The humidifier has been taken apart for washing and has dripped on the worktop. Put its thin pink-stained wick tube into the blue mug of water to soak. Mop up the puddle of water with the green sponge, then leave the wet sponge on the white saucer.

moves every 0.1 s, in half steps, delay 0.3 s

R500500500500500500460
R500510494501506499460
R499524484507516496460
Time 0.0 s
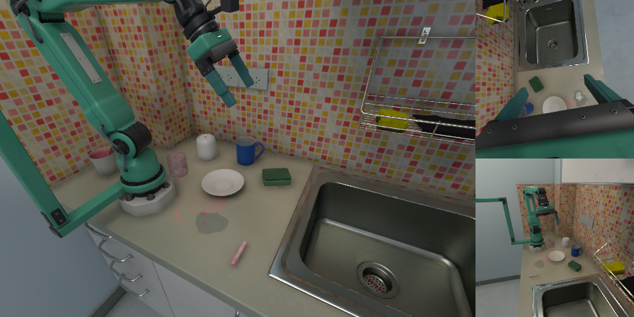C533 R500536368552584487465507407110

R498556463514536492460
R495588441523558486460
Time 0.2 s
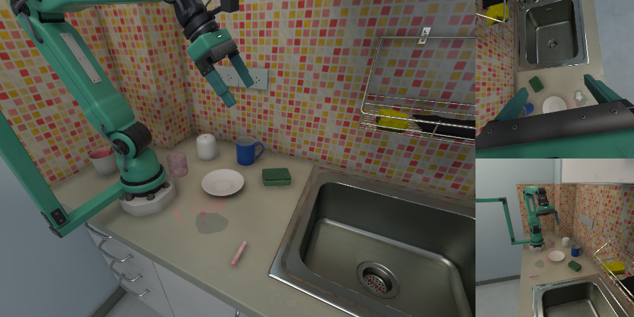C533 R500537368553584487465508407091

R493620421530576485500
R489636411536588485500
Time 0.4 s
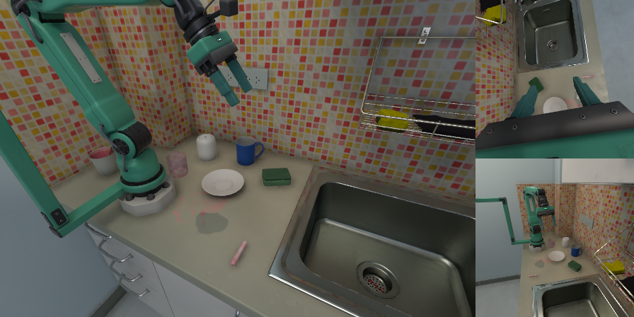C533 R500540366553584486459511410051

R488646406540592489500
R483648405543594495500
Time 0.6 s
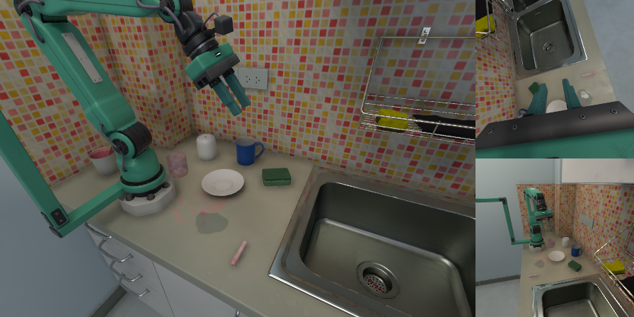C533 R500548360553583482443520420030

R482650406545594504500
R479648409548594515500
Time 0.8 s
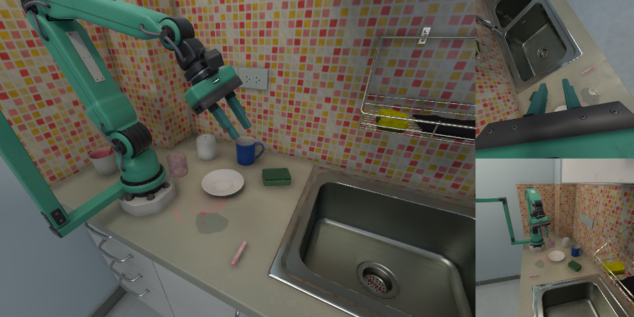C533 R499560353551583478426530440030

R478644413550590524500
R477638419550586532500
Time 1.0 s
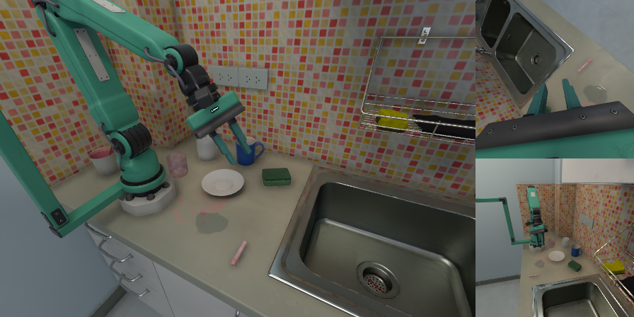C533 R498572346546586476414536465030

R479638426547580535500
R479640435542574535500
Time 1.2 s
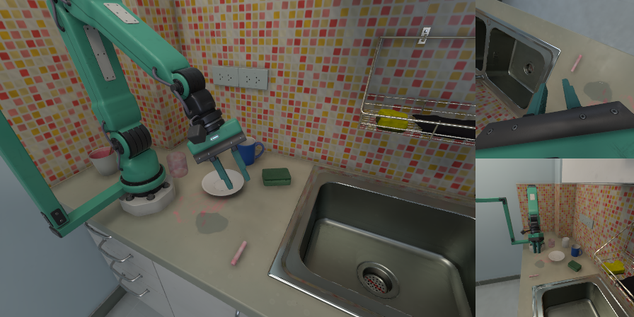C533 R496584339535591478406534493030

R483630450532558530500
R489606469521538519500
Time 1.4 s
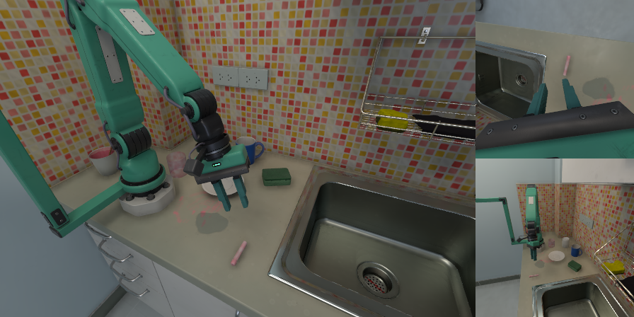C533 R494595333521596484405524520030

R495570486508518509500
R497536494
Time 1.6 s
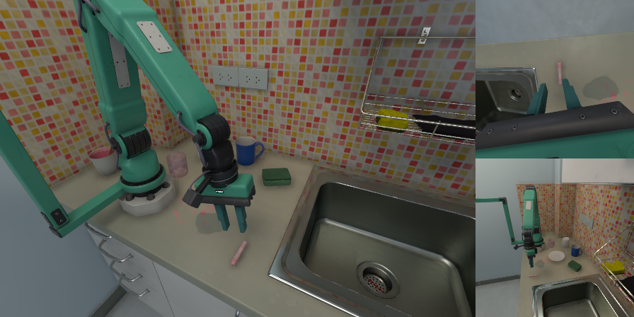C533 R493606328510599492409512539030

R499514499
hold
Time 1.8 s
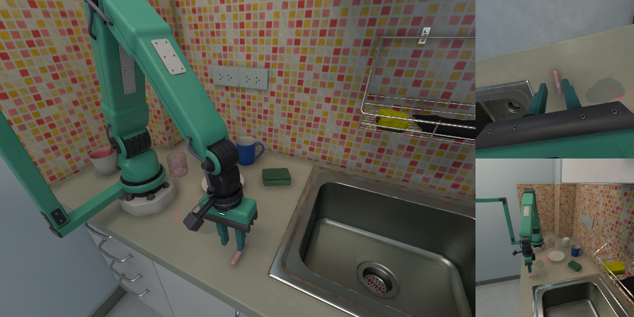C533 R492613327505600496412507547030

hold
hold
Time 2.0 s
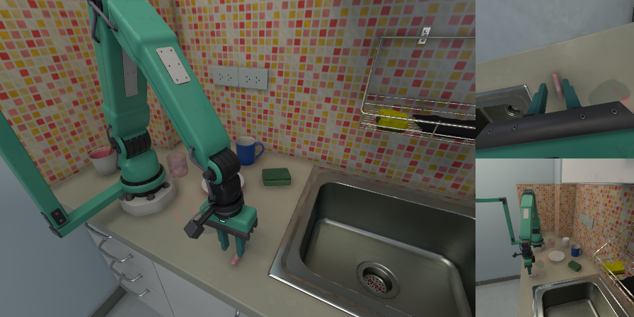C533 R492615327505600495412507547030

R503512503
R506524506
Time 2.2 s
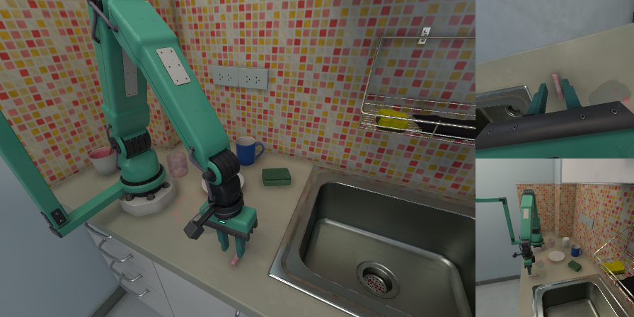C533 R492615327505600495412507547030

R507540507
R506548506
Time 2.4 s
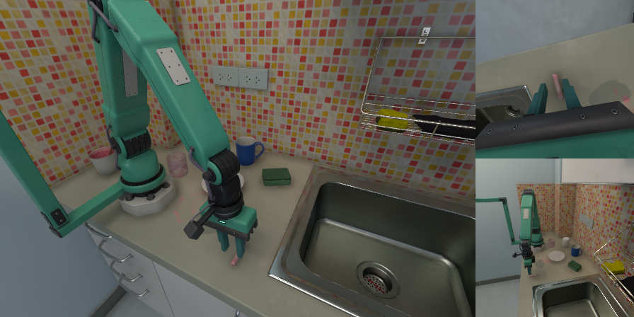C533 R492615327506600495412507547030

R504548504
R503540503
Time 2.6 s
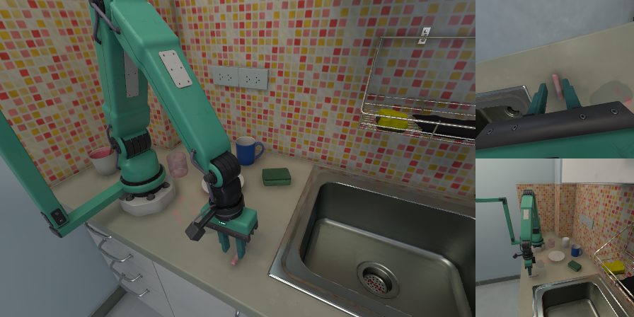C533 R493618327505600495412507547030

R501526501
hold
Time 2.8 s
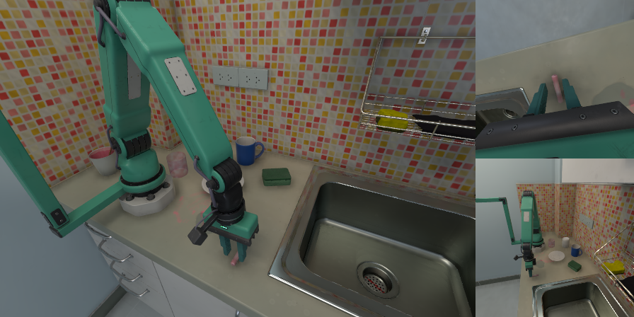C533 R493622328505600496412507547030

hold
hold
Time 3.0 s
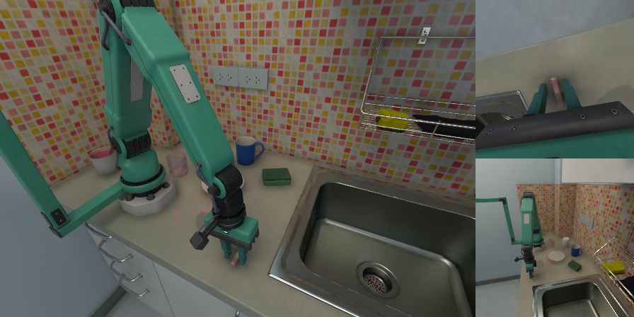C533 R493625328505600496412507547030

R500500500500500500479
hold
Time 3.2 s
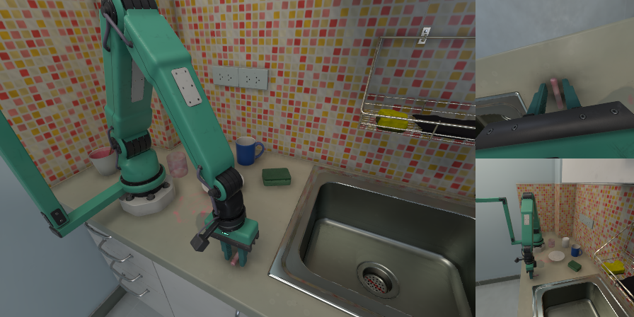C533 R493625328506600495412507547030

hold
hold
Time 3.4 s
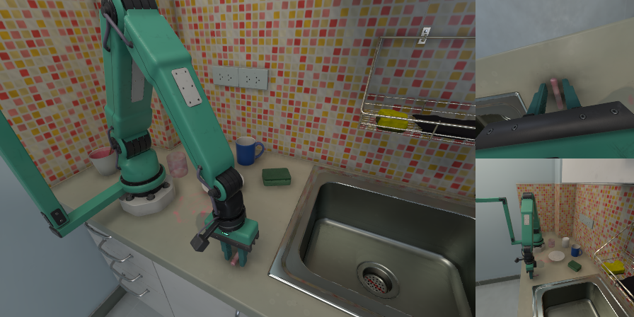C533 R493625328506600495412507547030

hold
hold
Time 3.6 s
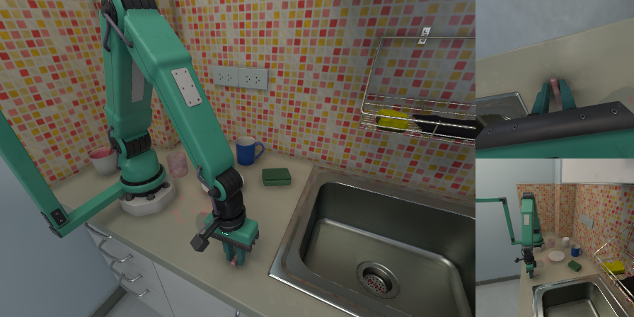C533 R493625328506600495412507547011

R500484500500498500500
R501464507500496500500
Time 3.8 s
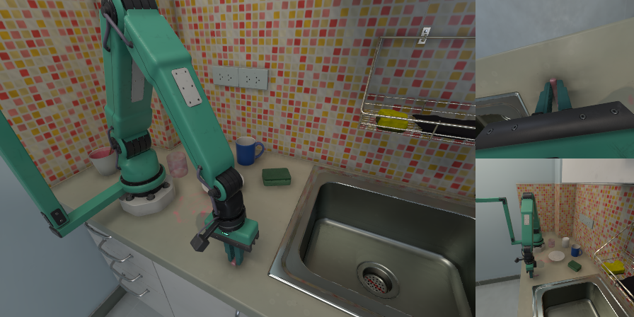C533 R493625328506600495412507547011

R506436533497480497500
R509416567493462493500
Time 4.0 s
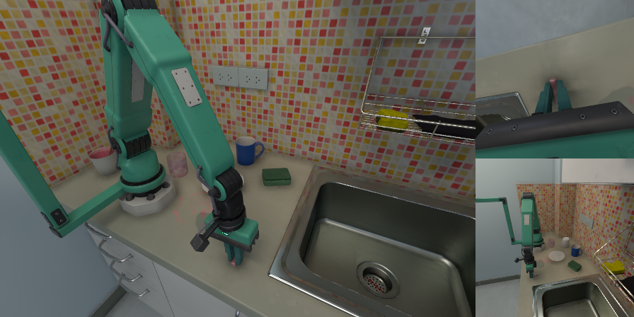C533 R493625328506600496412507547011

R512410602489438488500
R516414626485424487500
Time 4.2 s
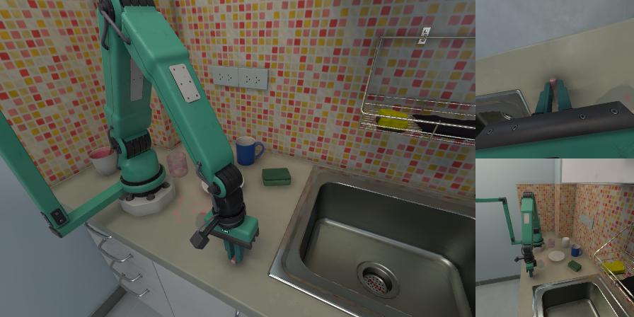C533 R494621329506600495411507544011

R519422640483414486500
R519426649483408486500
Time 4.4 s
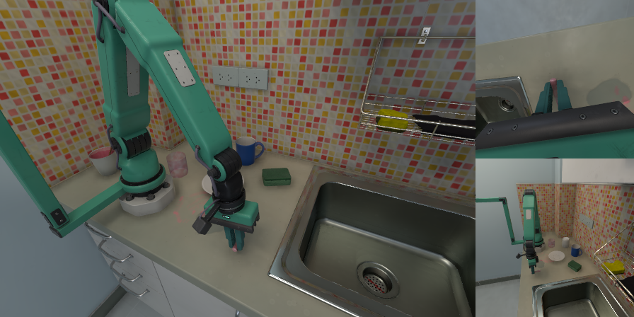C533 R495613336509599493406511531011

R520432653482404484500
R520438659483402483500
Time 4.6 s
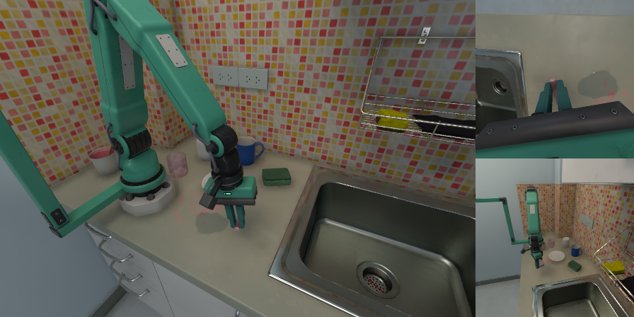C533 R496607346515598492402516508011

R523448662482400481500
R521454666483400480500
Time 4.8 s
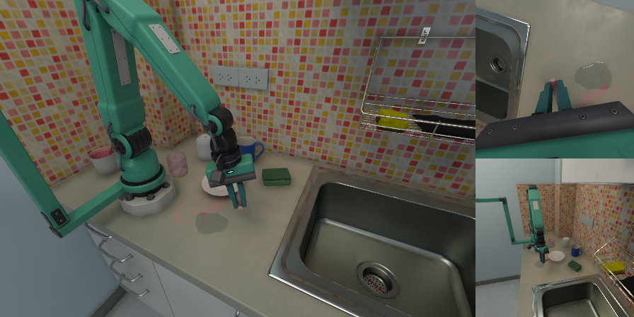C533 R498601358522597492404520481011

R521462666483400480500
R520468670483400477500
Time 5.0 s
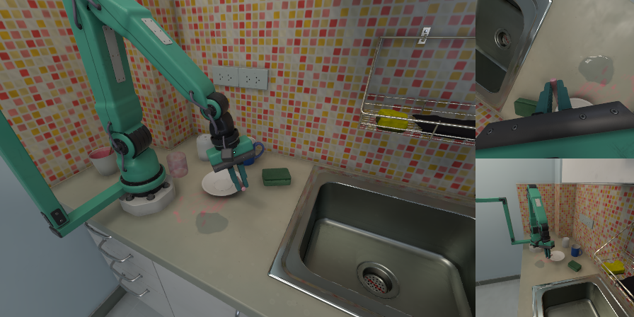C533 R499596370528596494414523455011

R520476673485400476500
R518482677485400473500
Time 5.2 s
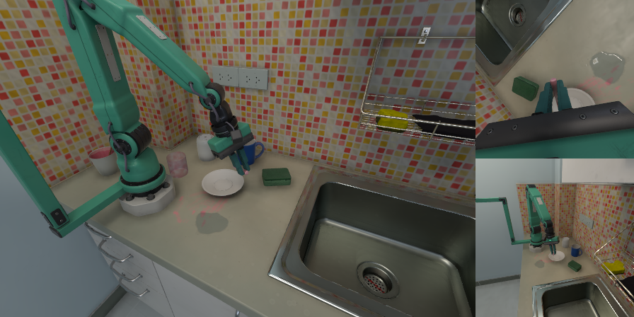C533 R501593382535594498431524432011

R518488680484402471500
R517494681485404470500
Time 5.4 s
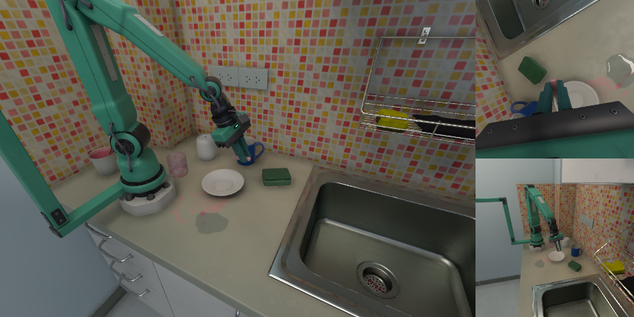C533 R503591395540591504454524415011

R515498680486410469500
R512500671489418469500
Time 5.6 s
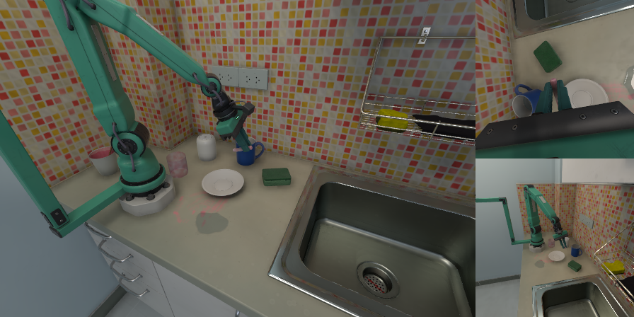C533 R505589409545589511481522404011

R510502640491434473500
R505502603495454480500
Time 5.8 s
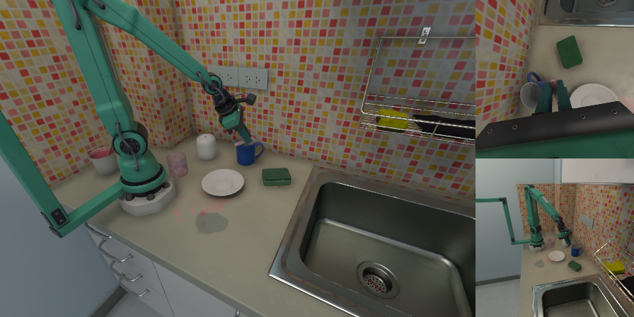C533 R506589422548585520508518402011

R502502562497474489500
hold
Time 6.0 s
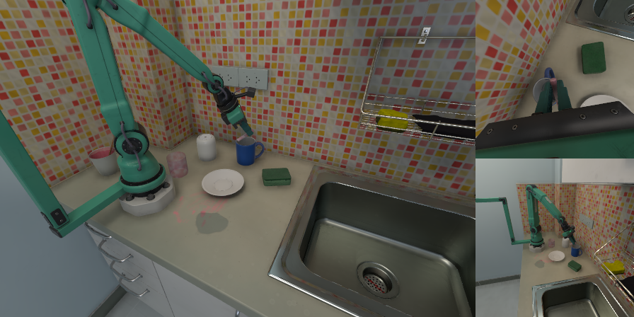C533 R507589435550582527529514405011

R500500514
hold
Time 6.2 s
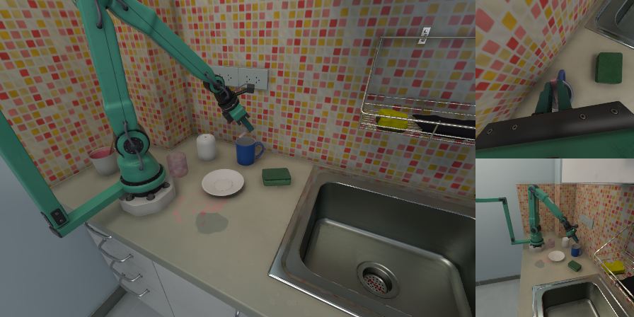C533 R508589441551580531539511408011

hold
hold
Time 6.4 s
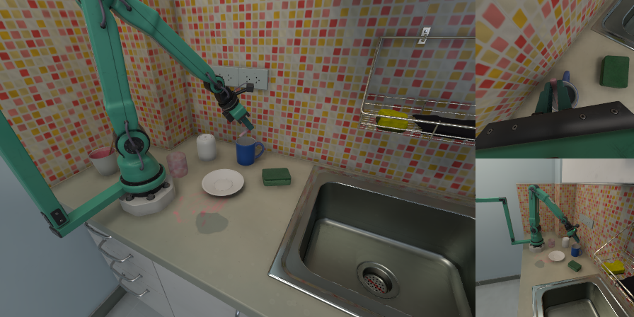C533 R508589442551580532540510409011

R497514497
R494530494
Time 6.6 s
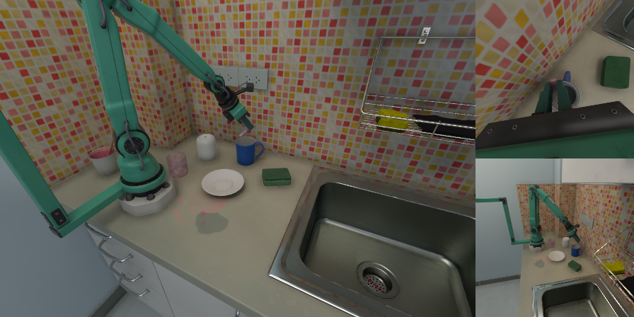C533 R508589443551580532540511409011

R494552494
R496566496
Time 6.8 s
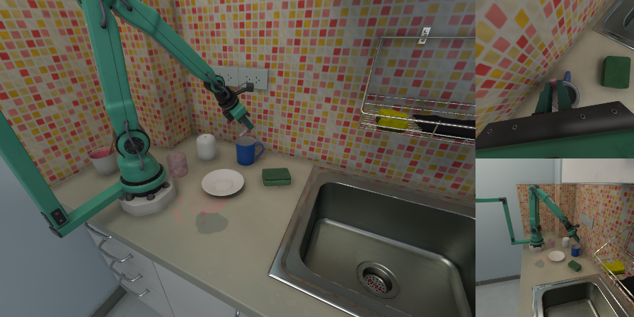C533 R508590443551580532540511409011

R499564499
R499554499
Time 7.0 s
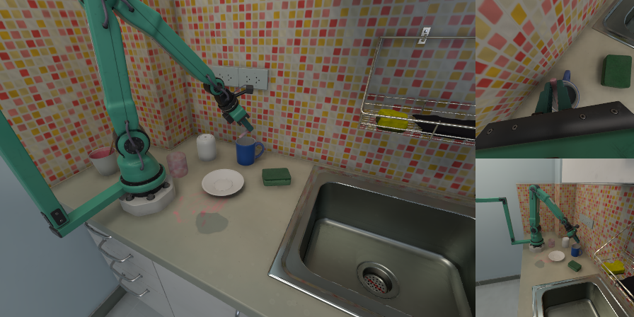C533 R507593442551580532540511409011

R499534499
hold
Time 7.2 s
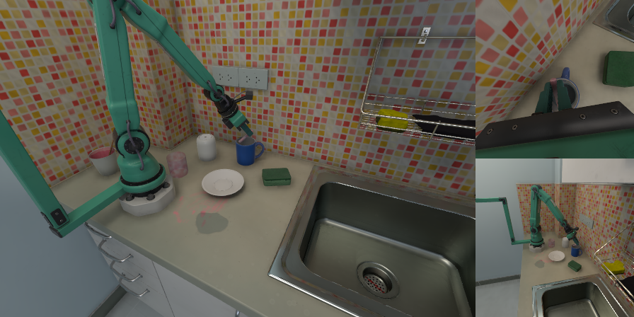C533 R507599442551580532540511409011

hold
hold
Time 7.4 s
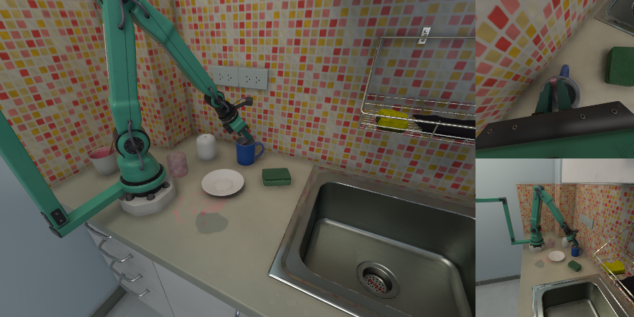C533 R507602442551580532540511409011

hold
R500500500500500500507
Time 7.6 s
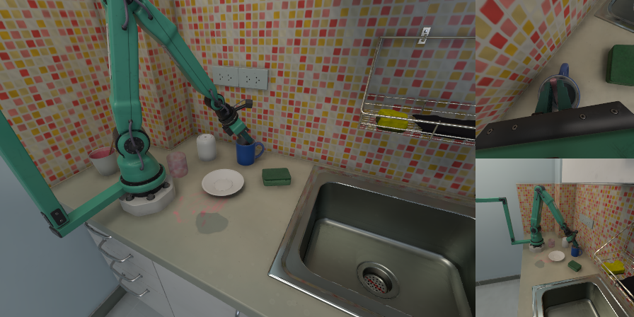C533 R507603442551580532540511409011

hold
hold
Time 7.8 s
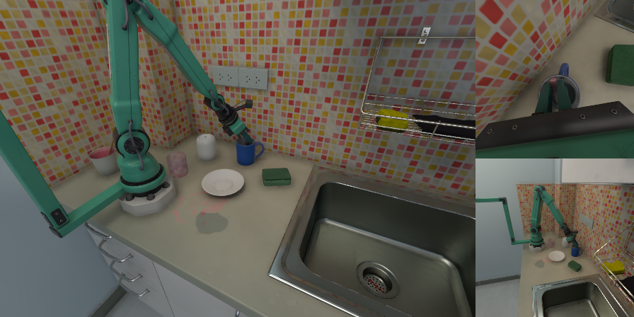C533 R507603442551580532540511409011

hold
hold
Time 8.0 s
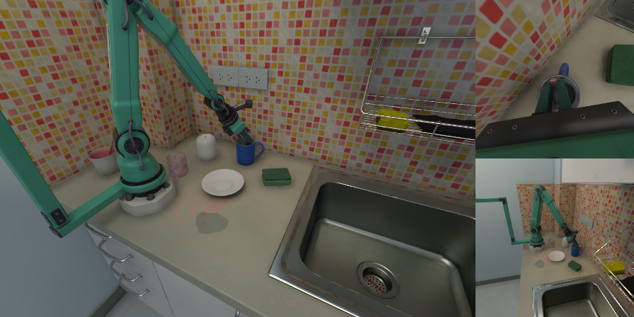C533 R507603442551580532540511409019

hold
hold
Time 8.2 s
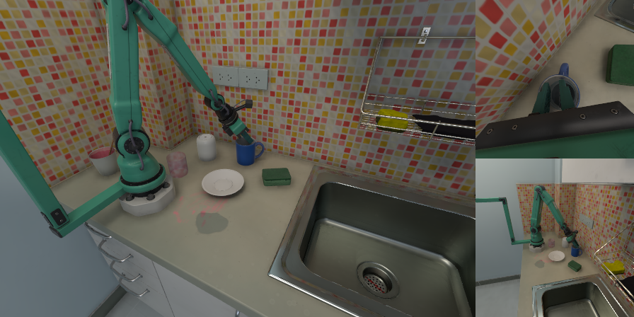C533 R507603442551580532540511409018

R500484500
R504468496
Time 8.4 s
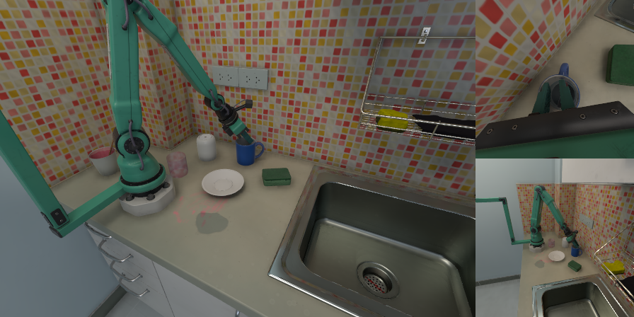C533 R507603442551580532540511409018

R520450475500508500500
R538444447500516497540
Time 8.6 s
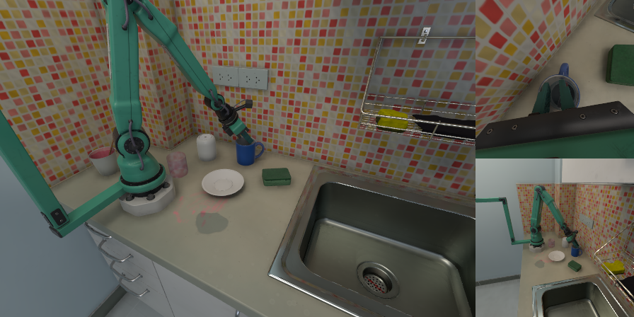C533 R507603442551580532540511409018

R558456413500528497540
R573480388500536497540
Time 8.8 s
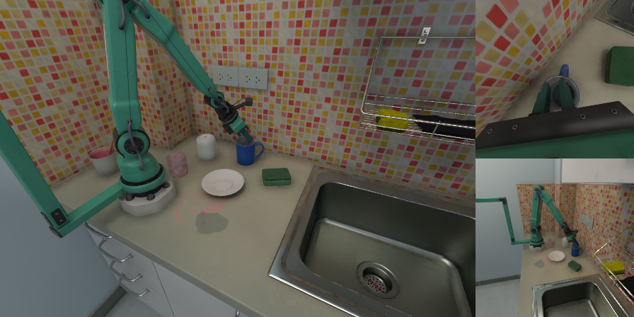C533 R508599441551580531539510409018

R583512376500538497540
R584540371500538497533
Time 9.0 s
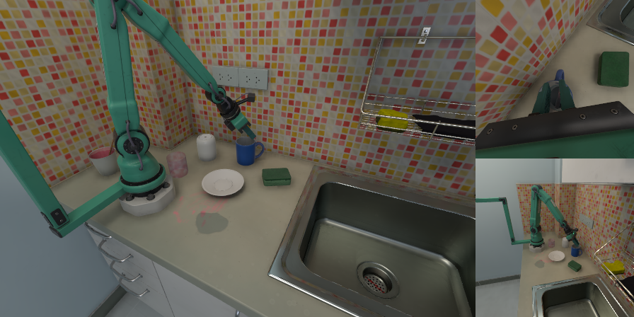C533 R511595435554579528534510406033

R577564381499534496500
R567576394499530496500
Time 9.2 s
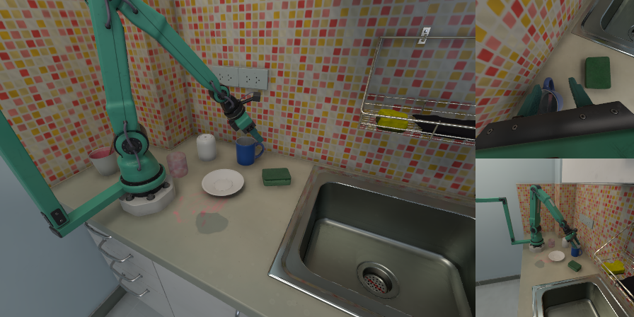C533 R518594426557579522524510403073

R547572424500520497500
R528560451500512497500
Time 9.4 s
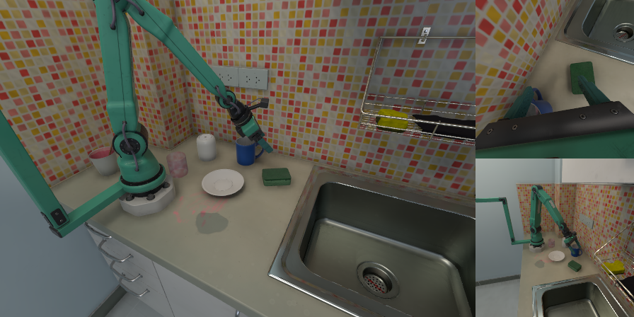C533 R524598416560579516514510401087

R512538478
hold
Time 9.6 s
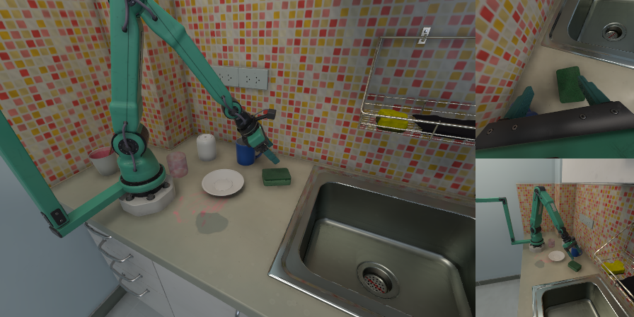C533 R529605409561578512507510401087

hold
R500502497
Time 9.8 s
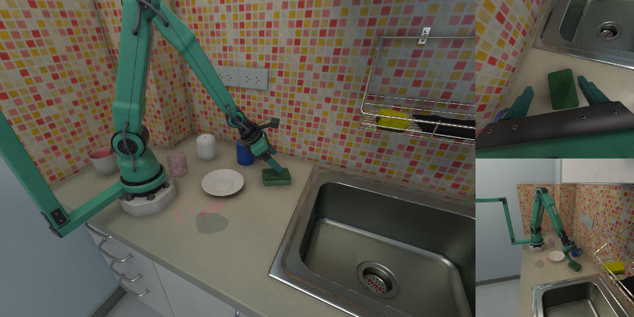C533 R530609407562578511505510401087

hold
hold
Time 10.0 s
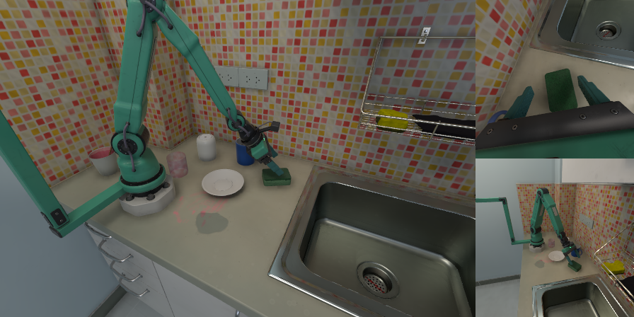C533 R530609407562578511505510401087

R500514500
R500530500
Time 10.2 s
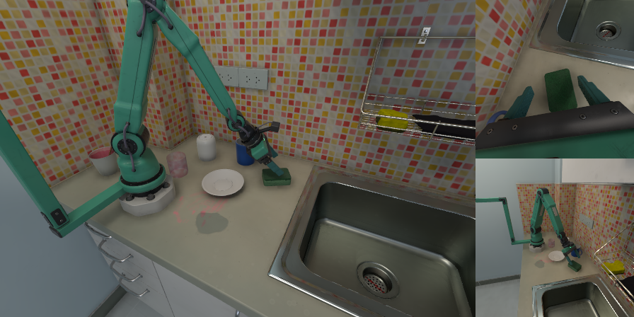C533 R530609406562578511505510401087

R499552501
R499564501
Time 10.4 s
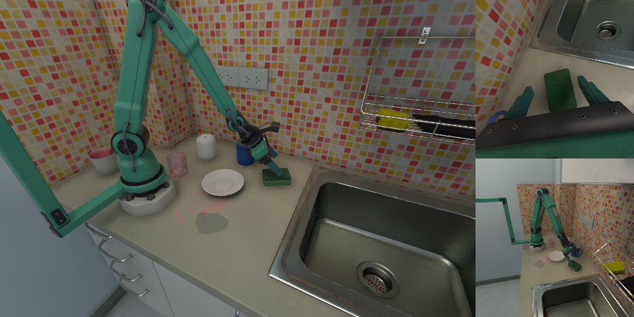C533 R530610406562577511505510401087

R499564501
R500554500
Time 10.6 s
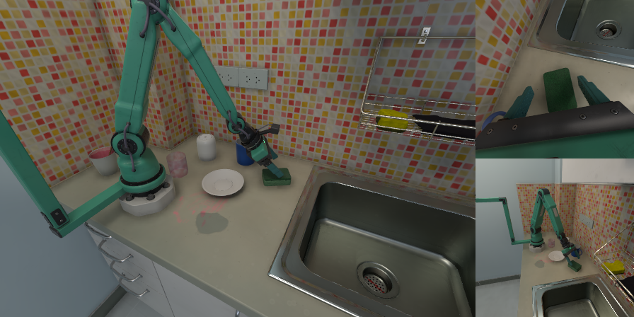C533 R530613406562578511505510401087

R500534500
hold
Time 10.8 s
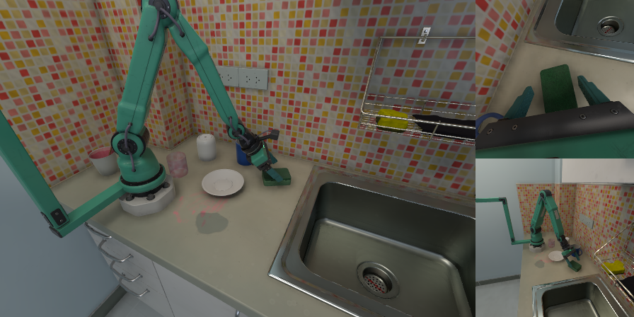C533 R530619406562578511505510401087

hold
hold
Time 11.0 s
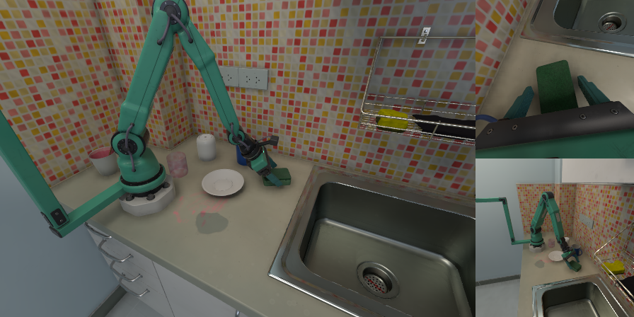C533 R530622406562578511505510401087

R500500500500500500460
R500500500500500500460
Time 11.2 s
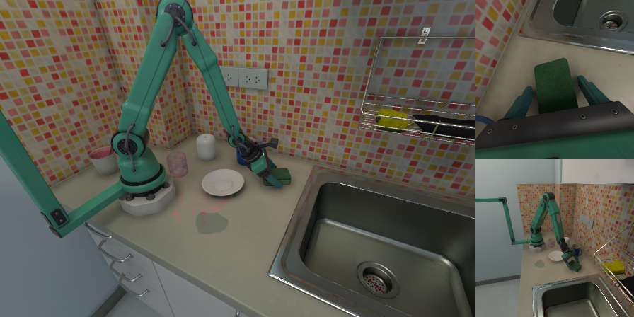C533 R530623406562578511505510401087

R500500500500500500460
R500500500500500500460
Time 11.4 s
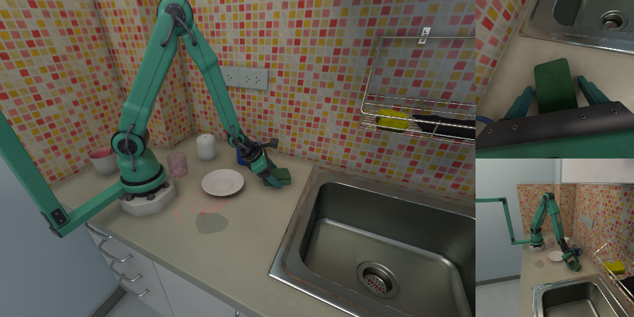C533 R530623406562578511505510401087

R500500500500500500476
hold
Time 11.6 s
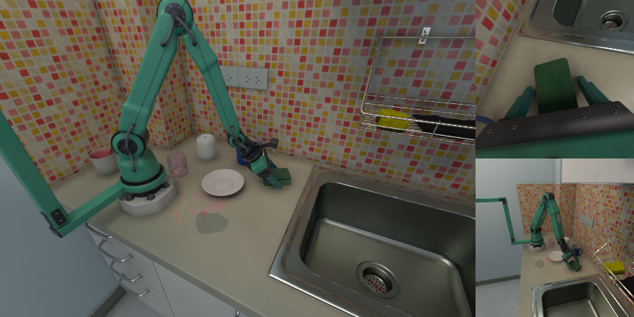C533 R530623406562578511505510401064

hold
hold
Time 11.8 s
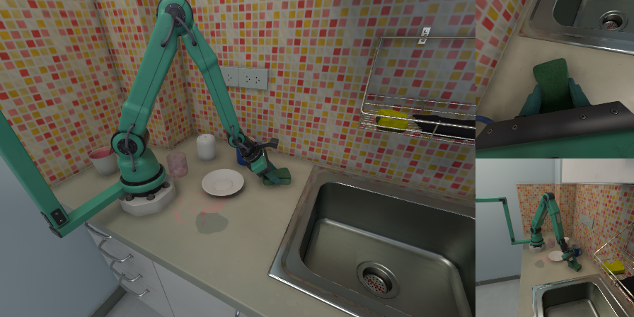C533 R530623407562577511505510401049

hold
hold
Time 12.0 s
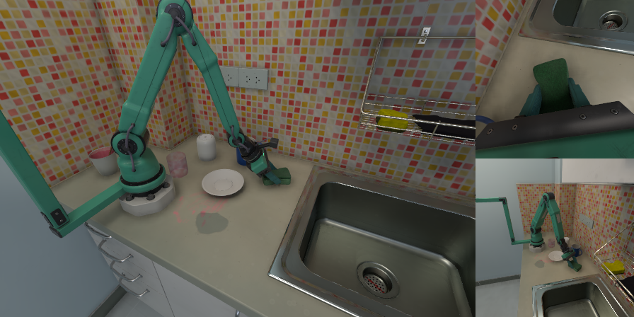C533 R530623407562577511505510401049

hold
hold
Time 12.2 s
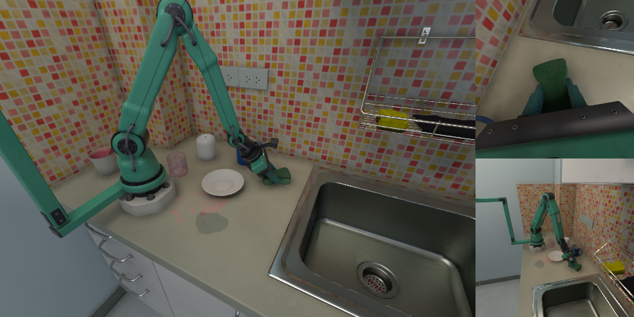C533 R530623407562577511505510401042

R500484500
R497468497503504503500
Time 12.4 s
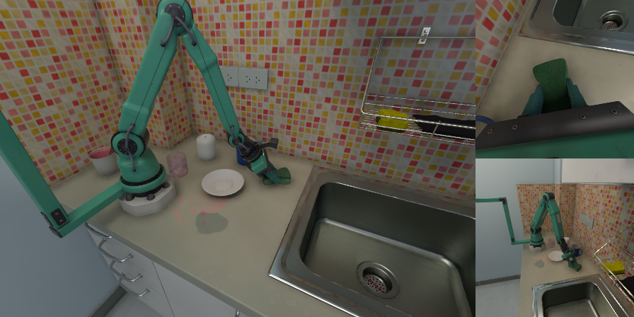C533 R530623407562577511505510401042

R489452486514522514500
R476446473525544526500
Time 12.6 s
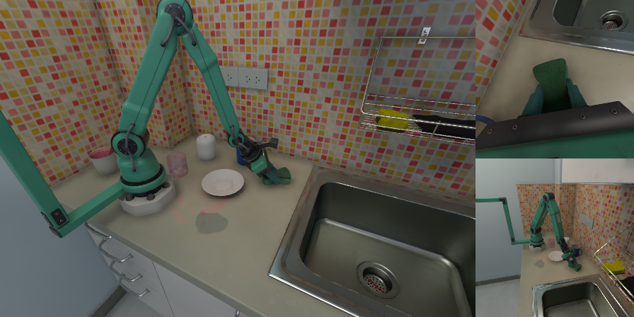C533 R530623407562578511505510401042

R465452464535566536500
R458462457536578540500
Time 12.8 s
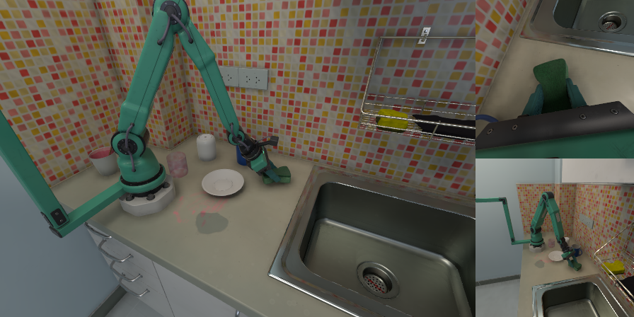C533 R530619406561579510502512401042

R454474455536584540500
R456480454533586540500
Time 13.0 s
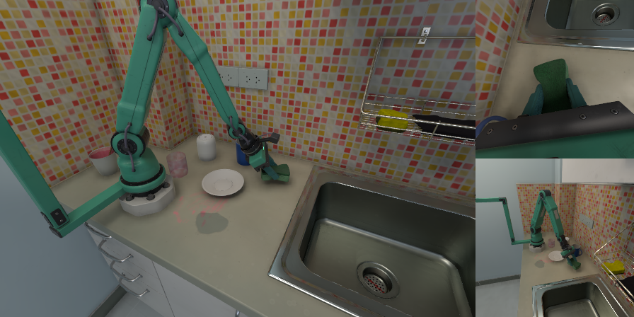C533 R527615403555583508485520403042

R454486455530588540500
R454488455526590539500
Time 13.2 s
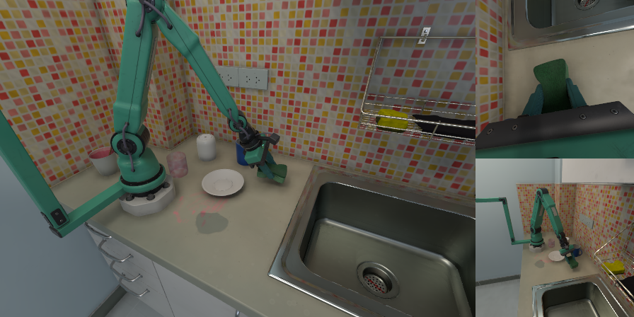C533 R523612400547588506461527412042

R454490455523592539500
R454492455519594537500
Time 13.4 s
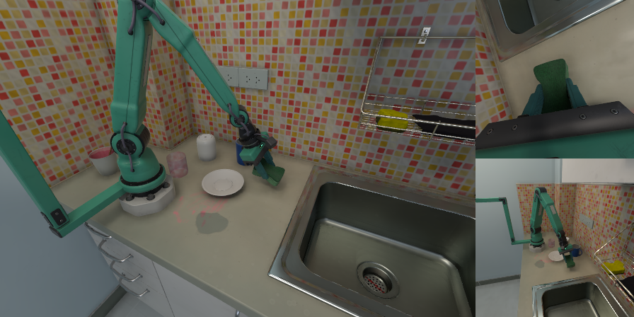C533 R520611397538592503438528427042

R456494457516594537500
R456496457512594536500
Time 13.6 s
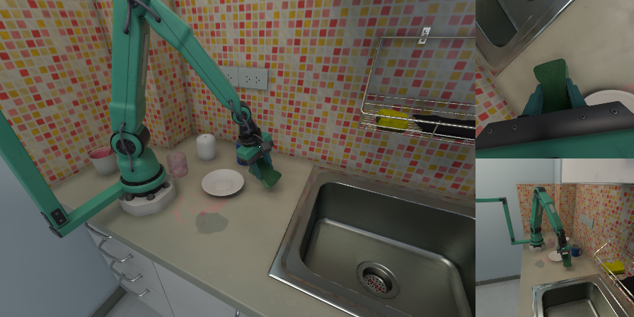C533 R516610393528596502419525447042

R456498457509596536500
R456500457505596537500
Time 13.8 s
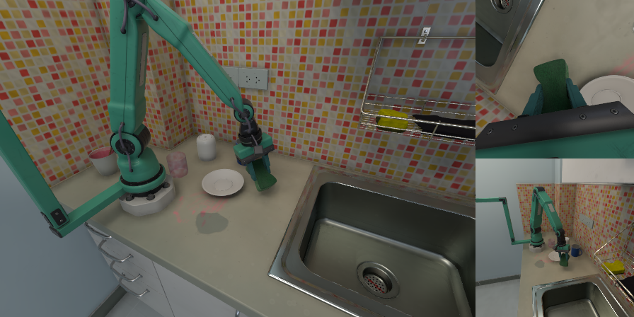C533 R512609390519598500406518472042

R455500460502596537500
R457502461498596535500
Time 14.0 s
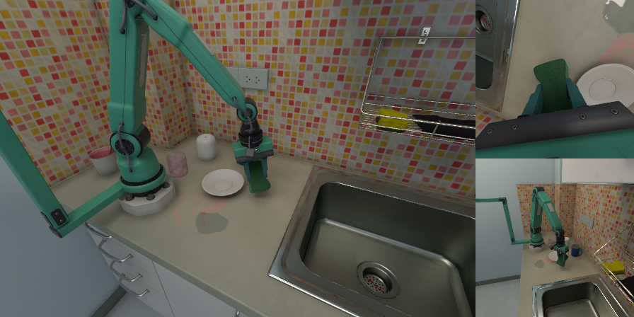C533 R509609386509600500400509498042

R455504462495596535500
R455506462492596535500
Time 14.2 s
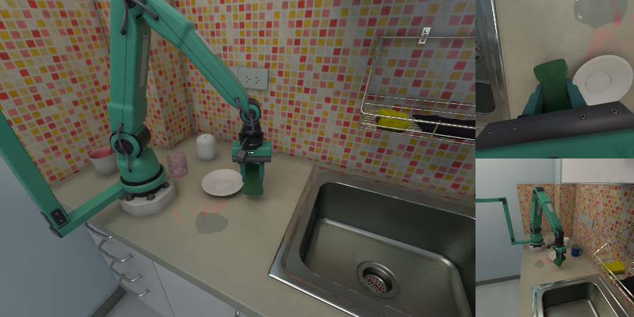C533 R505609383498600500403498525042

R457506464488594537500
R457506464485594537500
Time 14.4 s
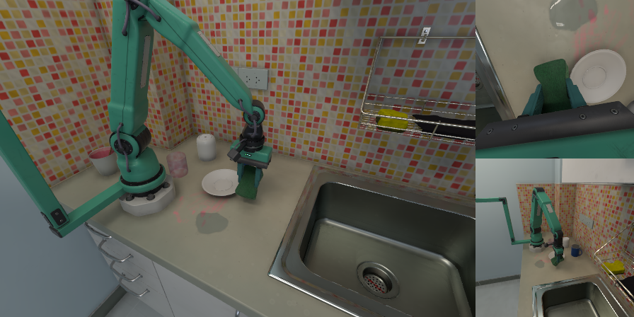C533 R501610380489599501414490549042

R458508465484592538500
R457510467479592539500
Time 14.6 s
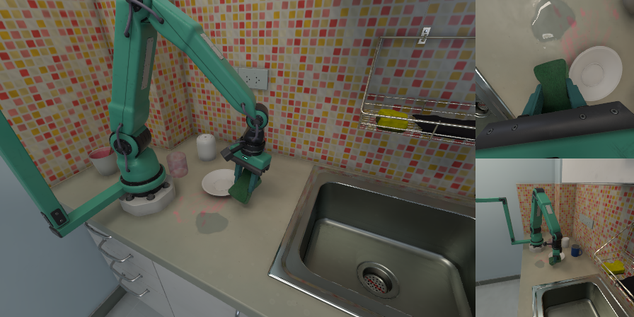C533 R498610377479598503431483571042

R458512468478590541500
R458514468475590541500
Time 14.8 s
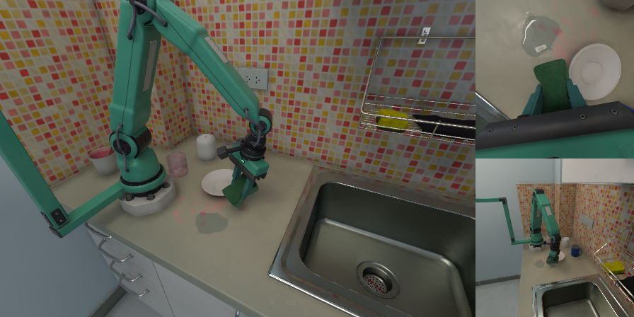C533 R494610373470595506454480587042

R460520467472588543500
R460526467471586545500
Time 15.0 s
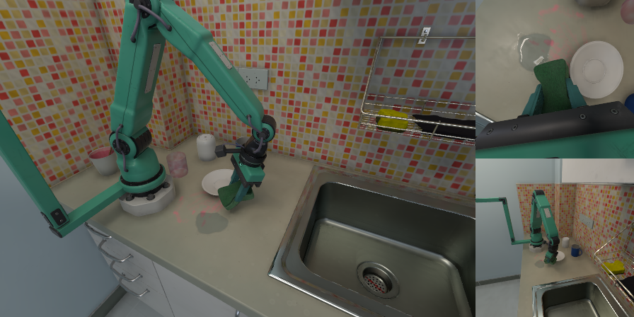C533 R491611371461592509479482596042

R464536471471578542500
R468546475474566536500
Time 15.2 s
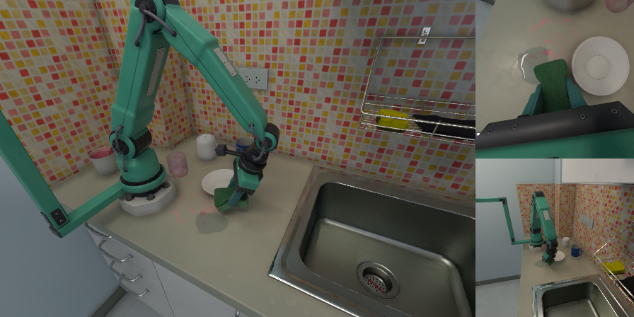C533 R487613368454588514506488599042

R479552484481544527500
R489550491
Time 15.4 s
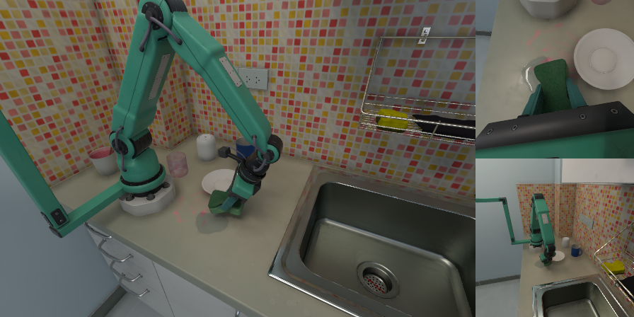C533 R484615365447582519530498595042

R497536497496510504500
hold
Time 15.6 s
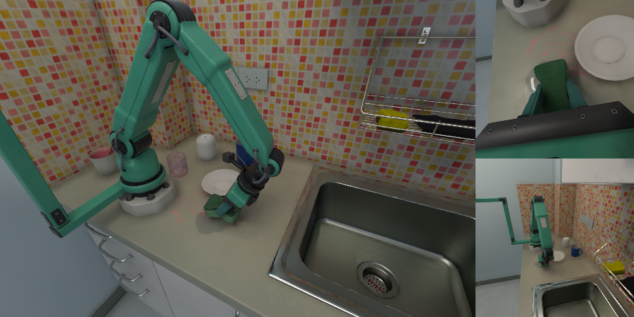C533 R482619363442579522544507589042

hold
hold
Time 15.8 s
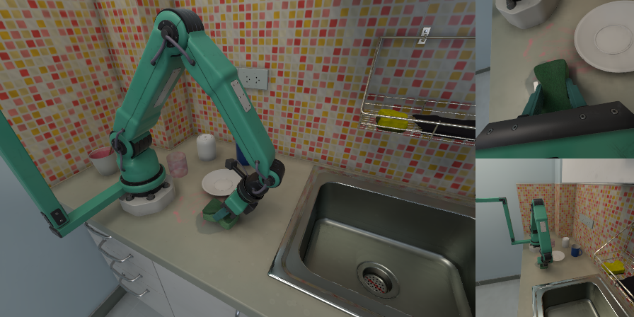C533 R481623363441577523547510588042

hold
R493504493500504500500
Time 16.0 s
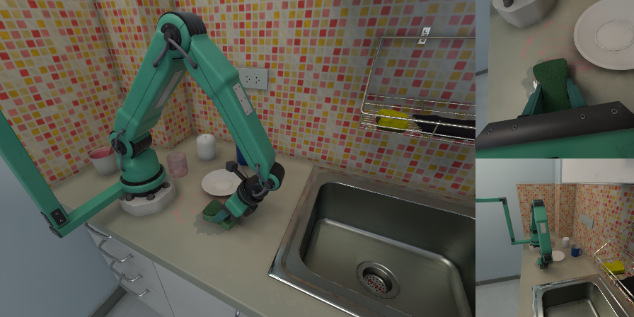C533 R481623363441578523548510587042

R485504481500508500500
R475502468500516500500
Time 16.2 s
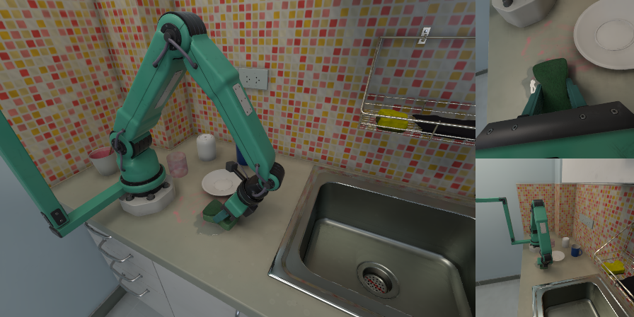C533 R481623363442578523548510587042

R468502458501522499500
R465502453500526500500
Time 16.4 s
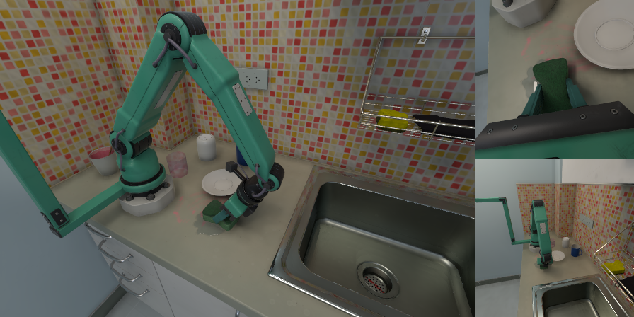C533 R481624362442578524550510586042

R464502451500526500500
R458502460499526499500
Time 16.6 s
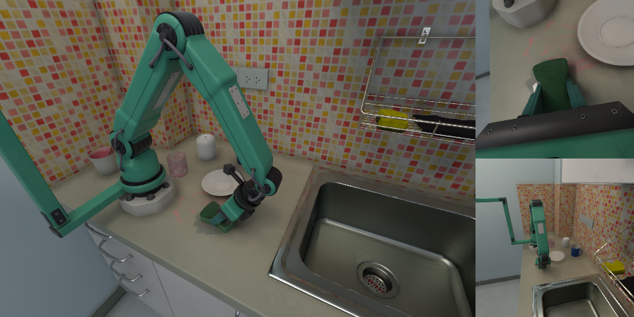C533 R478624359443577528554510583042

R452502474499522499500
R448502498
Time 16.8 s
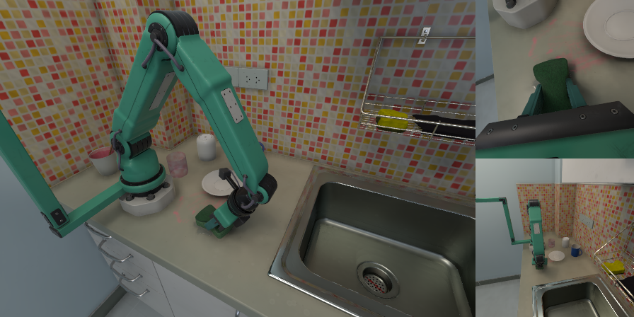C533 R475624355445577532561510579042

R450502520
R464502540500494500500
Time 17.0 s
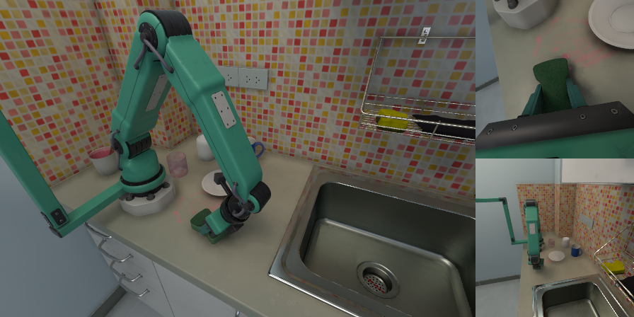C533 R472624352448578536566510574042

R481502552500484500500
R505502557500474500500
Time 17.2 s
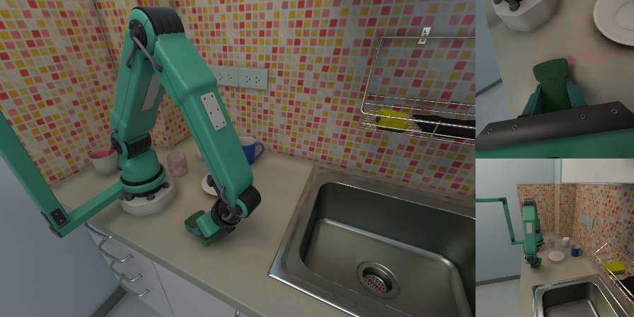C533 R468624352450578537568510572042

R520502556500468500500
R530502554500466500500
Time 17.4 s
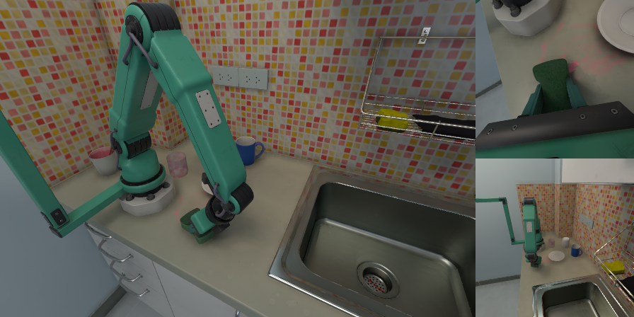C533 R466624356448578536566510574042

R532502550501468499500
R529502542501472499500
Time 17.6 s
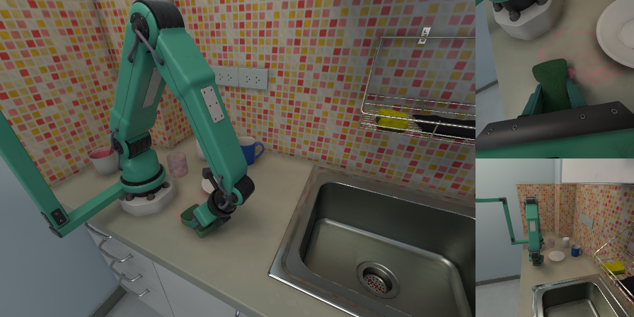C533 R467624361445578531560510579042

R525502532501478499500
R515502519501486499500
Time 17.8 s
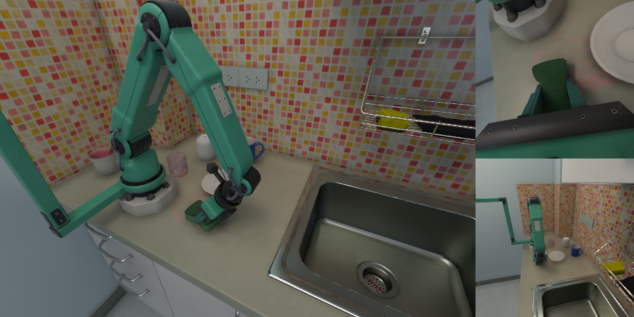C533 R470624365443578526553511584042

hold
hold
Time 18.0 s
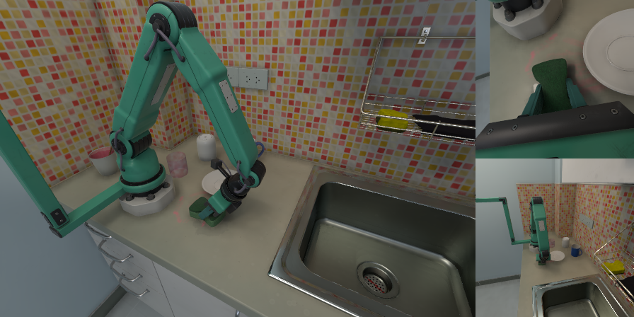C533 R472624368441578522547511588042

hold
R501488499
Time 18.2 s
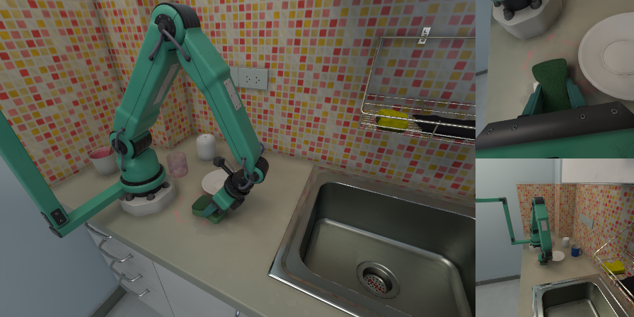C533 R473624369440577521545511589042

R501474501501496499500
R504450521501488499500
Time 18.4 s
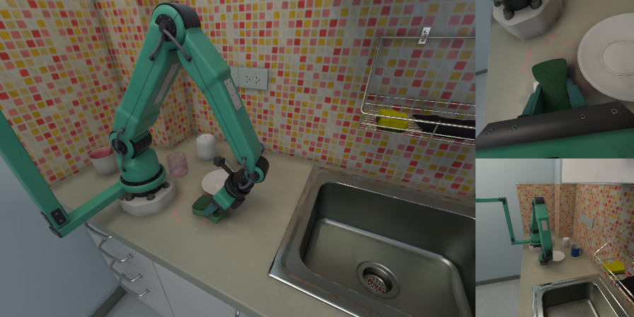C533 R473624369440577521544510589042

R508436545501474499500
R514444581500458500500
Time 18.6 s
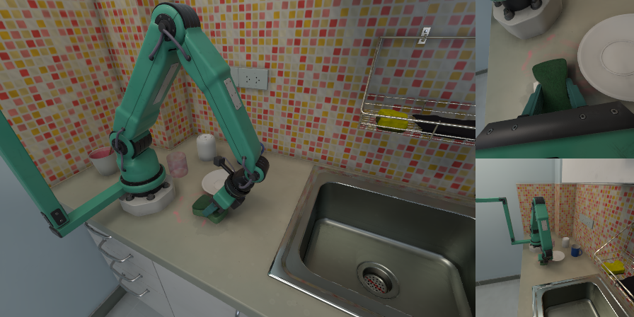C533 R473622369440578521544510589042

R522464606500444500500
R525486621500438500500
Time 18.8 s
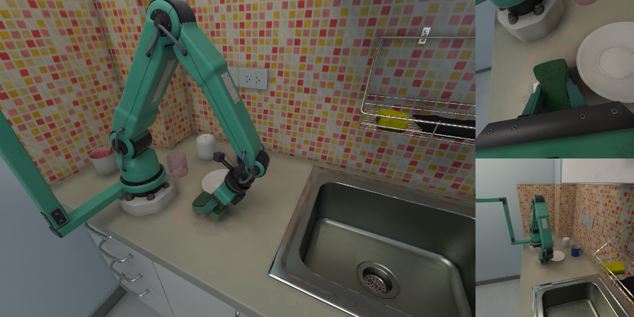C533 R473617372440578518540510591042

R525498621501438501500
R519514601501450501500
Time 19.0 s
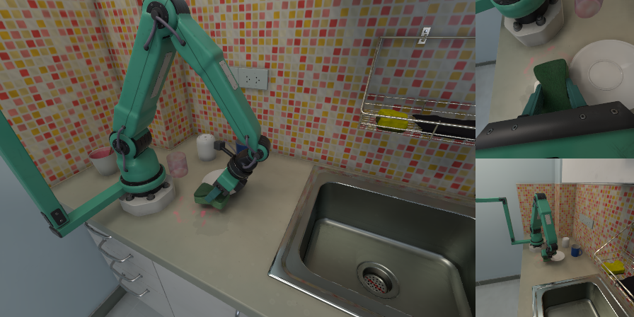C533 R475614380438578509526510596042

R516530574501462501500
R511540543
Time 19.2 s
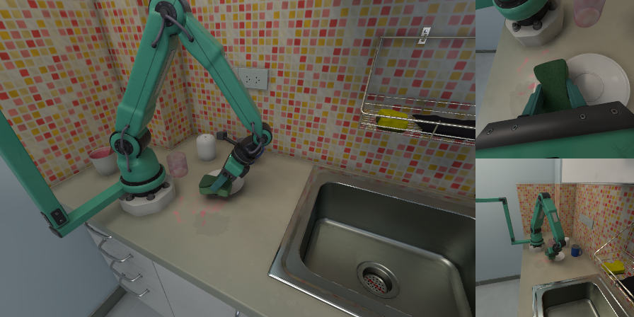C533 R477613390437578497509510599042

R507542519501490499500
R504530504
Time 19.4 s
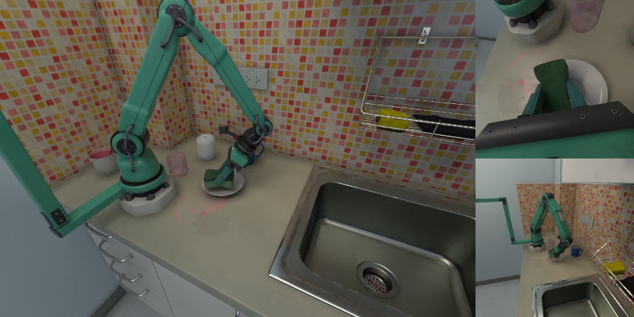C533 R479615397438577489496510599042

hold
hold
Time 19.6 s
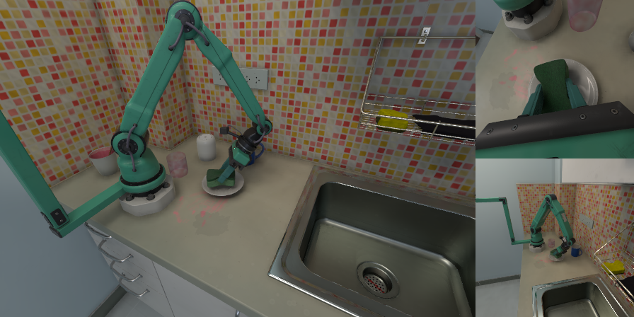C533 R479618400438577487492510599042

hold
hold
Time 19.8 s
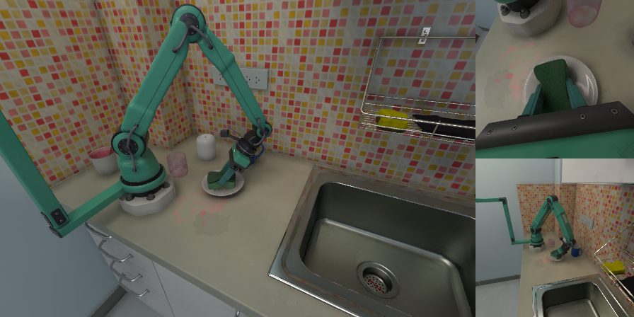C533 R479620400438578487492510599042

R500500500500500500529
hold
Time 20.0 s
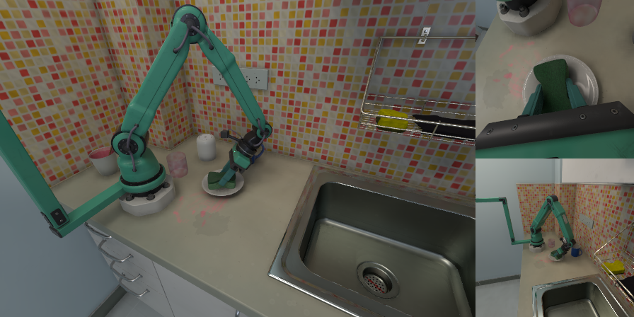C533 R480620400439578487492510599042

hold
hold
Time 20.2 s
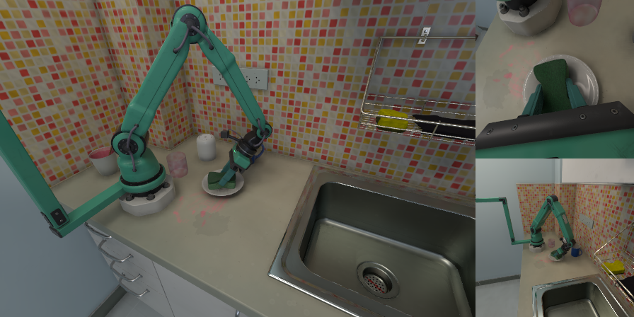C533 R480620400439578487492510599042

R500498500
R500488500
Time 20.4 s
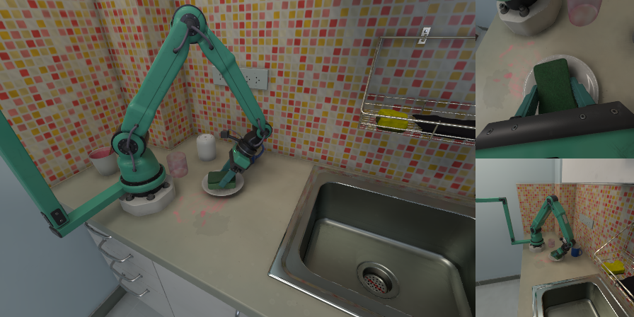C533 R480620400439578487492510599071

R501470501
R511440503
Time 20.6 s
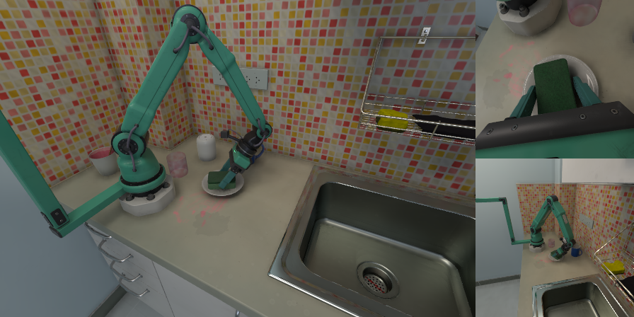C533 R480620400439578487492510599071

R525414506
R545398509
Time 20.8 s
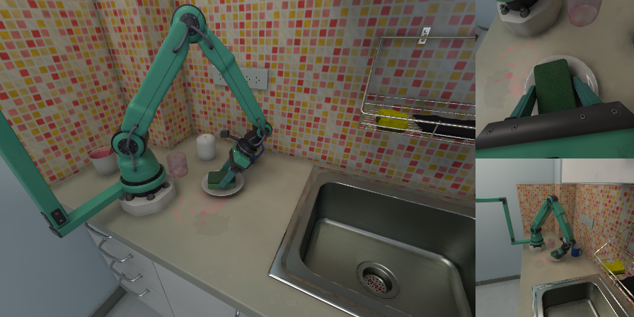C533 R480618400439578487492510599071

R556398512
R552418511
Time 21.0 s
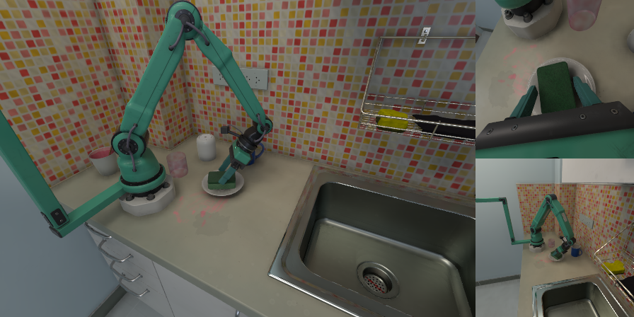C533 R481613400439578487492510599071

R539442509
R521468505
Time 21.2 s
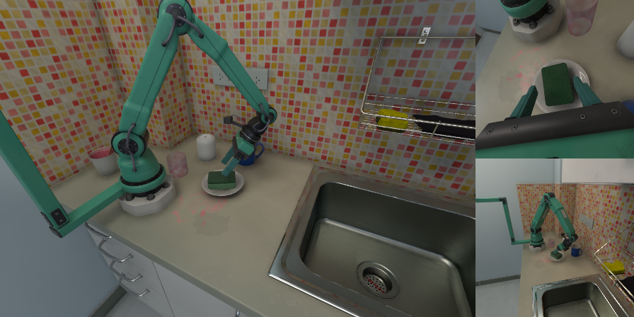C533 R485604401439578487492510599071

hold
R503496500
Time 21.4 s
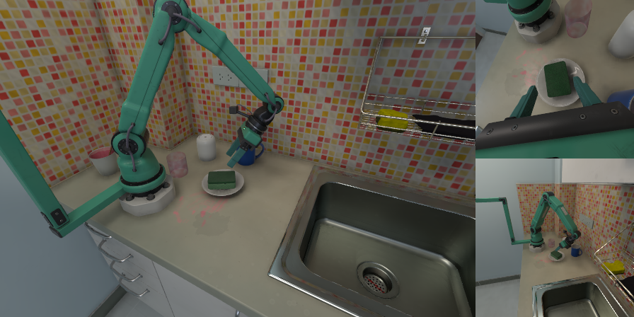C533 R489598402439578487492510599071

hold
hold
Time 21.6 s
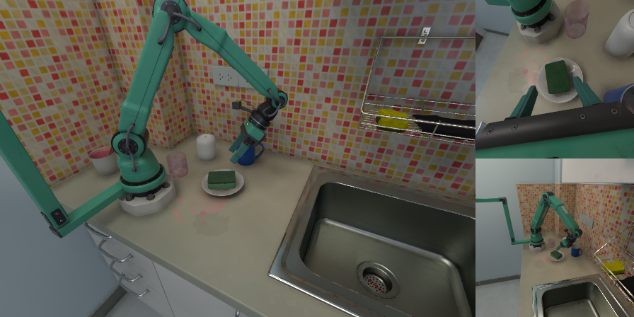C533 R490597402439578487492510599071

hold
hold
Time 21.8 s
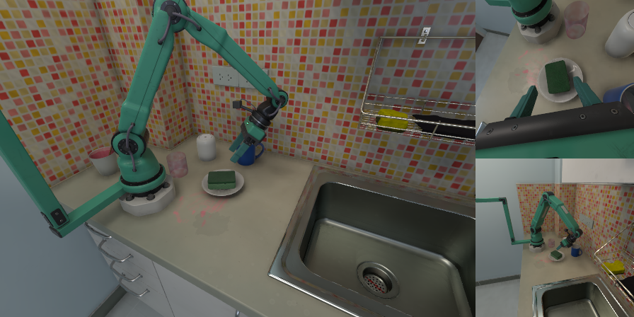C533 R490596402439578487492510599071

hold
hold
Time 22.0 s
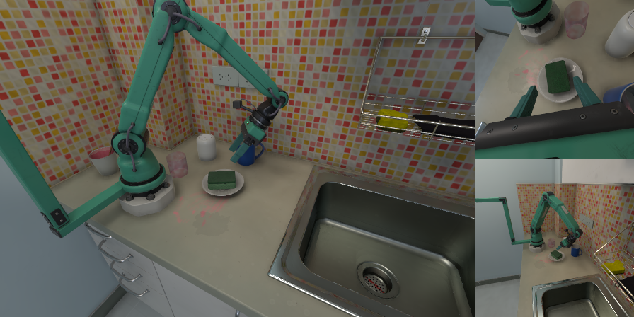C533 R490596402439578487492510599071

hold
hold
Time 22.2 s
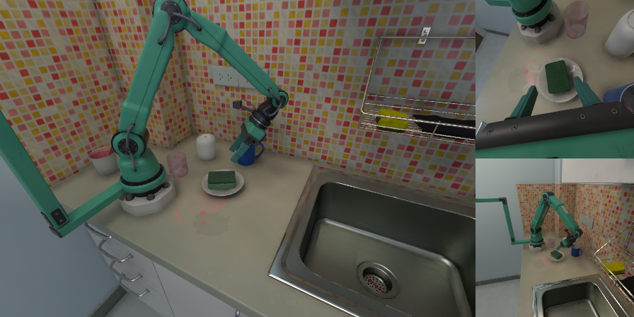C533 R490596402439578487492510599071

hold
hold
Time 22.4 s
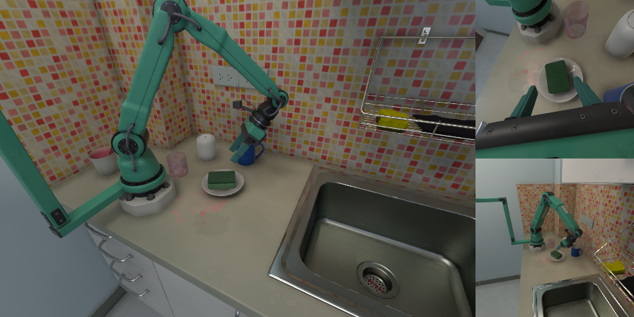C533 R490596402439578487492510599071

hold
hold
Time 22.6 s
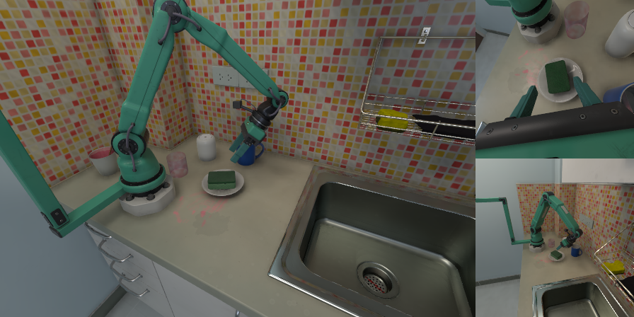C533 R490596402439578487492510599071

hold
hold
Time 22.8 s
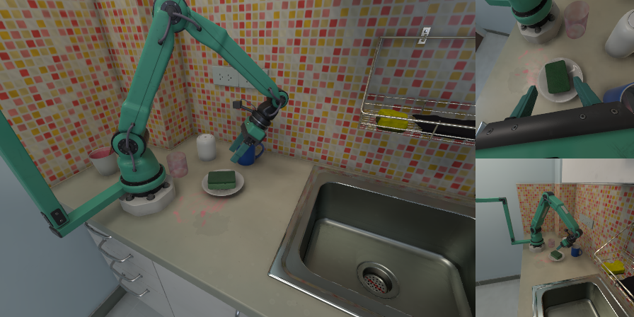C533 R490596402439578487492510599071

hold
hold
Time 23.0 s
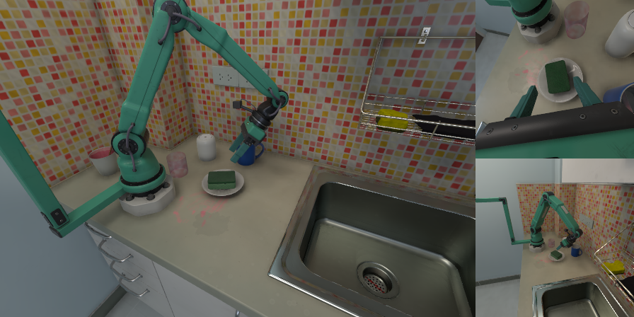C533 R490596402439578487492510599071

done
